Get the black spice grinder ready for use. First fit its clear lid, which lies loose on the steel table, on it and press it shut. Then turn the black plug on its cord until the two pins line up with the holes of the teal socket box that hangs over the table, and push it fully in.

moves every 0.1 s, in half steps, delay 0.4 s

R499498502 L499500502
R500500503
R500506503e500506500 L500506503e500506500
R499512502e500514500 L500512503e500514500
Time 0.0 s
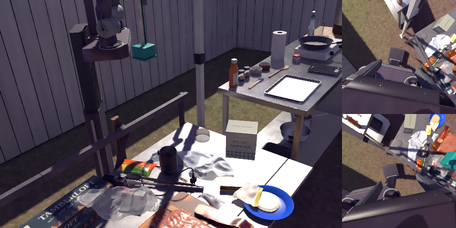C528 R462569692500600500507500400110e410530714 L458569761500600500507500400110e416533796

R498518503e500522500 L498518503e500522500
R499524504e500528500 L498526503e500528500
R500532503e500534500 L499532502e500534500
R499538502e500538500 L500538503e500538500
R499544502e497540500 L500544503e499540502
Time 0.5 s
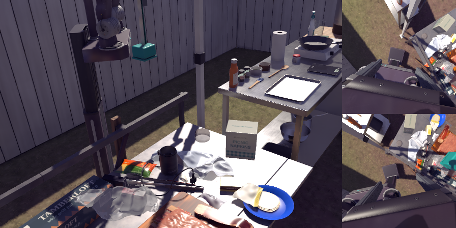C528 R462571692500600500507500400110e410533714 L458571761500600500507500400110e416536796

R499548502e496542502 L500548503e495540504
R500548503e496542502 L499548502e495540504
R500544503e497542500 L499544502e496540502
R499538502e500540500 L498540503e499540502
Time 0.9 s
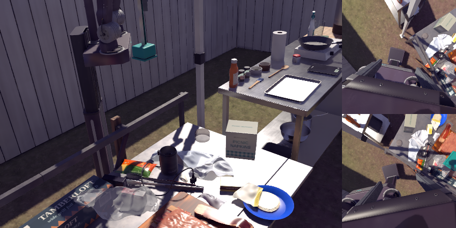C528 R462578692500600500507500400110e410539714 L458578761500600500507500400110e416542796

R499538502e500540500 L499538502e500540500
R499538502e500540500 L500540503e500540500
R499540504e499540502 L500540503e500540500
R499538504e500540500 L499538502e500540500
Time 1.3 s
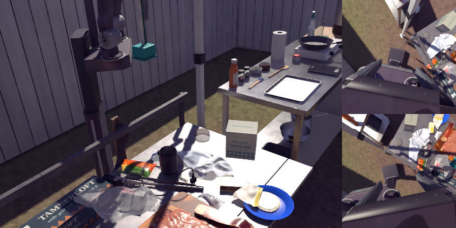C528 R462588692500600500507500400110e410547714 L458588761500600500507500400110e415550796

R499536502e501540498 L499536502e501540498
R499538502e500540500 L499540502e500540500
R499540502e500540500 L500540503e500540500
R500538503e500540500 L500538503e500540500
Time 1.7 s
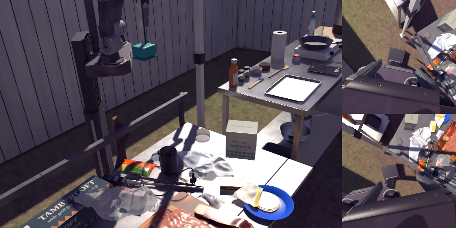C528 R462597692500600500507500400110e409556714 L458597761500600500507500400110e415559796

R500538503e500540500 L499538502e500540500
R499538502e500540500 L499538502e500540500
R499538502e500540500 L498538503e500540500
R499538502e500540500 L499538504e500540500
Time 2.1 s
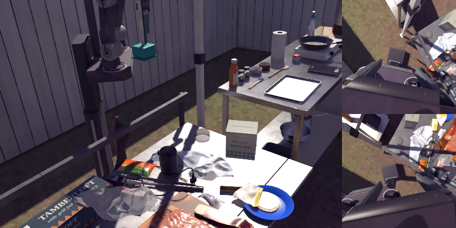C528 R462606692500600500507500400110e409565714 L458605761500600500507500400110e415568796

R500538503e500540500 L500540503e500540500
R500538503e500540500 L499540502e500540500
R499538502e500540500 L499538502e500542500
R499538502e500542500 L499538502e501542498
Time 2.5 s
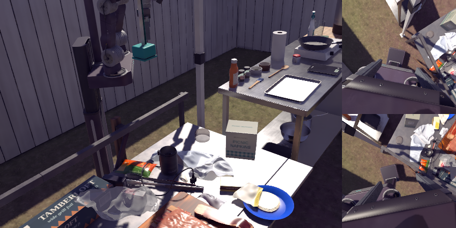C528 R462615692500600500507500400110e410576714 L458615761500600500507500400110e415578796

R499542502e500542500 L499542502e500542500
R500542503e500542500 L499542502e500542500
R500542503e499542502 L500542503e499542502
R499540502e500542500 L500540503e500542500
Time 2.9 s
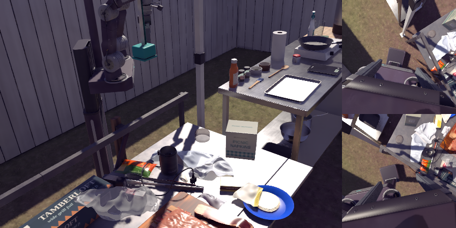C528 R462624692500600500507500400110e410584714 L458624761500600500507500400110e415587796

R499540502e500542500 L499542502e500542500
R499538502e500542500 L499540502e500542500
R499540502e500542500 L499540502e500542500
R499542502e500542500 L500542503e500542500
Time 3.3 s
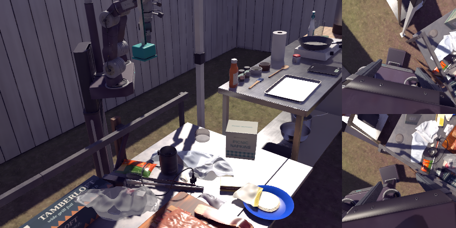C528 R462632692500600500507500400110e410591714 L458632761500600500507500400110e415594796

R500542503e500542500 L500542503e500542500
R500538503e500542500 L499540502e500542500
R499540502e500542500 L499540502e500542500
R499542502e500542500 L499542502e500542500
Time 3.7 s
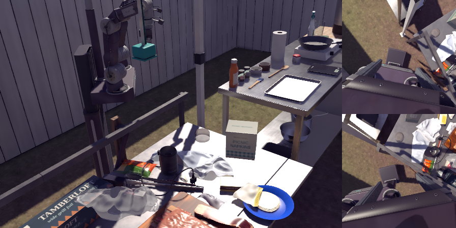C528 R462641692500600500507500400110e410600714 L458641761500600500507500400110e415603796

R499540502e500542500 L499540502e500542500
R500540503e500542500 L499540502e500542500
R500540503e500542500 L500540503e500542500
R499540502e500542500 L500540503e500542500
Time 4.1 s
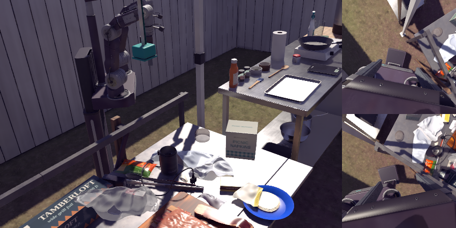C528 R462650692500600500507500400110e410609714 L458650761500600500507500400110e415612796

R499538502e500542500 L499538502e501542498
R499534502e503542500 L499536502e502542497
R499530502e507542497 L499530502e506544495
R499524502e504534498 L500524503e505536496
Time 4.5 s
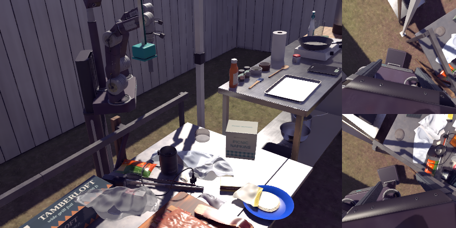C528 R462659692500600500507500400110e410618714 L458659761500600500507500400110e415621796

R500516503e503520500 L502518501e501522498
R500510503e500510500 L500510500e500510500
L499504502
hold
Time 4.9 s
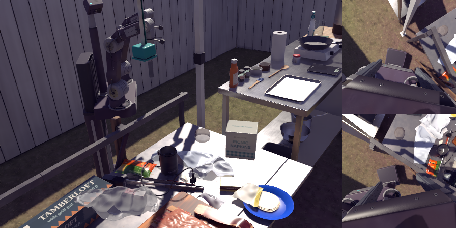C528 R462667692500600500507500400110e410627714 L458666761500600500507500400110e416630796

hold
R502502501
R510506500500502500500
R521516498500504497500
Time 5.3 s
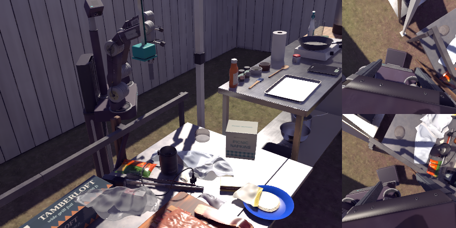C528 R462669692500600500507500400110e410630714 L458669761500600500507500400110e417634796

R536528494500506497500
R553540491498510496500
R570552488497512493500
R581558487499514492500
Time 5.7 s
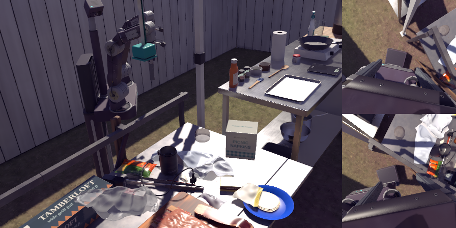C528 R464671692501600500505500400110e411630714 L458669761500600500507500400110e416633796

R585562484499514492500
R585564484499514492500
R586564486500516490500
R586562486498516489500
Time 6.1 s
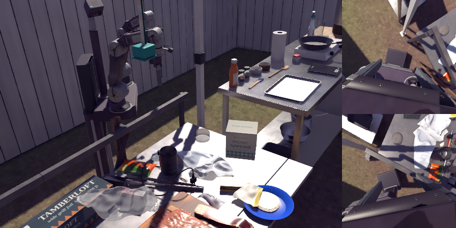C528 R476680689503600499498499400110e416631712 L458669761500600500507500400110e416633796

R585562484497516490500
R585564484497514490500
R586564486498514489500
R585564484498514489500
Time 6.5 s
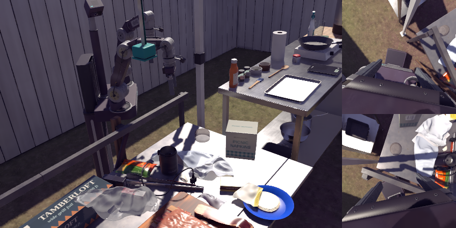C528 R495694686508600498487499401110e428634708 L458669761500600500507500400110e416633796

R577568486499514492500
R565574488499514492500
R553584491499510492500
R540590492497508493500
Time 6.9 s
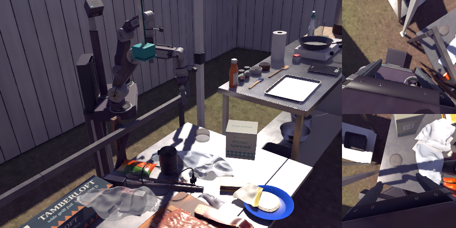C528 R513708682513599496476499403110e442641705 L459669761500600500507500400110e416633796

R529594494497508493500
R522596496497506493500
R518588498499504494500
R514574500500504497500
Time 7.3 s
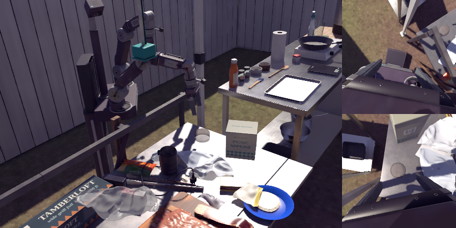C528 R527728679516599494467500406110e455652702 L459669761500600500507500400110e416633796

R508552499500504497500
R506532499
R502514501
R499502502
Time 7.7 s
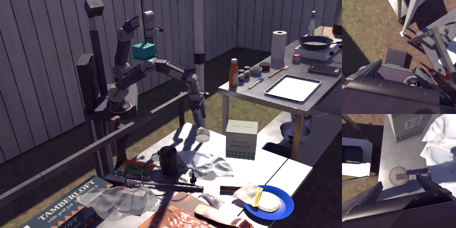C528 R532748679518598493463500407110e461659700 L459669761500600500507500400110e416633796

hold
hold
hold
hold
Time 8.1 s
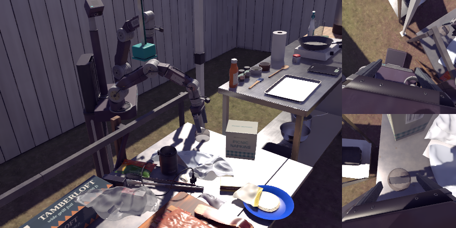C528 R533753678519598492462500408110e463661700 L459669761500600500507500400110e416633796

hold
R498494503
R497494505
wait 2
R497498500
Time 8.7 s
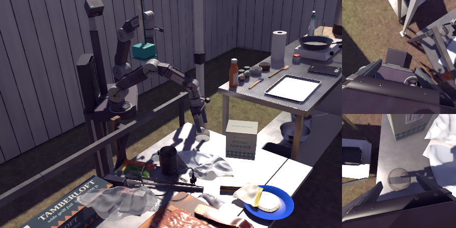C528 R532752678519598492462500408110e463661700 L459669761500600500507500400110e416633796

R497500500
R499506502
R499514502
R500528503
R502540501
R502550501
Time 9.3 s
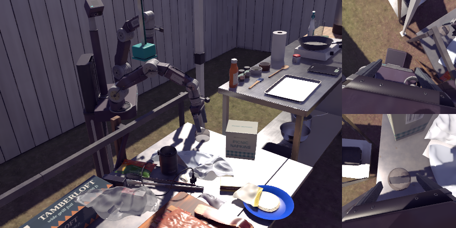C528 R532752679519598492462500408110e463660700 L459669761500600500507500400110e416633796

R502552501
R500544503498500499500
R499534502
R499522502
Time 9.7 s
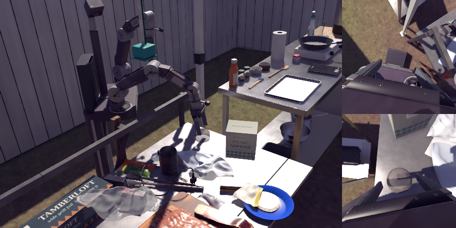C528 R533760679519598492462500408110e465665699 L459669761500600500507500400110e416633796

R499512502
hold
hold
hold
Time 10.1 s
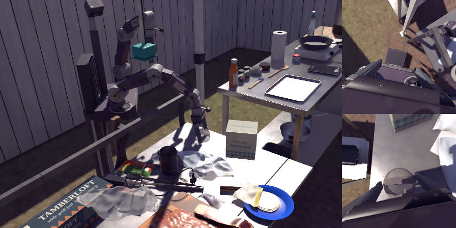C528 R533769679519598492462500408110e468669699 L459669761500600500507500400110e416633796

R497498500500500500494
hold
hold
R499496502500500500494
hold
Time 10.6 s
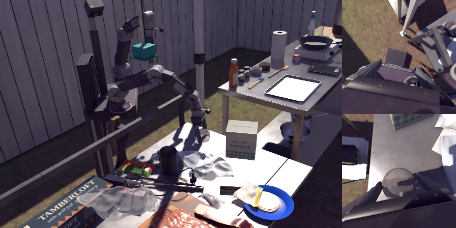C528 R533770679519598492462500408110e468670699 L459669761500600500507500400110e416633796

R499498502500500500494
hold
R499498502498500499494
hold
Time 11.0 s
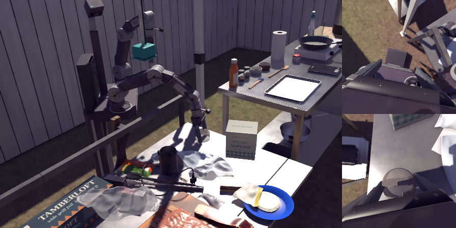C528 R533770679519598492462500408098e468670699 L459669761500600500507500400110e416633796

hold
R499498502500500500494
hold
hold
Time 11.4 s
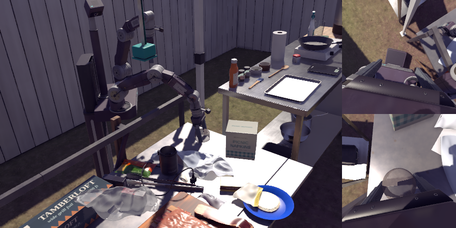C528 R533770679519598492462499408090e468670699 L459669761500600500507500400110e416633796

R497488500500500500504
R497476500
R494458498501502498500
R492444494
R486430482500504500500
R477422471500506500500
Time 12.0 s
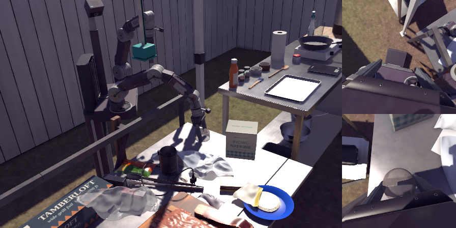C528 R533768679519598492462500407088e467668699 L459669761500600500507500400110e416633796

R466420458500508500500
R460420446500512503500
R456422441500514503500
R455424439499512502500
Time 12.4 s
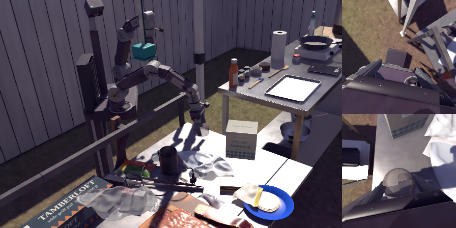C528 R531757676520598492460500408088e464663699 L459669761500600500507500400110e416633796

R452430436499512502500
R448438431499514502500
R445452426499516502500
R443464422500516500500
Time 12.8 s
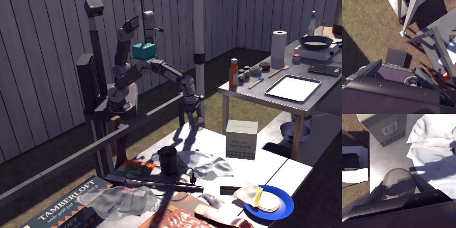C528 R523740664519598491452501412088e456654695 L459669761500600500507500400110e416633796

R441476418500516500500
R438484414499516502500
R438490414499516502500
R440492415497516500500
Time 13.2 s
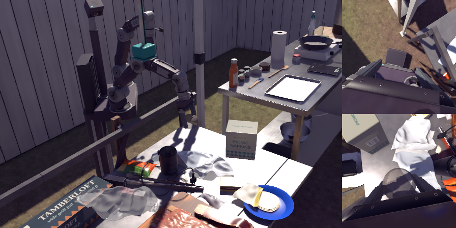C528 R512728649518598489443501418088e448649691 L459669761500600500507500400110e416633796

R441496418497516500500
R443500422497514500500
R446504427499514502500
R450506432499512502500
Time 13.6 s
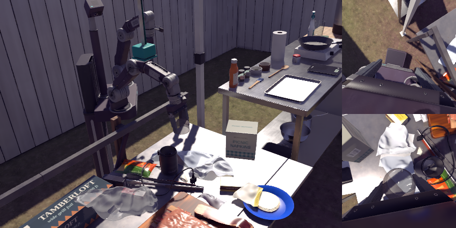C528 R499725630516598488434501425088e443650683 L458669761500600500507500400110e416633796

R455506439498510499500
R463506449498510499500
R473502466
R482500480499504502500
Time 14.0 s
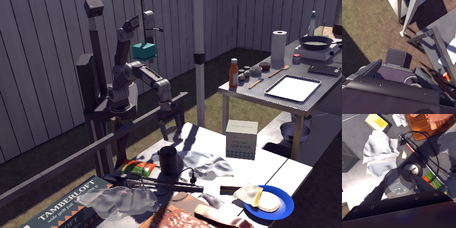C528 R488726613514598486427501432088e439653675 L458669761500600500507500400110e416633796

R491500491
hold
R499498502
hold
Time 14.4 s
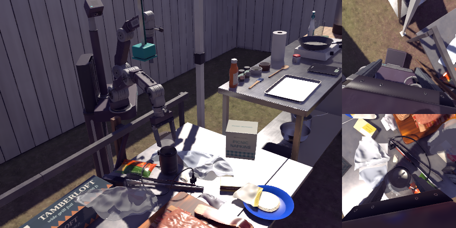C528 R481727603514598485423501436088e437658668 L458669761500600500507500400110e416633796

hold
R502504501495500497504
R503512502492500494500
R505520506488500489500
R505526506487500488504
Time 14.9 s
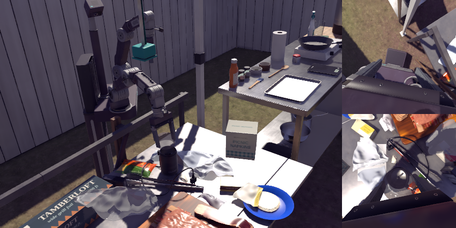C528 R480728602513598484423500437091e437659667 L458669761500600500507500400110e416633796

R502524504487500491500
R500518503492500494500
R502512501
R503508500
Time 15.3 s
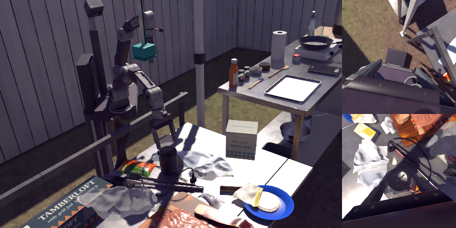C528 R481732603519596478423501437091e435655670 L458669761500600500507500400110e416633796

R504504498
R505500496
R503498495502500501500
R503500495503500502500
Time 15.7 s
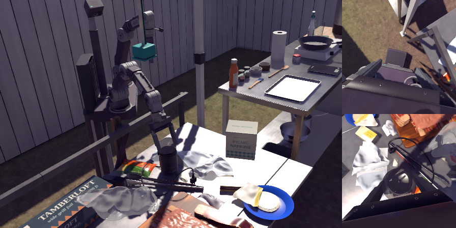C528 R482736603522594474422500437092e434652672 L458669761500600500507500400110e416633796

R505500496507500505500
R504502498508500506500
R502502497507500507500
R500502500505500506500
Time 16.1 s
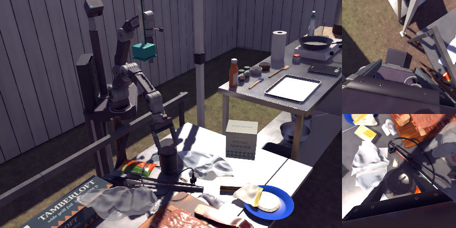C528 R482736602521595475422500437092e435654671 L458669761500600500507500400110e416633796

R499502502505500503500
R499504502503500502500
R499506502502500501500
R499510504502500501500
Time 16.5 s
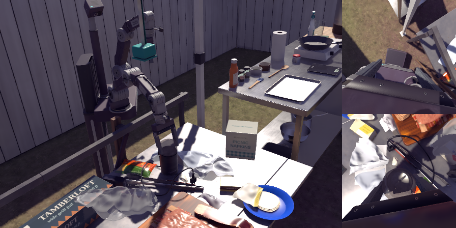C528 R483737601515597481423500437092e438659667 L458669761500600500507500400110e416633796

R500514503
R502520501
R502524501
R503524500
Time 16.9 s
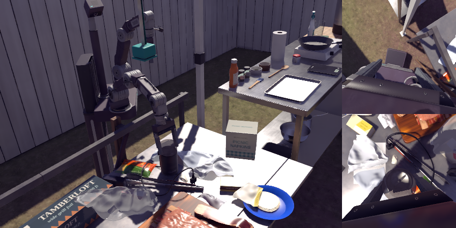C528 R482738602513598484423500437092e439662666 L458669761500600500507500400110e416633796

R503526500
hold
hold
R502518501
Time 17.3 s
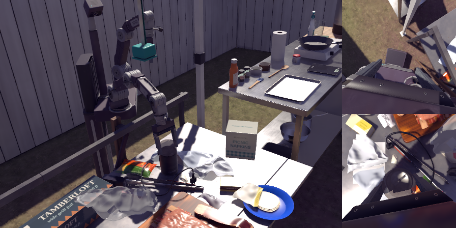C528 R482738602513598483423500437092e439663665 L458669761500600500507500400110e416633796

R502508501500500500500
R502500501
R500494503498500499500
R500492503
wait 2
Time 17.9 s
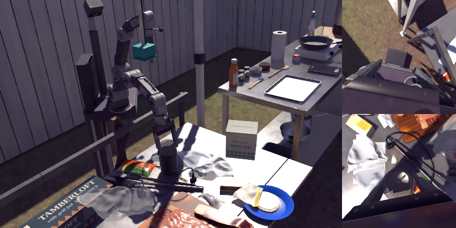C528 R482738602514598483423500437092e439662666 L458669761500600500507500400110e416634796

R499492502
hold
hold
R498492503500500500514
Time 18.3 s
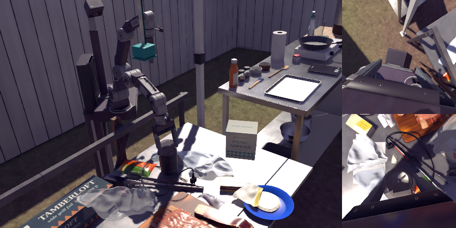C528 R482738602513598483423500437092e439661666 L458669761500600500507500400110e416634796

hold
hold
hold
hold
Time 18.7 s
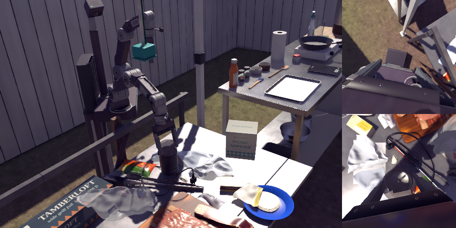C528 R482738602514598483423500437092e438661667 L459669761500600500507500400110e416633796

hold
hold
hold
R499502502
R499510502
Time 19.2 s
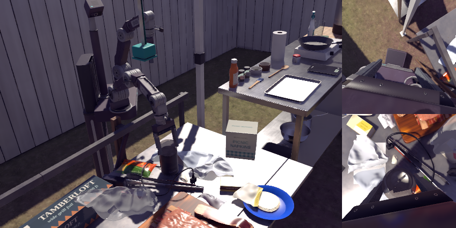C528 R482737602514597483423500437106e438661667 L458669761500600500507500400110e416633796

R498520503
R498534503
R498542503
R498538503
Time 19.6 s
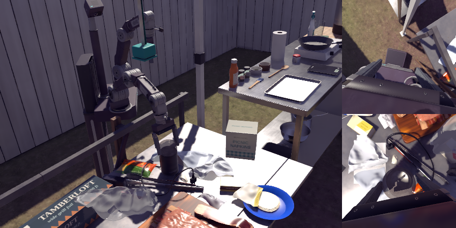C528 R482737602514598483423500437106e438661667 L458669761500600500507500400110e416633796

R499526502
R499512502
hold
hold
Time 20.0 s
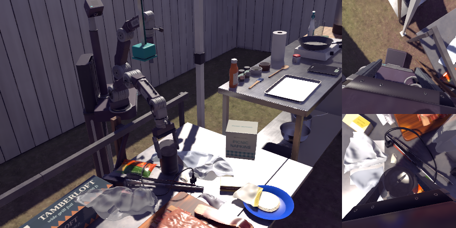C528 R482746602514598483423500437106e439663665 L458669761500600500507500400110e416633796

R500498503500500500494
hold
R499498502
R499498502500500500494
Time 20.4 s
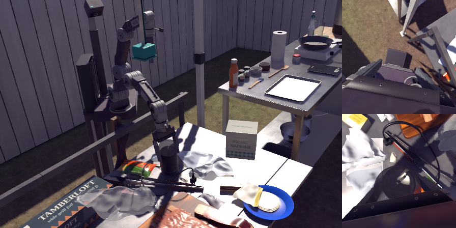C528 R482748602514598483423500437106e439663665 L458669761500600500507500400110e416633796

hold
R498498503498500499494
hold
R499498502500500500500
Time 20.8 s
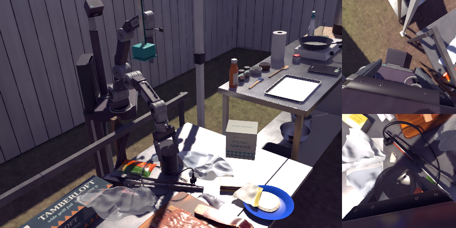C528 R482748602514598483423500437094e439663665 L458669761500600500507500400110e416633796

hold
R499498502500500500494
hold
hold
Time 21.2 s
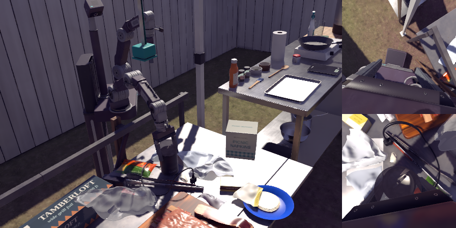C528 R482748602514597483423500437092e439663665 L458669761500600500507500400110e416633796

R499494502
R496492502
R494488501
R491486499
R485492497500496500500
R480496493
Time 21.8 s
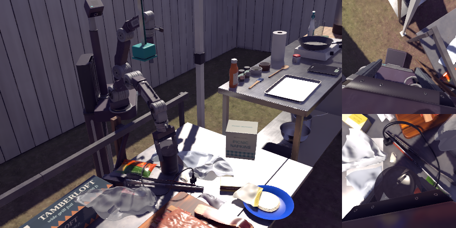C528 R482748602514598483423500437092e439663665 L459669761500600500507500400110e416633796

R476498493500496500500
R477500494500494500500
R480504493
R485512494
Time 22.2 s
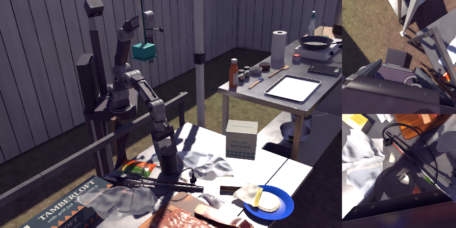C528 R480747601515597483424500435092e438662665 L459669761500600500507500400110e416633796

R486516495
R489520495
R487518493497498508500
hold
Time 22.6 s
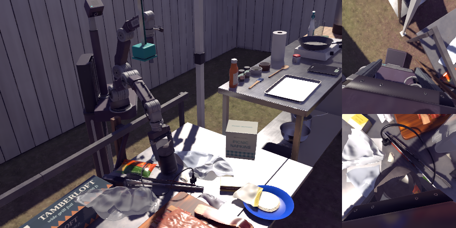C528 R477746600517597485425503433092e435662664 L458669761500600500507500400110e416633796

hold
hold
R489510495
R489504495
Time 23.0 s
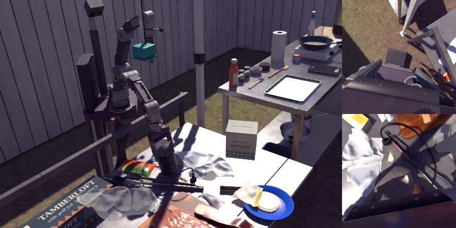C528 R477747600518597485426504433092e435662663 L459669761500600500507500400110e416633796

R489498495
R491490496495500507500
R497480500
R498478503
hold
R499498502
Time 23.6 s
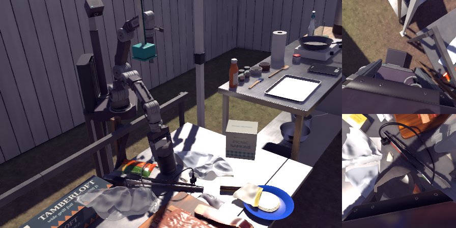C528 R476747599515598484426501433092e435662664 L458669761500600500507500400110e416634796

R499510502
R497518500
R496520499
R494520498
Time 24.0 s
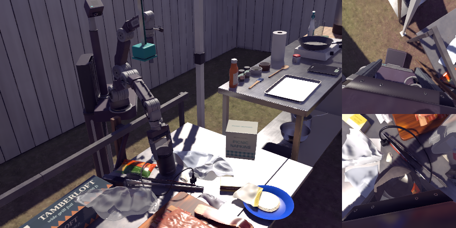C528 R476744600515597483426500433092e435661665 L458669761500600500507500400110e416633796

hold
R491516496
hold
hold
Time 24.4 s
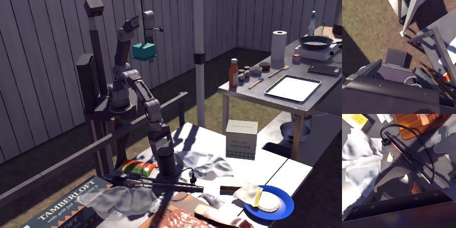C528 R477746600517597484426502433092e435662664 L459669761500600500507500400110e416633796

R491512496
R493508495
R497502498
R500496500
R502492501496500502500
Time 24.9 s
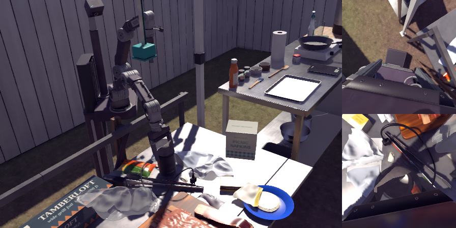C528 R477746600517597485426503433092e435662664 L459669761500600500507500400110e416633796

R505488503494500498500
R505484506493500495500
R505484506493500495500
R504488505496500495500
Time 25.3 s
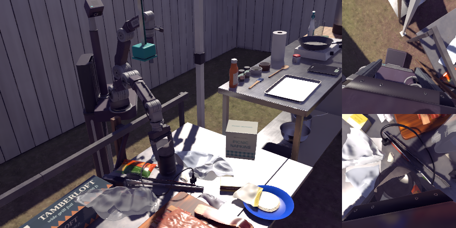C528 R478746600515598484426501433092e436662664 L458669761500600500507500400110e416634796

R502492504498500496500
R502496501497500498500
hold
hold
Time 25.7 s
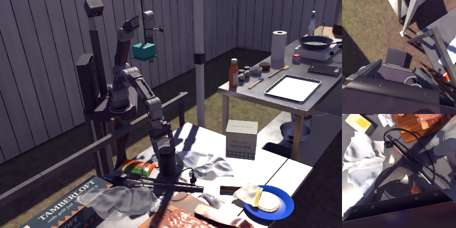C528 R479743601518596479426500433092e435658667 L458669761500600500507500400110e416633796

hold
R499498502498502499500
R499500502495506497500
R500502500495510494500
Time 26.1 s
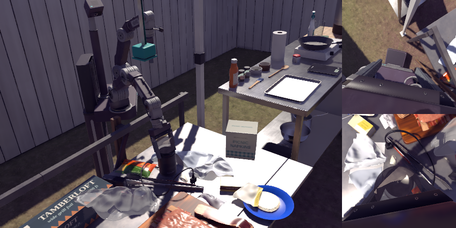C528 R480743601519596478426500433092e435657668 L458669761500600500507500400110e416633796

R500502500493510493500
R500504500493508495500
R502508501
R503508500498502499500
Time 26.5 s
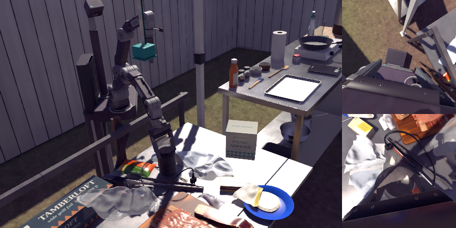C528 R480743601520595476424500435092e435656669 L458669761500600500507500400110e416633796

R501506498
R502502497
R503498495
R503498495502500501500
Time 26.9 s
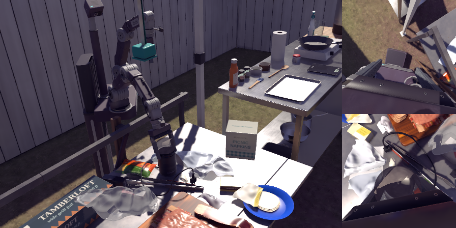C528 R480745600522593471421500439092e435655670 L458669761500600500507500400110e416633796

R502500497505500503500
R500502500508500506500
R499502502510500507500
R498502503508500506500
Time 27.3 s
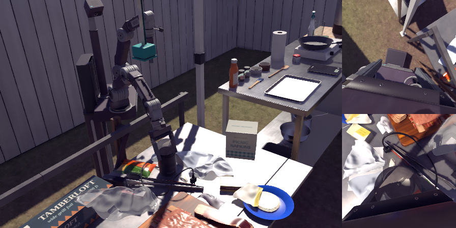C528 R481746599522593472421500439092e435656669 L458669761500600500507500400110e416633796

R498500503505500506500
R498502503505500506500
R498504503505500503500
R498508503
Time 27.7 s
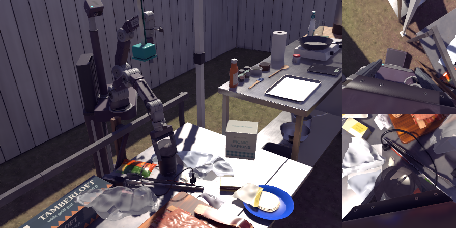C528 R481746599517596478420500439092e437661666 L458669761500600500507500400110e416633796

R498510503
R498512503
R499516502500500500500
R500520500
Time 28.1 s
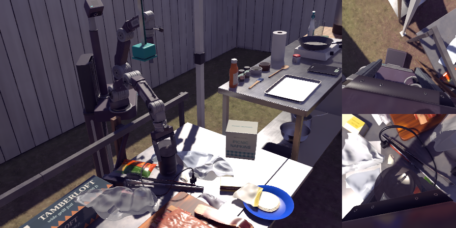C528 R480748600514597482420500439092e438663665 L458669761500600500507500400110e416633796

R500522500
hold
hold
R500512500
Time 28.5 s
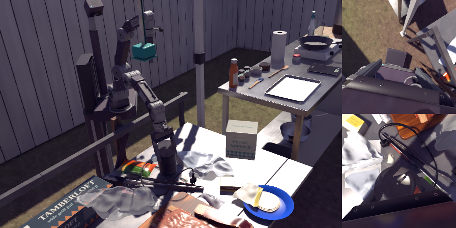C528 R480748601514597481420500439092e438663665 L458669762500600500507500400110e416633796

R499504502500500500500
R499496502
R499488502500502497500
R499486502
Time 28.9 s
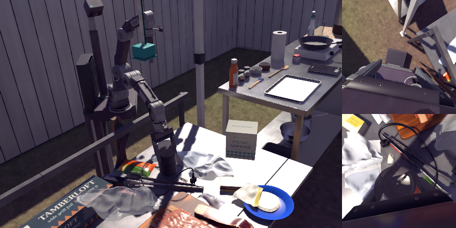C528 R480749601514597481420500439092e438663665 L458669762500600500507500400110e416633796

R499486502498500499500
hold
hold
hold
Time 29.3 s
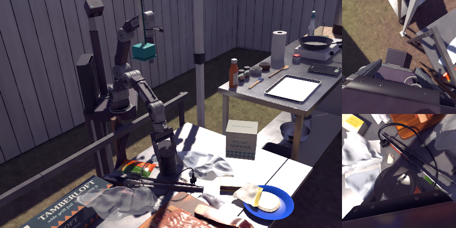C528 R480748600515597481420501440092e438662665 L459669760500600500507500400110e416634796

hold
R498492503
R498488503
R498488503500500500500
R495490504
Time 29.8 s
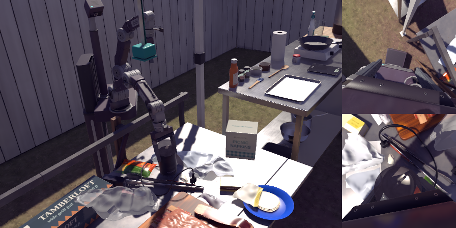C528 R480748600515597481420500440092e438662665 L459669761500600500507500400110e416633796

R489492505
R487492505
R487492505
R487490505500500503500
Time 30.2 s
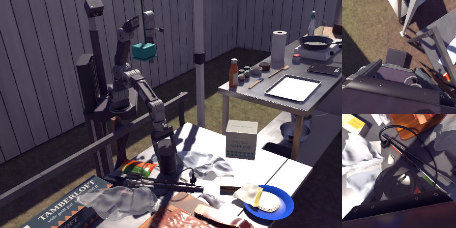C528 R480747601515597481420500440092e437661666 L459669761500600500507500400110e416633796

R487492505
R490498503500500500500
R493502503
R497502505
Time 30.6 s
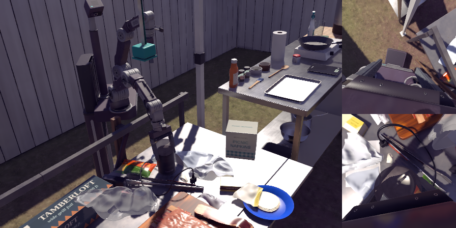C528 R478747601515597481420500440092e436660666 L458669761500600500507500400110e416633796

R498502503
R499500502
R499498502
hold
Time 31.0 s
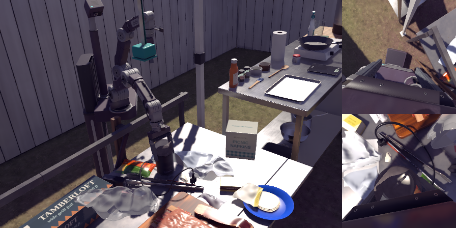C528 R476748601514597482420500440092e436660666 L458669761500600500507500400110e416633796

R498496503
hold
hold
R499500502500500500518
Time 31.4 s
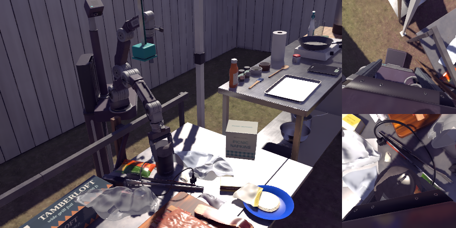C528 R476749601514597481420500440092e436660666 L458669761500600500507500400110e416633796

hold
hold
hold
R500494503
R500482503
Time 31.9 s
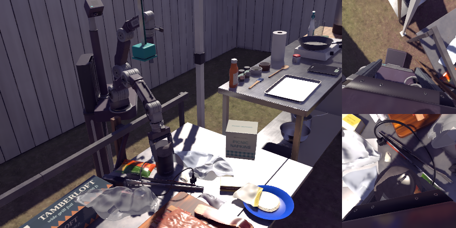C528 R476749601514597481420500440110e436660666 L458669761500600500507500400110e416633796

R502462497497502498500
R504444491495504497500
R510430485489506495500
R521422481482508494500
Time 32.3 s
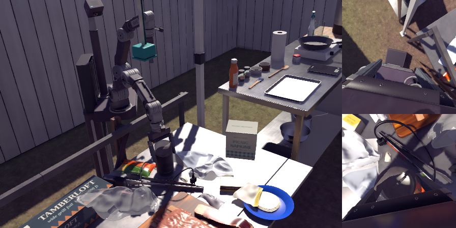C528 R476748601514597481420500440110e436660666 L458669761500600500507500400110e416633796

R535428476476512493500
R549444473473516490500
R560466474468516490500
R567484479467516488500
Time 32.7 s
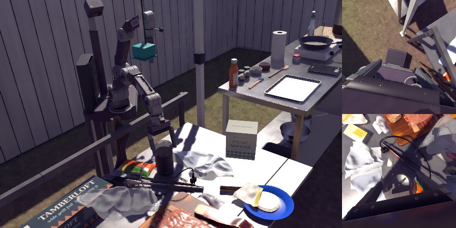C528 R478736598516595475418499443110e435657668 L458669761500600500507500400110e416633796

R569502483469514488460
R567514486471514489460
R559526486471512489460
R551536487473512490486
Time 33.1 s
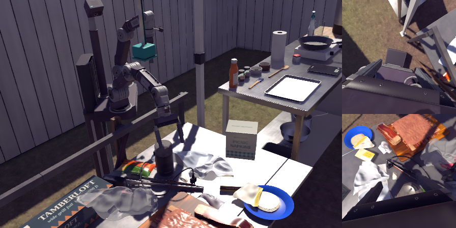C528 R489726592518587454412494453110e438654673 L458669761500600500507500400110e416633796

R540546489477510491500
R530552489479508492500
R520556490482508494500
R510556493485506494500
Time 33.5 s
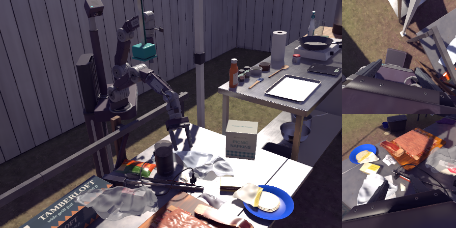C528 R503730589519574435407492464070e446658676 L458669761500600500507500400110e416633796

R503548495489504495500
R498534499492502497500
R497518500
hold
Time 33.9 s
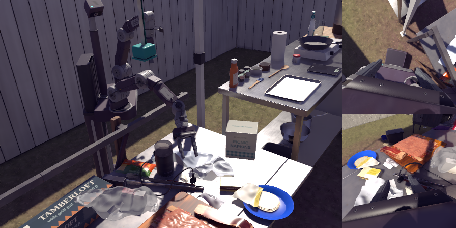C528 R509743586517562424404492472060e455669675 L459669761500600500507500400110e416633796

R499500502
hold
hold
hold
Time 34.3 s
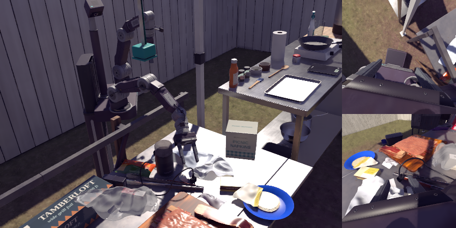C528 R509748586517560421404493474060e457673674 L459669761500600500507500400110e416633796

R497504498498502499500
R495512494
R498524486
R500532480503500500500
R500538473
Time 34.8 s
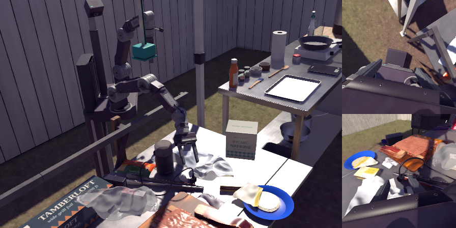C528 R510749586517559421404493474060e457674674 L458669761500600500507500400110e416633796

R502538467503496500500
R506534465502492501500
R506526465502490501500
R505518472502490501500
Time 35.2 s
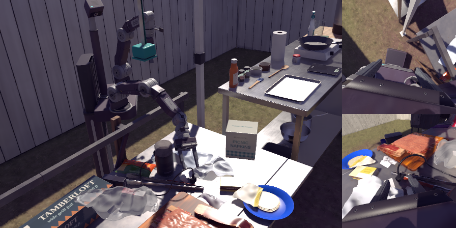C528 R509755582516560422404493475060e458678672 L459669761500600500507500400110e416633796

R505514479502490501500
R502508487502490501500
R502502494
R500498497
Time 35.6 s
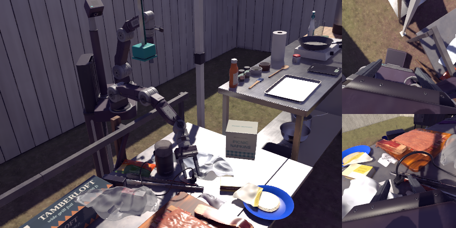C528 R511763574520562424405492469060e457691666 L459669761500600500507500400110e416633796

hold
hold
R498498503500498500460
R498498503500498500460
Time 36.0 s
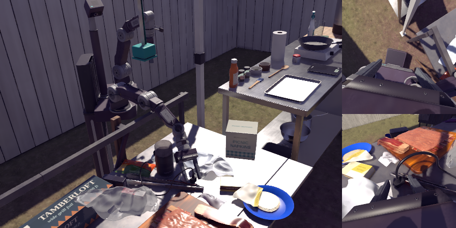C528 R512764571523563426407492464060e456695664 L458669761500600500507500400110e416633796

R499496502500500500460
R499496502500500500460
R499496502498500499490
R498496503498500499490
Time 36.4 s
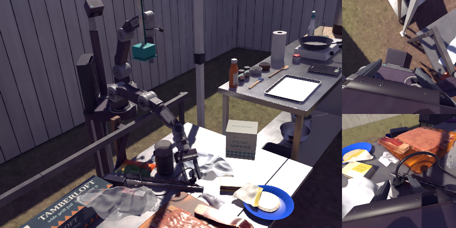C528 R511765571523563426407492464059e456695664 L459669761500600500507500400110e416633796

R498496503500500500490
hold
hold
hold
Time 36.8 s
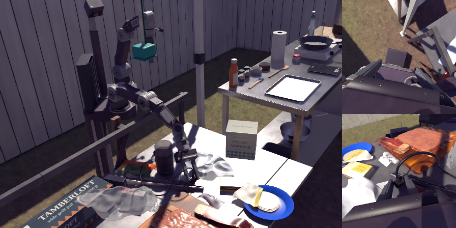C528 R512764571524563426407492464038e456695664 L459669761500600500507500400110e416633796

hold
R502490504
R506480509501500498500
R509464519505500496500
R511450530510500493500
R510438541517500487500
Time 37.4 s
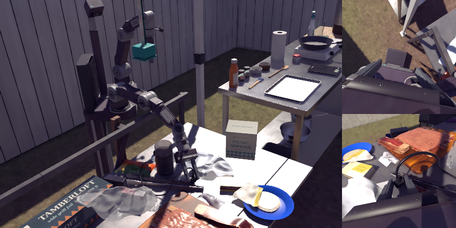C528 R512764571523563426407492464038e456695664 L459669761500600500507500400110e416633796

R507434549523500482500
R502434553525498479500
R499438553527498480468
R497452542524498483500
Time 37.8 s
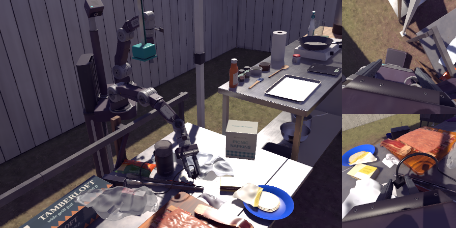C528 R514758574525565428407496464040e456688666 L459669761500600500507500400110e416633796

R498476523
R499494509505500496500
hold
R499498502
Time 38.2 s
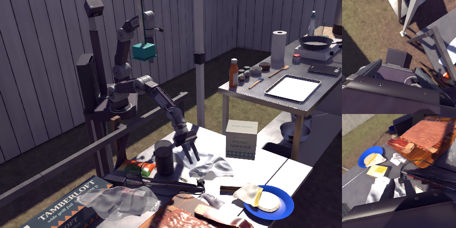C528 R515743586537572441408518465020e449668669 L458669761500600500507500400110e416633796

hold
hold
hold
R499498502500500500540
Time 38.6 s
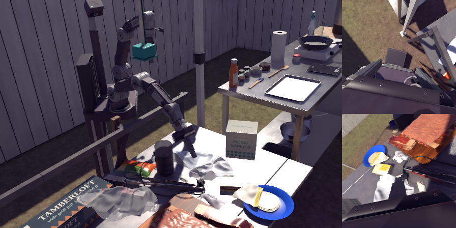C528 R515741587539573444409522465000e449667669 L459669761500600500507500400110e416633796

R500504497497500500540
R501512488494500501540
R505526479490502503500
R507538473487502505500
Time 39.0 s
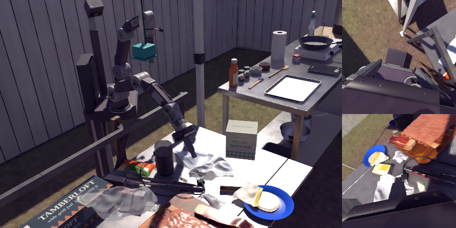C528 R515741587539573444409522465000e449667669 L458669761500600500507500400110e416633796

R512548467482500504500
R516554464480498503500
R517556470482498502500
R515550476483496500500
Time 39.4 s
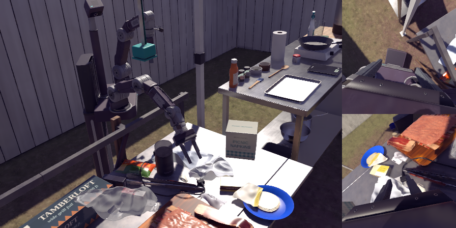C528 R516746584537571440408518465046e450671668 L458669761500600500507500400110e416633796

R512540484487494498500
R508532489491496499500
R505524493495496497500
R502518497496496495500
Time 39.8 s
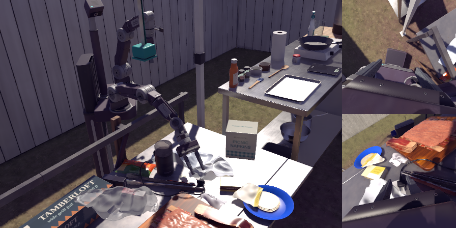C528 R519758577536564432408511462046e454685665 L459669761500600500507500400110e416633796

R498516499496496495500
R498514499
R497510500500498497500
R497506500
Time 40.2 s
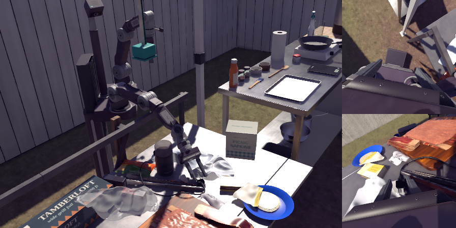C528 R521765574539560430410511458046e455695664 L459669761500600500507500400110e416633796

hold
hold
hold
R499498502498498499495
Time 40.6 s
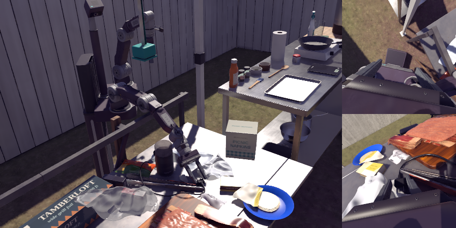C528 R521768574542559431411512456046e455698663 L459669761500600500507500400110e416633796

hold
R496498502500500500500
R498496503500500500495
hold
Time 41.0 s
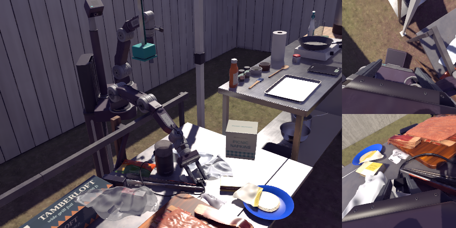C528 R521769574542558431411512456046e454698663 L459669761500600500507500400110e416633796

R498496503500500500495
hold
hold
hold
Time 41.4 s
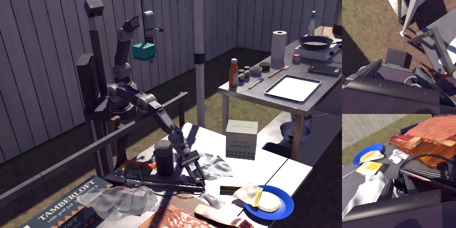C528 R521769574543558431411512456037e454698663 L459669761500600500507500400110e416633796

R499498502500500500495
hold
hold
hold
hold
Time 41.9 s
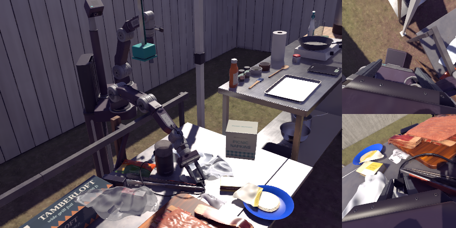C528 R521769574543558431411512456035e454698663 L459669761500600500507500400110e416633796

R496496502
hold
hold
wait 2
R498492503
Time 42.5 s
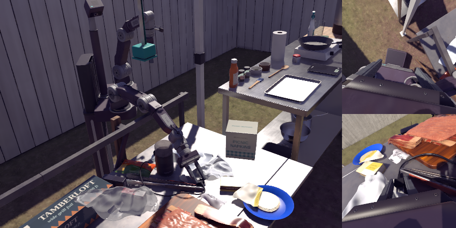C528 R521769574543559431411512456035e454698663 L459669761500600500507500400110e416633796

R498488503
R498480503
R498474503499500502500
R498470506499500504500
R497466508501498506500
R497462510501498508500
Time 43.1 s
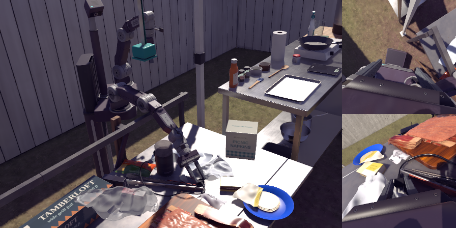C528 R521768574543559431411512456035e454696663 L459669761500600500507500400110e416633796

R496464512499496512500
R496470512501496513500
R498474513501496513500
R499480512500498510504
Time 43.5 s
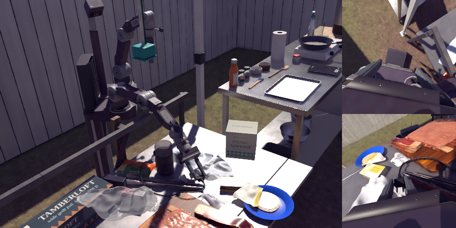C528 R521762574542559431411510455035e454692663 L459669761500600500507500400110e416633796

R499484509501498506500
hold
hold
hold
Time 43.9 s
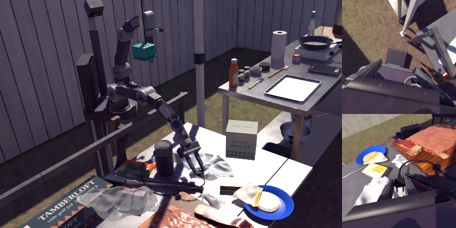C528 R521756576538563432412502453035e455686665 L458669761500600500507500400110e416633796

hold
hold
hold
R497488508499504502500
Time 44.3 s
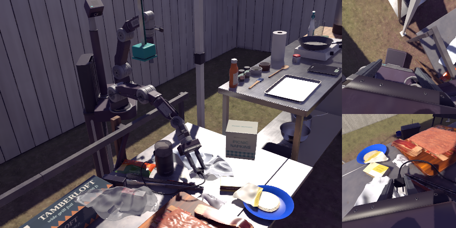C528 R521755577537564433412501452035e455686665 L459669761500600500507500400110e416633796

R495476514500508503500
R495460521503512502500
R493450530506518502500
R491440540509524504500
R491436550512528504500
R490440562515530503500
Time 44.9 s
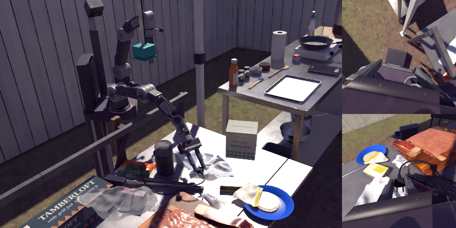C528 R520751578534565432410500456035e456682668 L459669761500600500507500400110e416633796

R489450571517532504500
R489462578519532504500
R489472583520532502500
R488482585520534502500
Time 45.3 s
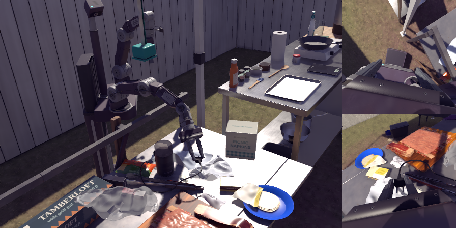C528 R519739587520570432404501472035e458675674 L459669761500600500507500400110e416633796

R487490587519534501500
R486504586517534500500
R486512586516536499500
R486518586514536498500
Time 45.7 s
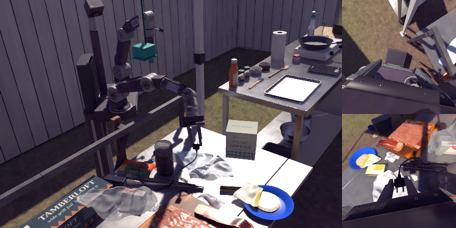C528 R518732603504579439400501495035e462675680 L459669761500600500507500400110e416633796

R486522586512536497500
R484528587511538498500
R484532587511538498500
R483538589508536499500
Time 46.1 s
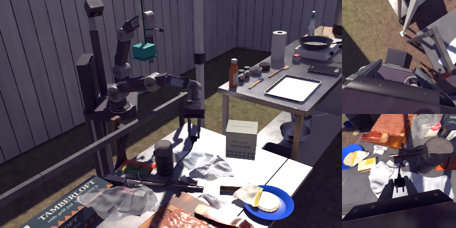C528 R516732619492585449402501517035e465676684 L459669761500600500507500400110e416633796

R482542588506536499500
R482546583503536500500
R484550577501534498500
R485556566501526498500
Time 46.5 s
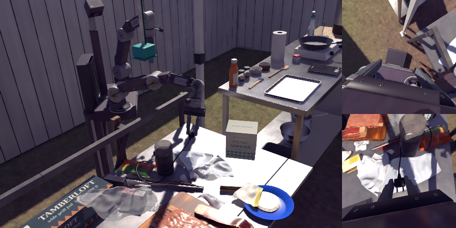C528 R513738636481589459410501543035e468675690 L459669761500600500507500400110e416633796

R488558551502518501500
R493558534502512501500
R495554521501506498500
R497546510
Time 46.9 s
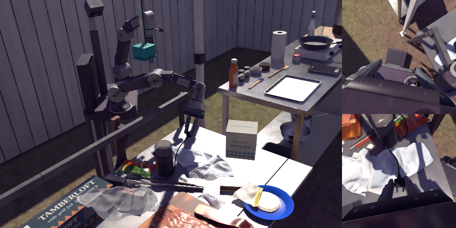C528 R510750656472590467426501567035e470675697 L459669761500600500507500400110e416633796

R498538506
R499526504
R499518502
R500510500500500500504
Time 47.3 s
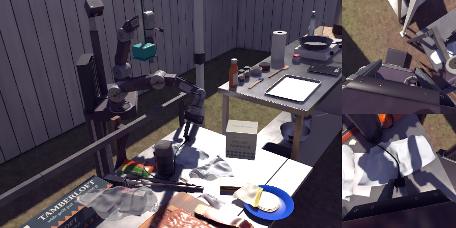C528 R509763662469590470431500572035e472680698 L459669761500600500507500400110e416633796

R497508500
hold
hold
hold
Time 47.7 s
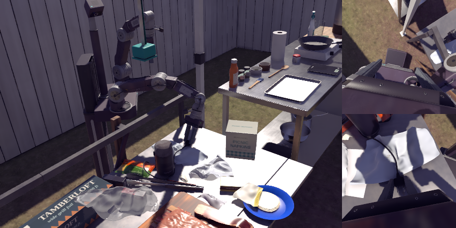C528 R509768662469590470431500572034e473682698 L459669761500600500507500400110e416633796

hold
R497502500501500498510
R498502499501500498505
hold
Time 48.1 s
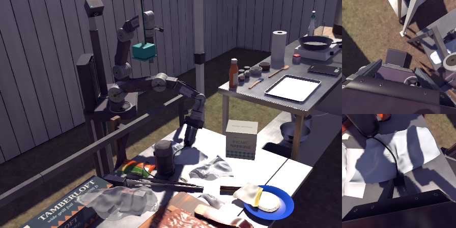C528 R509769663469590469431500572033e473683698 L459669761500600500507500400110e416633796

hold
hold
hold
R499498502501500498496
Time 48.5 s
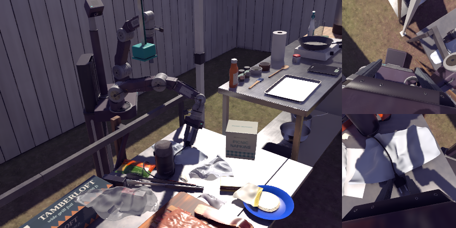C528 R509769662469590470431500572042e473683698 L459669761500600500507500400110e416634796

R498498503503500495500
R498500503509500491500
R498502503515500486500
R499506502518500481500
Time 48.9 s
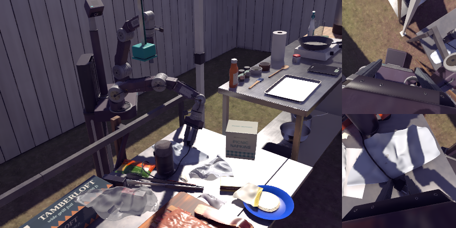C528 R509769662469590470431500572041e473682698 L459669761500600500507500400110e416633796

R498508503523500477500
R498510503526500474500
R499512504527502475500
R498512506526502477508
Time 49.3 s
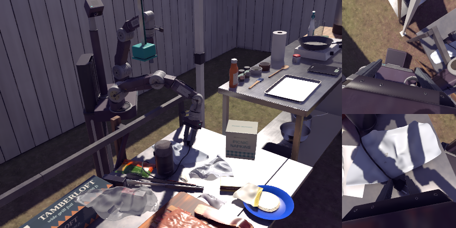C528 R509770662477595477430501572041e471678696 L458669761500600500507500400110e416633796

R499510504526500477500
R497510505526500477500
R497508505527500475500
R497506505527500475500
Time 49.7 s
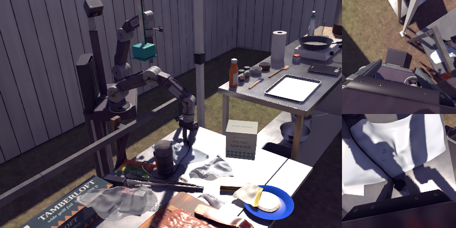C528 R509770662496600495431501572039e464668690 L458669761500600500507500400110e416633796

R497506505527500475500
R498506506525500479500
R498506506523498482500
R499506504518498486500
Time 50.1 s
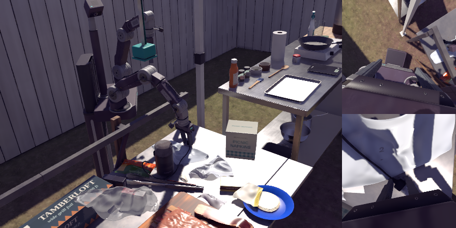C528 R509770662518597515431502572039e456664681 L458669761500600500507500400110e416633796

R499506504513500489500
R499506504508500496500
hold
R499506504502500501500
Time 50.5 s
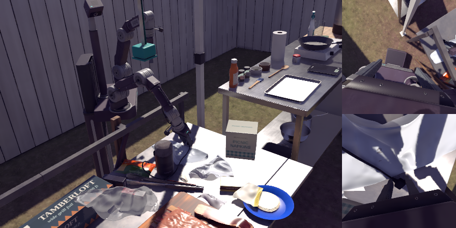C528 R509769662533590530431501572038e452666674 L458669761500600500507500400110e416633796

hold
hold
hold
hold
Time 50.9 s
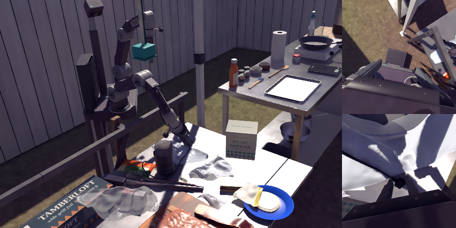C528 R509769662535588532431501572038e451666673 L458669761500600500507500400110e416633796

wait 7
R498504506500496503510
R498500506500494503500
R498496506500490503500
R501492506499484502500
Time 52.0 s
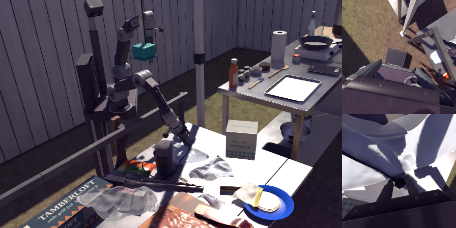C528 R509769662536588532431501573038e451666673 L458669761500600500507500400110e416633796

R501490506499476502500
R502490504499470502500
R504492505498468503500
R504496505498466503500
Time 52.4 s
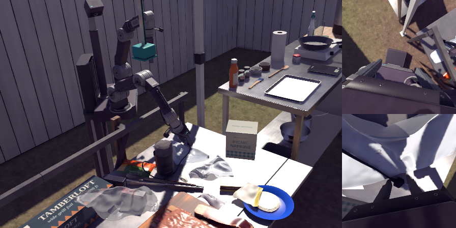C528 R509768663532588534426501567048e452667673 L458669761500600500507500400110e416634796

R504500505496464502500
R504500505497464500500
R505500503497466500500
R503500502496468502500
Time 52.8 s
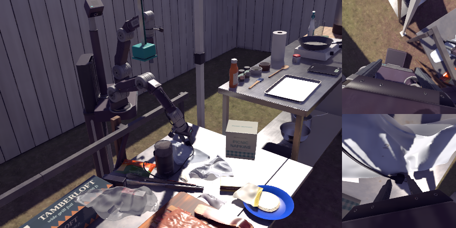C528 R510767664522589539412500548048e455672673 L458669761500600500507500400110e416633796

R502498504498470503500
R503498502499474502500
R502500501497482500500
R500500503498490499500
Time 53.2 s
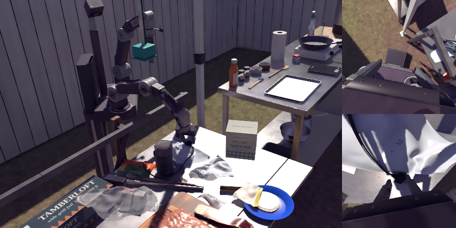C528 R511768664511590541404500527048e458677673 L459669761500600500507500400110e416633796

R498498503500494500500
R499498502500498500500
hold
hold
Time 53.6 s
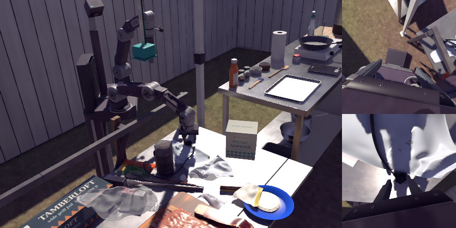C528 R512768664503591541401499510048e461685673 L459669761500600500507500400110e416633796

R499498502
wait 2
R499498502498496499500
R498498503498490499500
R498498503496484499500
R496498502494478498500
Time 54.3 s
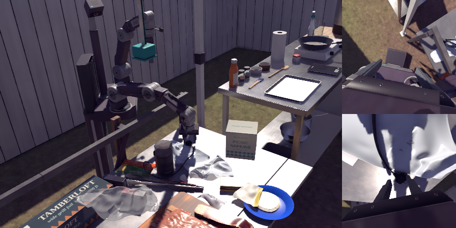C528 R512768664503591541400499509048e462686673 L459669761500600500507500400110e416633796

R496498502494470498500
R496498502492466497500
R495500504491464499500
R496498502491464499500
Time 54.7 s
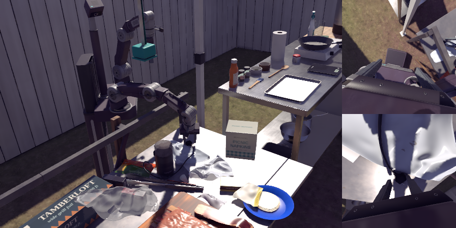C528 R512768664500592539400500500048e462687674 L459669761500600500507500400110e416633796

R496500502492468497500
R496502502494474498500
R496504502496480499500
R498506503496488499500
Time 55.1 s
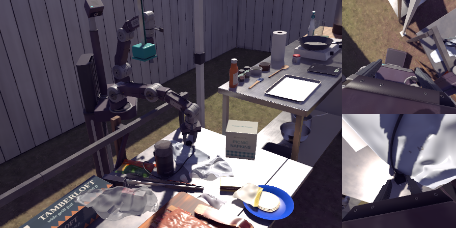C528 R511768664491594532404501471048e465689677 L459669761500600500507500400110e416633796

R499508502497494500500
R499506502
R499504502
R497502500
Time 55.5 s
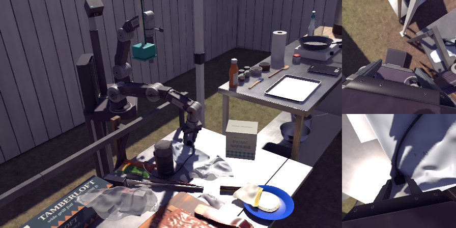C528 R511769664488595527410500457048e466689679 L459669761500600500507500400110e416633796

hold
hold
hold
R498498503500500500460
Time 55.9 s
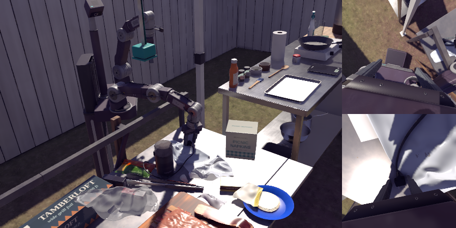C528 R511770664487596526410500456048e467691679 L459669761500600500507500400110e416633796

R498498503501500498460
R499498502500500497460
R499496502498500499460
R499498502499500502490
R499498502500500500490
R499496502500500500490
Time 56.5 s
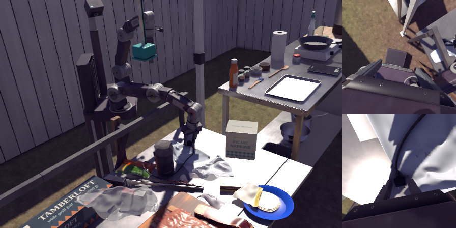C528 R511771665488596527410501456033e467690679 L459669761500600500507500400110e416633796

R497494500
R497488500
R497480500500502500500
R497470500500506500500
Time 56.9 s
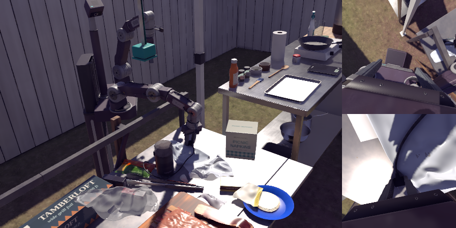C528 R511771665487596526410500456033e467690679 L459669761500600500507500400110e416633796

R495460497500508500500
R495456497500508500500
R495458497500510500500
R495464497500510500500
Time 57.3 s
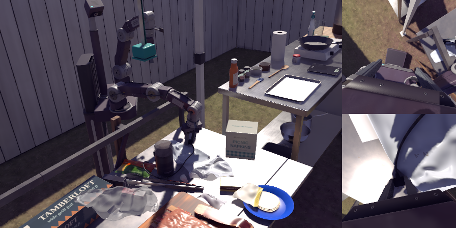C528 R511768664487596526410500457033e466689679 L459669761500600500507500400110e416633796

R495474497
R497484498500504500500
R497492500500502500500
hold
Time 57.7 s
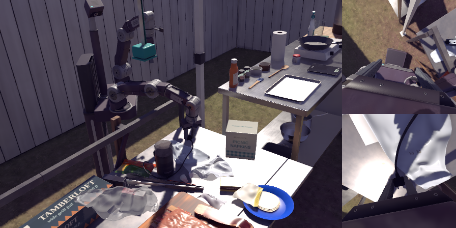C528 R510759663490596527407500464033e464683679 L459669761500600500507500400110e416633796

hold
R498492499502504497500
R499484494505508493500
R497470488507512490500
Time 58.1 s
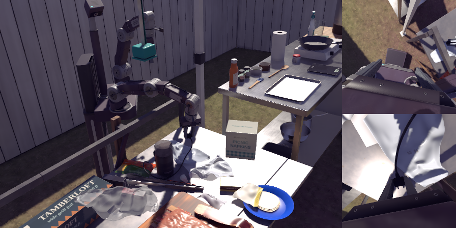C528 R510757662490596527406500466033e464682678 L459669761500600500507500400110e416633796

R496460482509516487500
R496450478514522483500
R495444477517526480500
R494440474516528477500
R493438473516528477500
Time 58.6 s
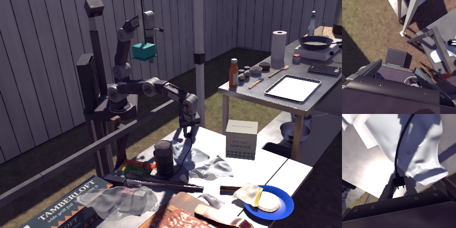C528 R510753660497595532404507472033e460677675 L459669761500600500507500400110e416633796

R493436473515526479500
R493436473515526479500
R493436473515528479500
R490436473516528477500
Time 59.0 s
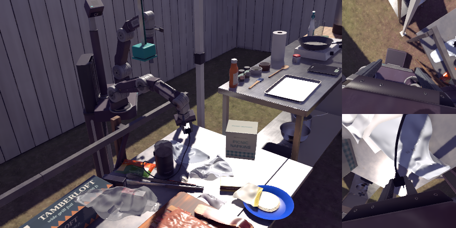C528 R510743655516590540403521490033e453671671 L459669761500600500507500400110e416633796

R489436475516526477500
R487436476516526477500
R487436476515526479500
R485438477515526479500
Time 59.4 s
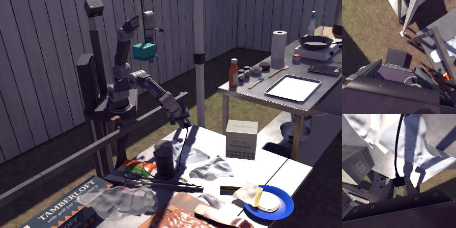C528 R509729649538581544408537513033e444663668 L459669761500600500507500400110e416633796

R484438478516526477500
R482440477516528477500
R482440477518526478500
R481442479518526478500
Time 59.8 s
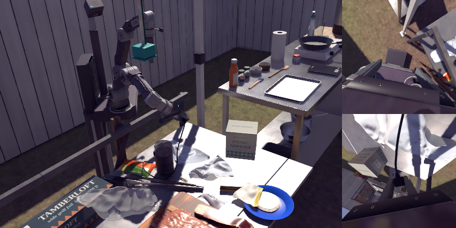C528 R506716643560568543420548536033e434657668 L458669761500600500507500400110e416633796

R479442478515526479500
R476444478515526479500
R476444478516526477500
R476444478516528477500
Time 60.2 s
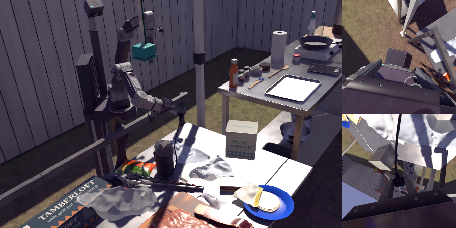C528 R502702637580549535440554559033e424650670 L458669761500600500507500400110e416633796

R475446480515528479500
R475446480515526479500
R475446480515524476500
R474446481513524475500
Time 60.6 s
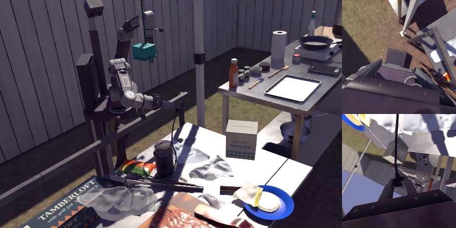C528 R498691632591533524460555574033e419646673 L458669761500600500507500400110e416633796

R474446481513526475500
R474444481513526475500
R474444481514524473500
R473446483513522472500
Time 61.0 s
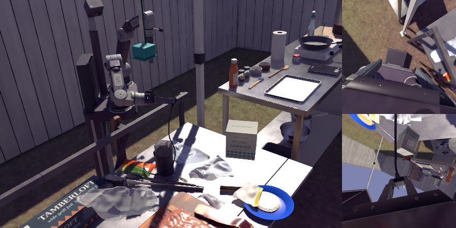C528 R492680627598516508485550585033e414641678 L458669761500600500507500400110e416633796

R473446483511524471500
R473444483509524470500
R472444485509522470500
R470446486509520470500
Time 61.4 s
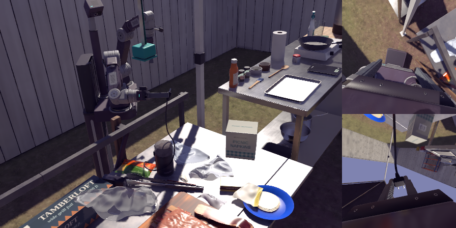C528 R487668622599497490511541590033e411638684 L458669761500600500507500400110e416633796

R468448487508520469500
R466450486506522467500
R463452486506522467500
R461454489505520469500
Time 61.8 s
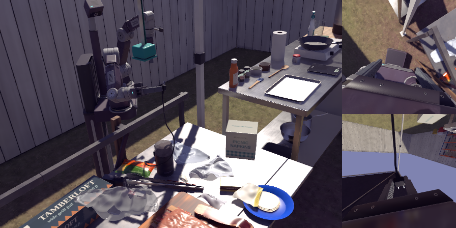C528 R480655618592475470537527589033e410635690 L458669761500600500507500400110e416633796

R463462490504520473500
R466468493505516476500
R475476497503512482500
R484486498501508488500
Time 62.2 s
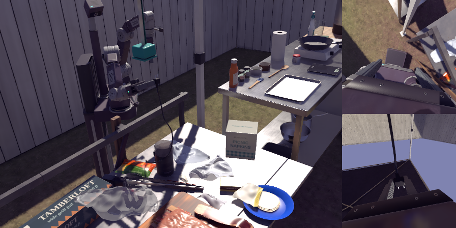C528 R473646615580459456553514584033e410634693 L458669761500600500507500400110e416633796

R493492500
hold
hold
hold
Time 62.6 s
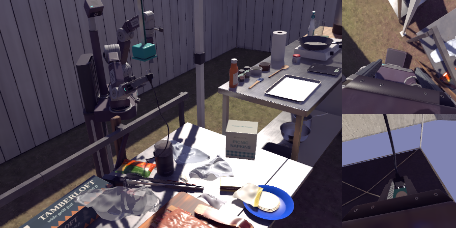C528 R465640612565447445565501576033e411633696 L458669761500600500507500400110e416633796

hold
hold
R502498504
hold
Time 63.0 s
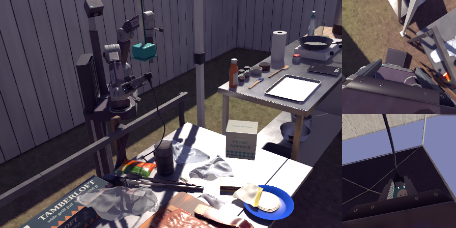C528 R465639612564447445565500576033e411633696 L458669761500600500507500400110e416633796

hold
hold
hold
hold
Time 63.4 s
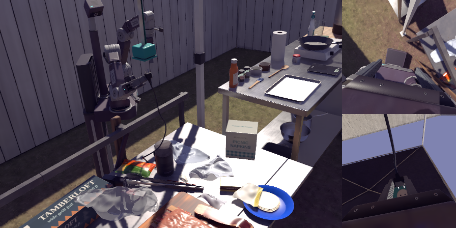C528 R465639612564447445565500576033e411633696 L458669761500600500507500400110e416633796

R498494503503500502500
R497488505505500506500
R495480507511500513500
R495474507516502516500
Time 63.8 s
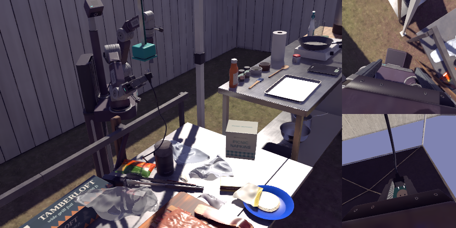C528 R465639612564447445565500576033e411633696 L458669761500600500507500400110e416633796

R493470507516502519500
R491468509518502520500
R491470506516502516500
R492476504509502511500
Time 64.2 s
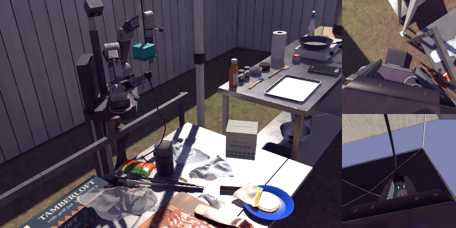C528 R464637613567454442565500576033e408631706 L458669761500600500507500400110e416633796

R496484502505500506500
R500488503
R500492503
hold
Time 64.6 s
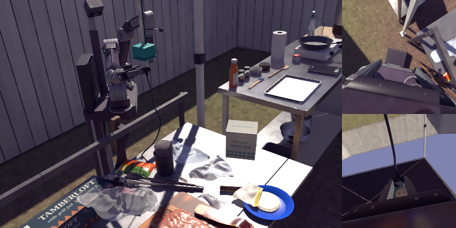C528 R463630614571470437566500575033e406630717 L458669761500600500507500400110e416633796

hold
hold
R500494503
R500488503
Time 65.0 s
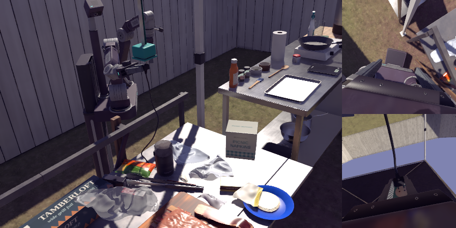C528 R462629613572472436566500575033e406630718 L458669761500600500507500400110e416633796

R499484504
R499482504
R500482503
R502486504
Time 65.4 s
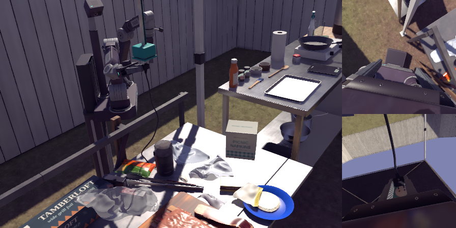C528 R462628613572472437566500575033e406630718 L458669761500600500507500400110e416633796

R500490503498502499500
R499490504
hold
hold
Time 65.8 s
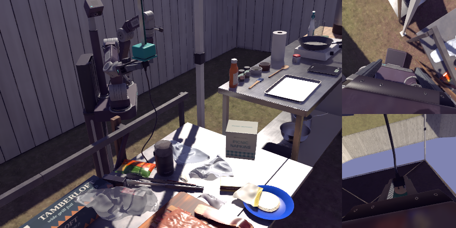C528 R462625613572473436566499575033e406630719 L458669761500600500507500400110e416633796

hold
R499492504
R499488504
R499484504
R499480504
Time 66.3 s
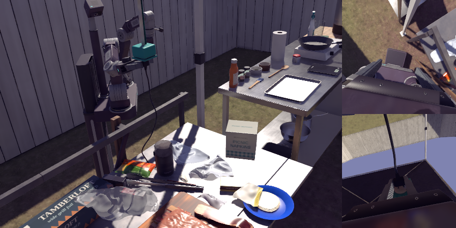C528 R463624613571472436567500574033e406630719 L458669761500600500507500400110e416633796

R498478506
R498480506
R499474504
R499468504
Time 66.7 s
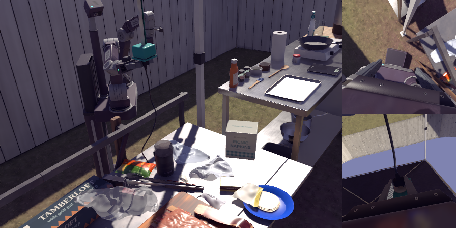C528 R463622613572472436567500575033e406630720 L458669761500600500507500400110e416633796

R498468506
R498468506
hold
R498474506495500497500
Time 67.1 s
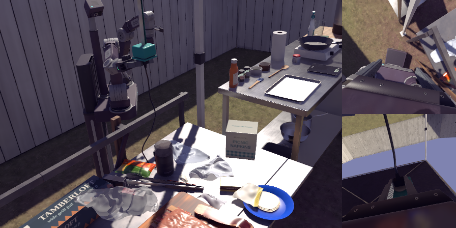C528 R463622613572474436567500575033e406630720 L458669761500600500507500400110e416634796

hold
hold
R498482506
R499488504497500498500
R499496504498500499500
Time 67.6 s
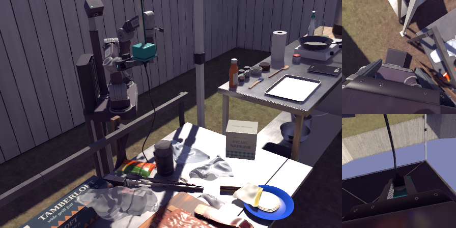C528 R463621613572474436566500575033e406630721 L459669760500600500507500400110e416633796

R499502504500500500500
R499504504
hold
hold
R499504504500500500540
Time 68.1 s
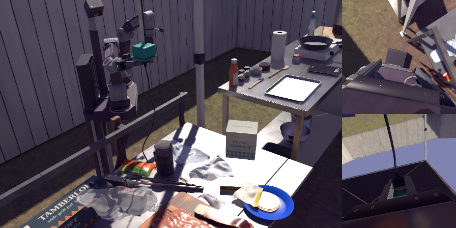C528 R463621613572474436566500575033e406630721 L458669761500600500507500400110e416633796

R499504504500500500540
R499504504502500501540
R500506500502500501512
hold
hold
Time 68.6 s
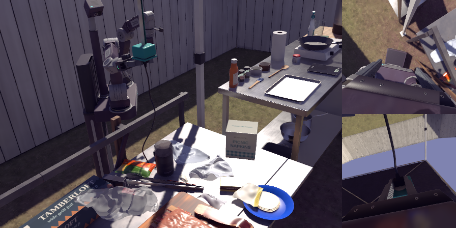C528 R463621613572473436567499575033e406630720 L458669761500600500507500400110e416633796

R497502505
R489502512499502502500
R480502520497504500500
R470506528494504498500
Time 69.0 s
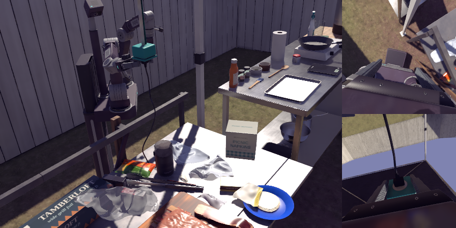C528 R463621613572474436566499575075e406630720 L458669761500600500507500400110e416633796

R460512533492504497500
R449514540489504495500
R449516540487502493500
R456516537485500494500
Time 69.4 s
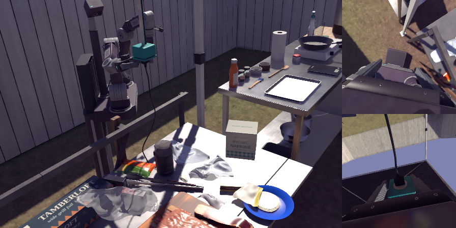C528 R460622615571473435568500574075e405630723 L458669761500600500507500400110e416633796

R466512527486500495500
R477508518491500496500
R487504511495500497500
R495500507
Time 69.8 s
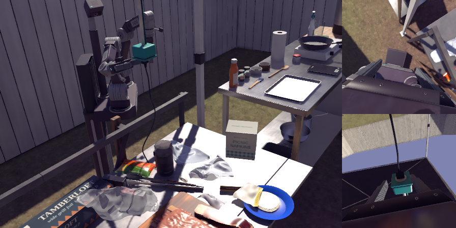C528 R450626623568466435569503572075e407631728 L458669761500600500507500400110e416633796

hold
hold
hold
hold
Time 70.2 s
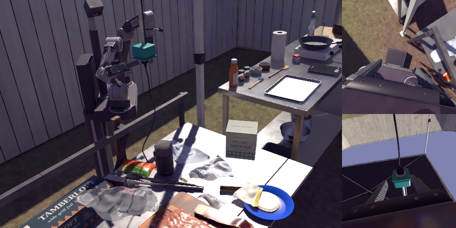C528 R444628627567459438570506571075e408631728 L458669761500600500507500400110e416633796

hold
R500500500
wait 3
R510500507499496504500
R522504514499492509500
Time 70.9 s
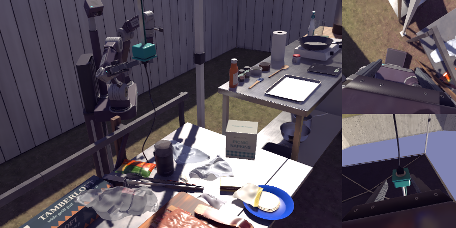C528 R444628627567459438570506571075e408631728 L458669761500600500507500400110e416633796

R537512524498488513500
R551518532496484517500
R563524540495478521500
R569530544496474527500
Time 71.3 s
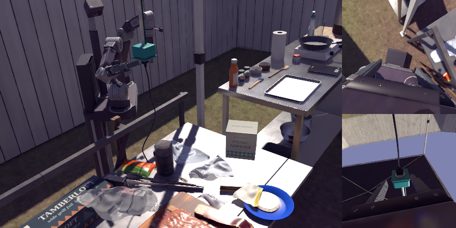C528 R447628628570461440568508573075e408631727 L458669761500600500507500400110e416633796

R568534549495474528500
R566536552495472528500
R560538553492472529500
R555540554492474529500
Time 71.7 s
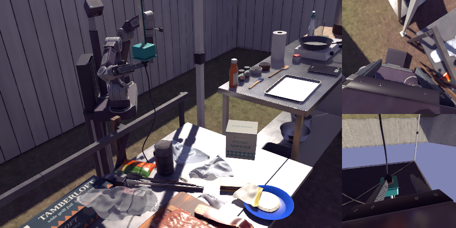C528 R457633634581469450556518581075e407631728 L458669761500600500507500400110e416633796

R549542555492474529500
R544542556490472527500
R538544557489472529500
R532546555489474529500
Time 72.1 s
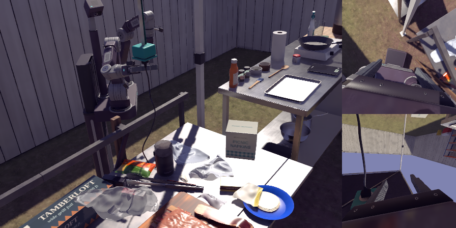C528 R473642646595487470532533589075e406631727 L458669761500600500507500400110e416633796

R528548554489474529500
R524548552489474526500
R518548550489474526500
R512548548487474528500
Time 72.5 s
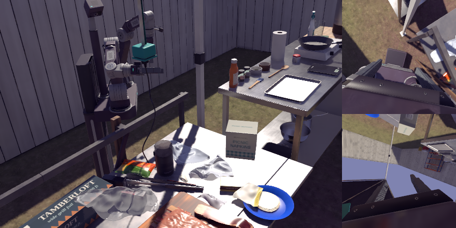C528 R480650656599503487510543590075e405631726 L458669761500600500507500400110e416633796

R507548545486474527500
R504548542486474527500
R501548540486476527500
R497546535484476526500
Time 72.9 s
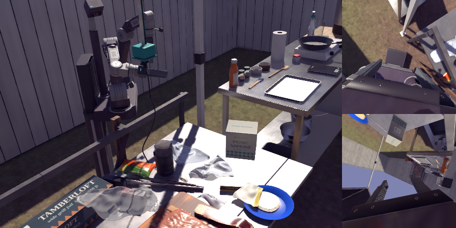C528 R485661667597523505484550585075e404631724 L458669761500600500507500400110e416633796

R492546531484476526500
R490546527484476526500
R486544522481476526500
R484544518481476526500
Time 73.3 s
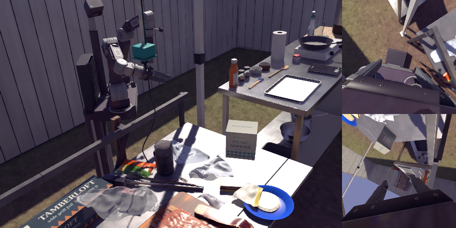C528 R486672676589542518459553574075e404630722 L458669761500600500507500400110e416633796

R483542513483478524500
R484540508483478524500
R483538503480478525500
R482538497480478525500
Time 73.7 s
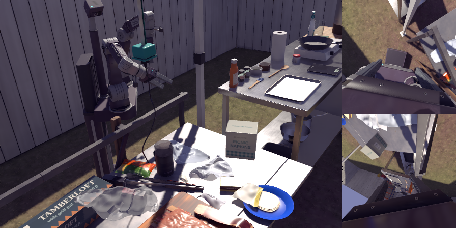C528 R483683681573563527435552555075e405630719 L458669761500600500507500400110e416633796

R483534493480478525500
R484532488478478524500
R484532484478480524500
R486530478478480524500
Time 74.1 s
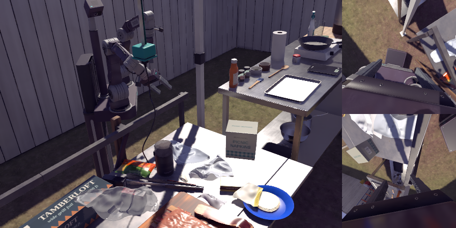C528 R480691682557577528420546539075e406630716 L458669761500600500507500400110e416633796

R491528471477480525500
R494528467475482524500
R501528461475484524500
R506530457475484524500
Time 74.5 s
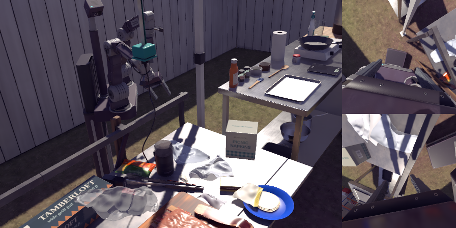C528 R476699678536591521407533516075e410630711 L458669761500600500507500400110e416633796

R515536452477486525500
R523544447477490525500
R530556448480496525500
R535568451484502523500
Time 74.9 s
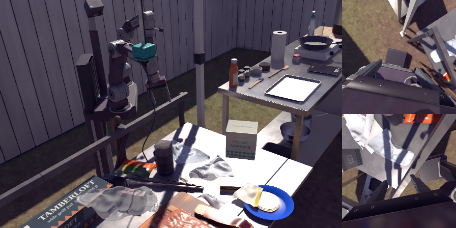C528 R476705670518598510402518500075e416631707 L458669761500600500507500400110e416633796

R535582458490510520500
R530590468497516518500
R523586482501518513500
R514576490503518510500
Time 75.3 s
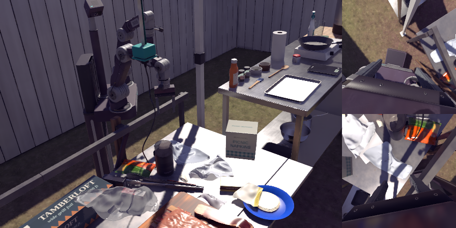C528 R482718658496600495400496493075e433638697 L458669761500600500507500400110e416633796

R507556497504516505500
R503536500503512502500
R500516500
hold
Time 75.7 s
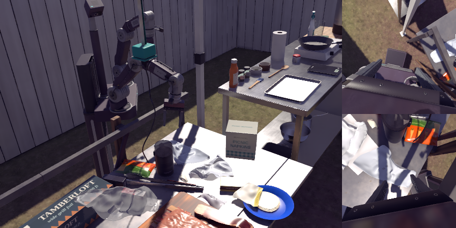C528 R487734653485599496401485504075e445647690 L459669761500600500507500400110e416633796

hold
hold
hold
hold
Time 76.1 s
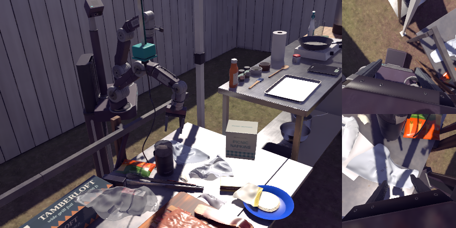C528 R488741652482598499402482510075e450653687 L459669761500600500507500400110e416633796

R498498503
R496496502
hold
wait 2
R504506508500506497500
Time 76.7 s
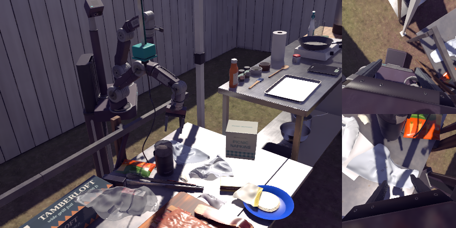C528 R488741652482598499402483510075e450653687 L459669761500600500507500400110e416633796

R510516514501512496500
R518526523500520493500
R526536529500526490500
R531544532501530488500
R534548534502532487500
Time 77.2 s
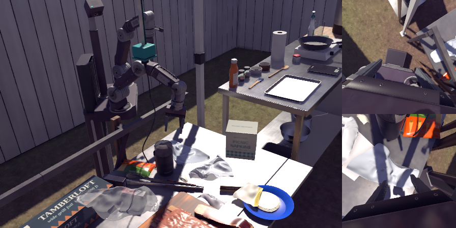C528 R489742653484599499402484513075e450653687 L458669761500600500507500400110e416633796

R529550535500532486500
R520550537500528486500
R512548538501524488500
R504548535501520491500
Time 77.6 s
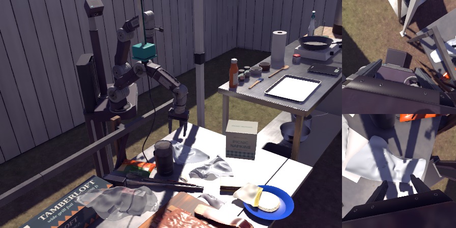C528 R495751659490599502406490532075e452655687 L458669761500600500507500400110e416633796

R499546529500516493500
R496542522499510494500
R493534513
R492524501501502498500
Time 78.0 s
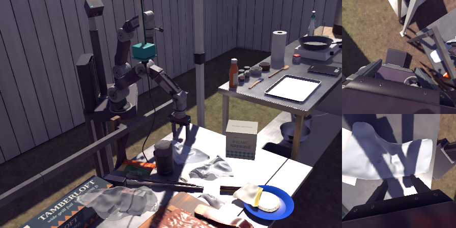C528 R499762666499600504414497551075e454656689 L458669761500600500507500400110e416633796

R487514491501498498500
R483506483500494500500
R480500476500490500500
R478498469500488500500
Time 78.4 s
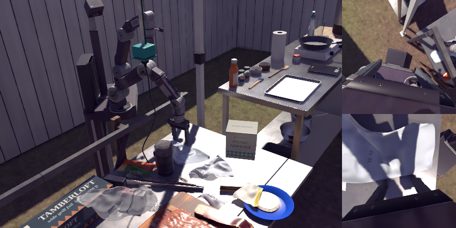C528 R498772670502600504417500556075e456659689 L459669761500600500507500400110e416633796

R476498468500486500500
R476498468500484500500
R479498468499484502500
R480498469500484500500
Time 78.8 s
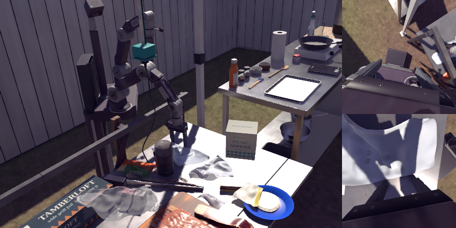C528 R495773666503600505414500552075e455659686 L459669761500600500507500400110e416633796

R482498470500484500500
R483498468497486500500
R485498470497486500500
R486498475499486502500
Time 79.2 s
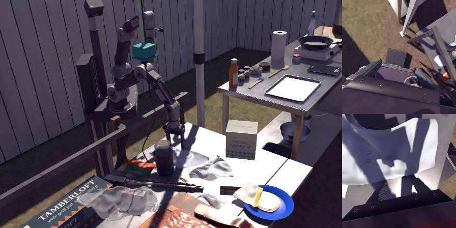C528 R490772658502600506408500540075e452659681 L458669761500600500507500400110e416633796

R488500482499490502500
R494498488500494500500
R496498495
hold
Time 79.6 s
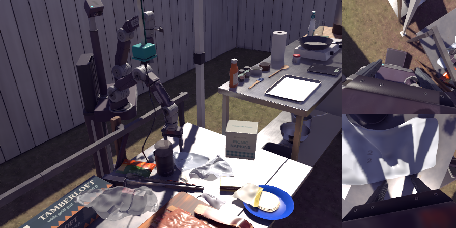C528 R487772651501600505404500529075e451660678 L458669761500600500507500400110e416633796

hold
hold
R500494503
R501486506
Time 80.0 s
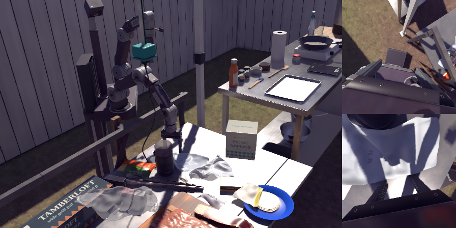C528 R486773649501600506404500527075e450661677 L458669761500600500507500400110e416633796

R505474506
R507464507
R513448507
R519432504
R524420500
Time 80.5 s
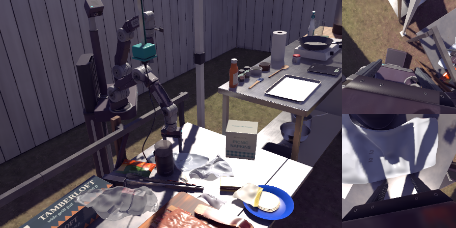C528 R487771650501600505404500527075e450660677 L459669761500600500507500400110e416633796

R527412497
R529408494
R529410494500500500500
R526420494
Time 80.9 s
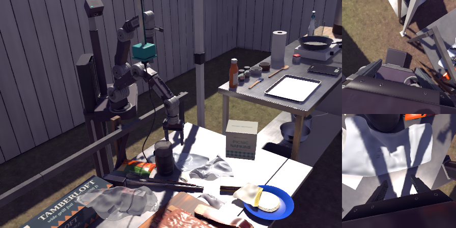C528 R491756650501600505404500527075e448655682 L458669761500600500507500400110e416633796

R521434495
R514454498
R507470500
R504484501
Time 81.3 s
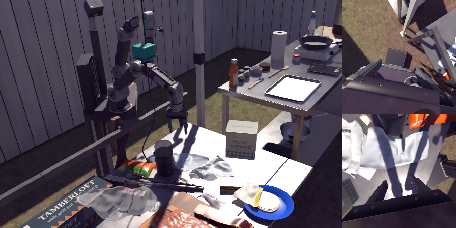C528 R497740649502600505404500527075e447653683 L458669761500600500507500400110e416633796

hold
hold
hold
hold
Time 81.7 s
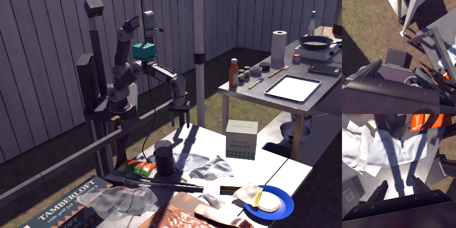C528 R500731648501600505404500527075e448654683 L459669761500600500507500400110e416633796

hold
hold
hold
hold
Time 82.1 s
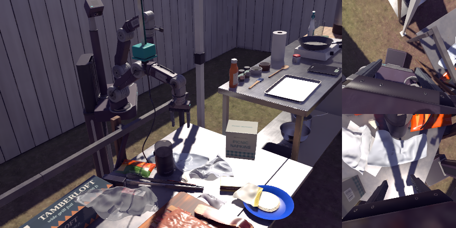C528 R500731648501600505404500527075e449654683 L459669761500600500507500400110e416633796

hold
hold
hold
hold
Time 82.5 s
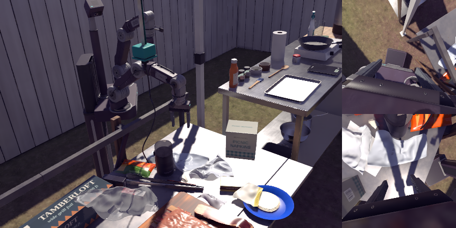C528 R500731648501600505404500527075e449654683 L458669761500600500507500400110e416633796

done
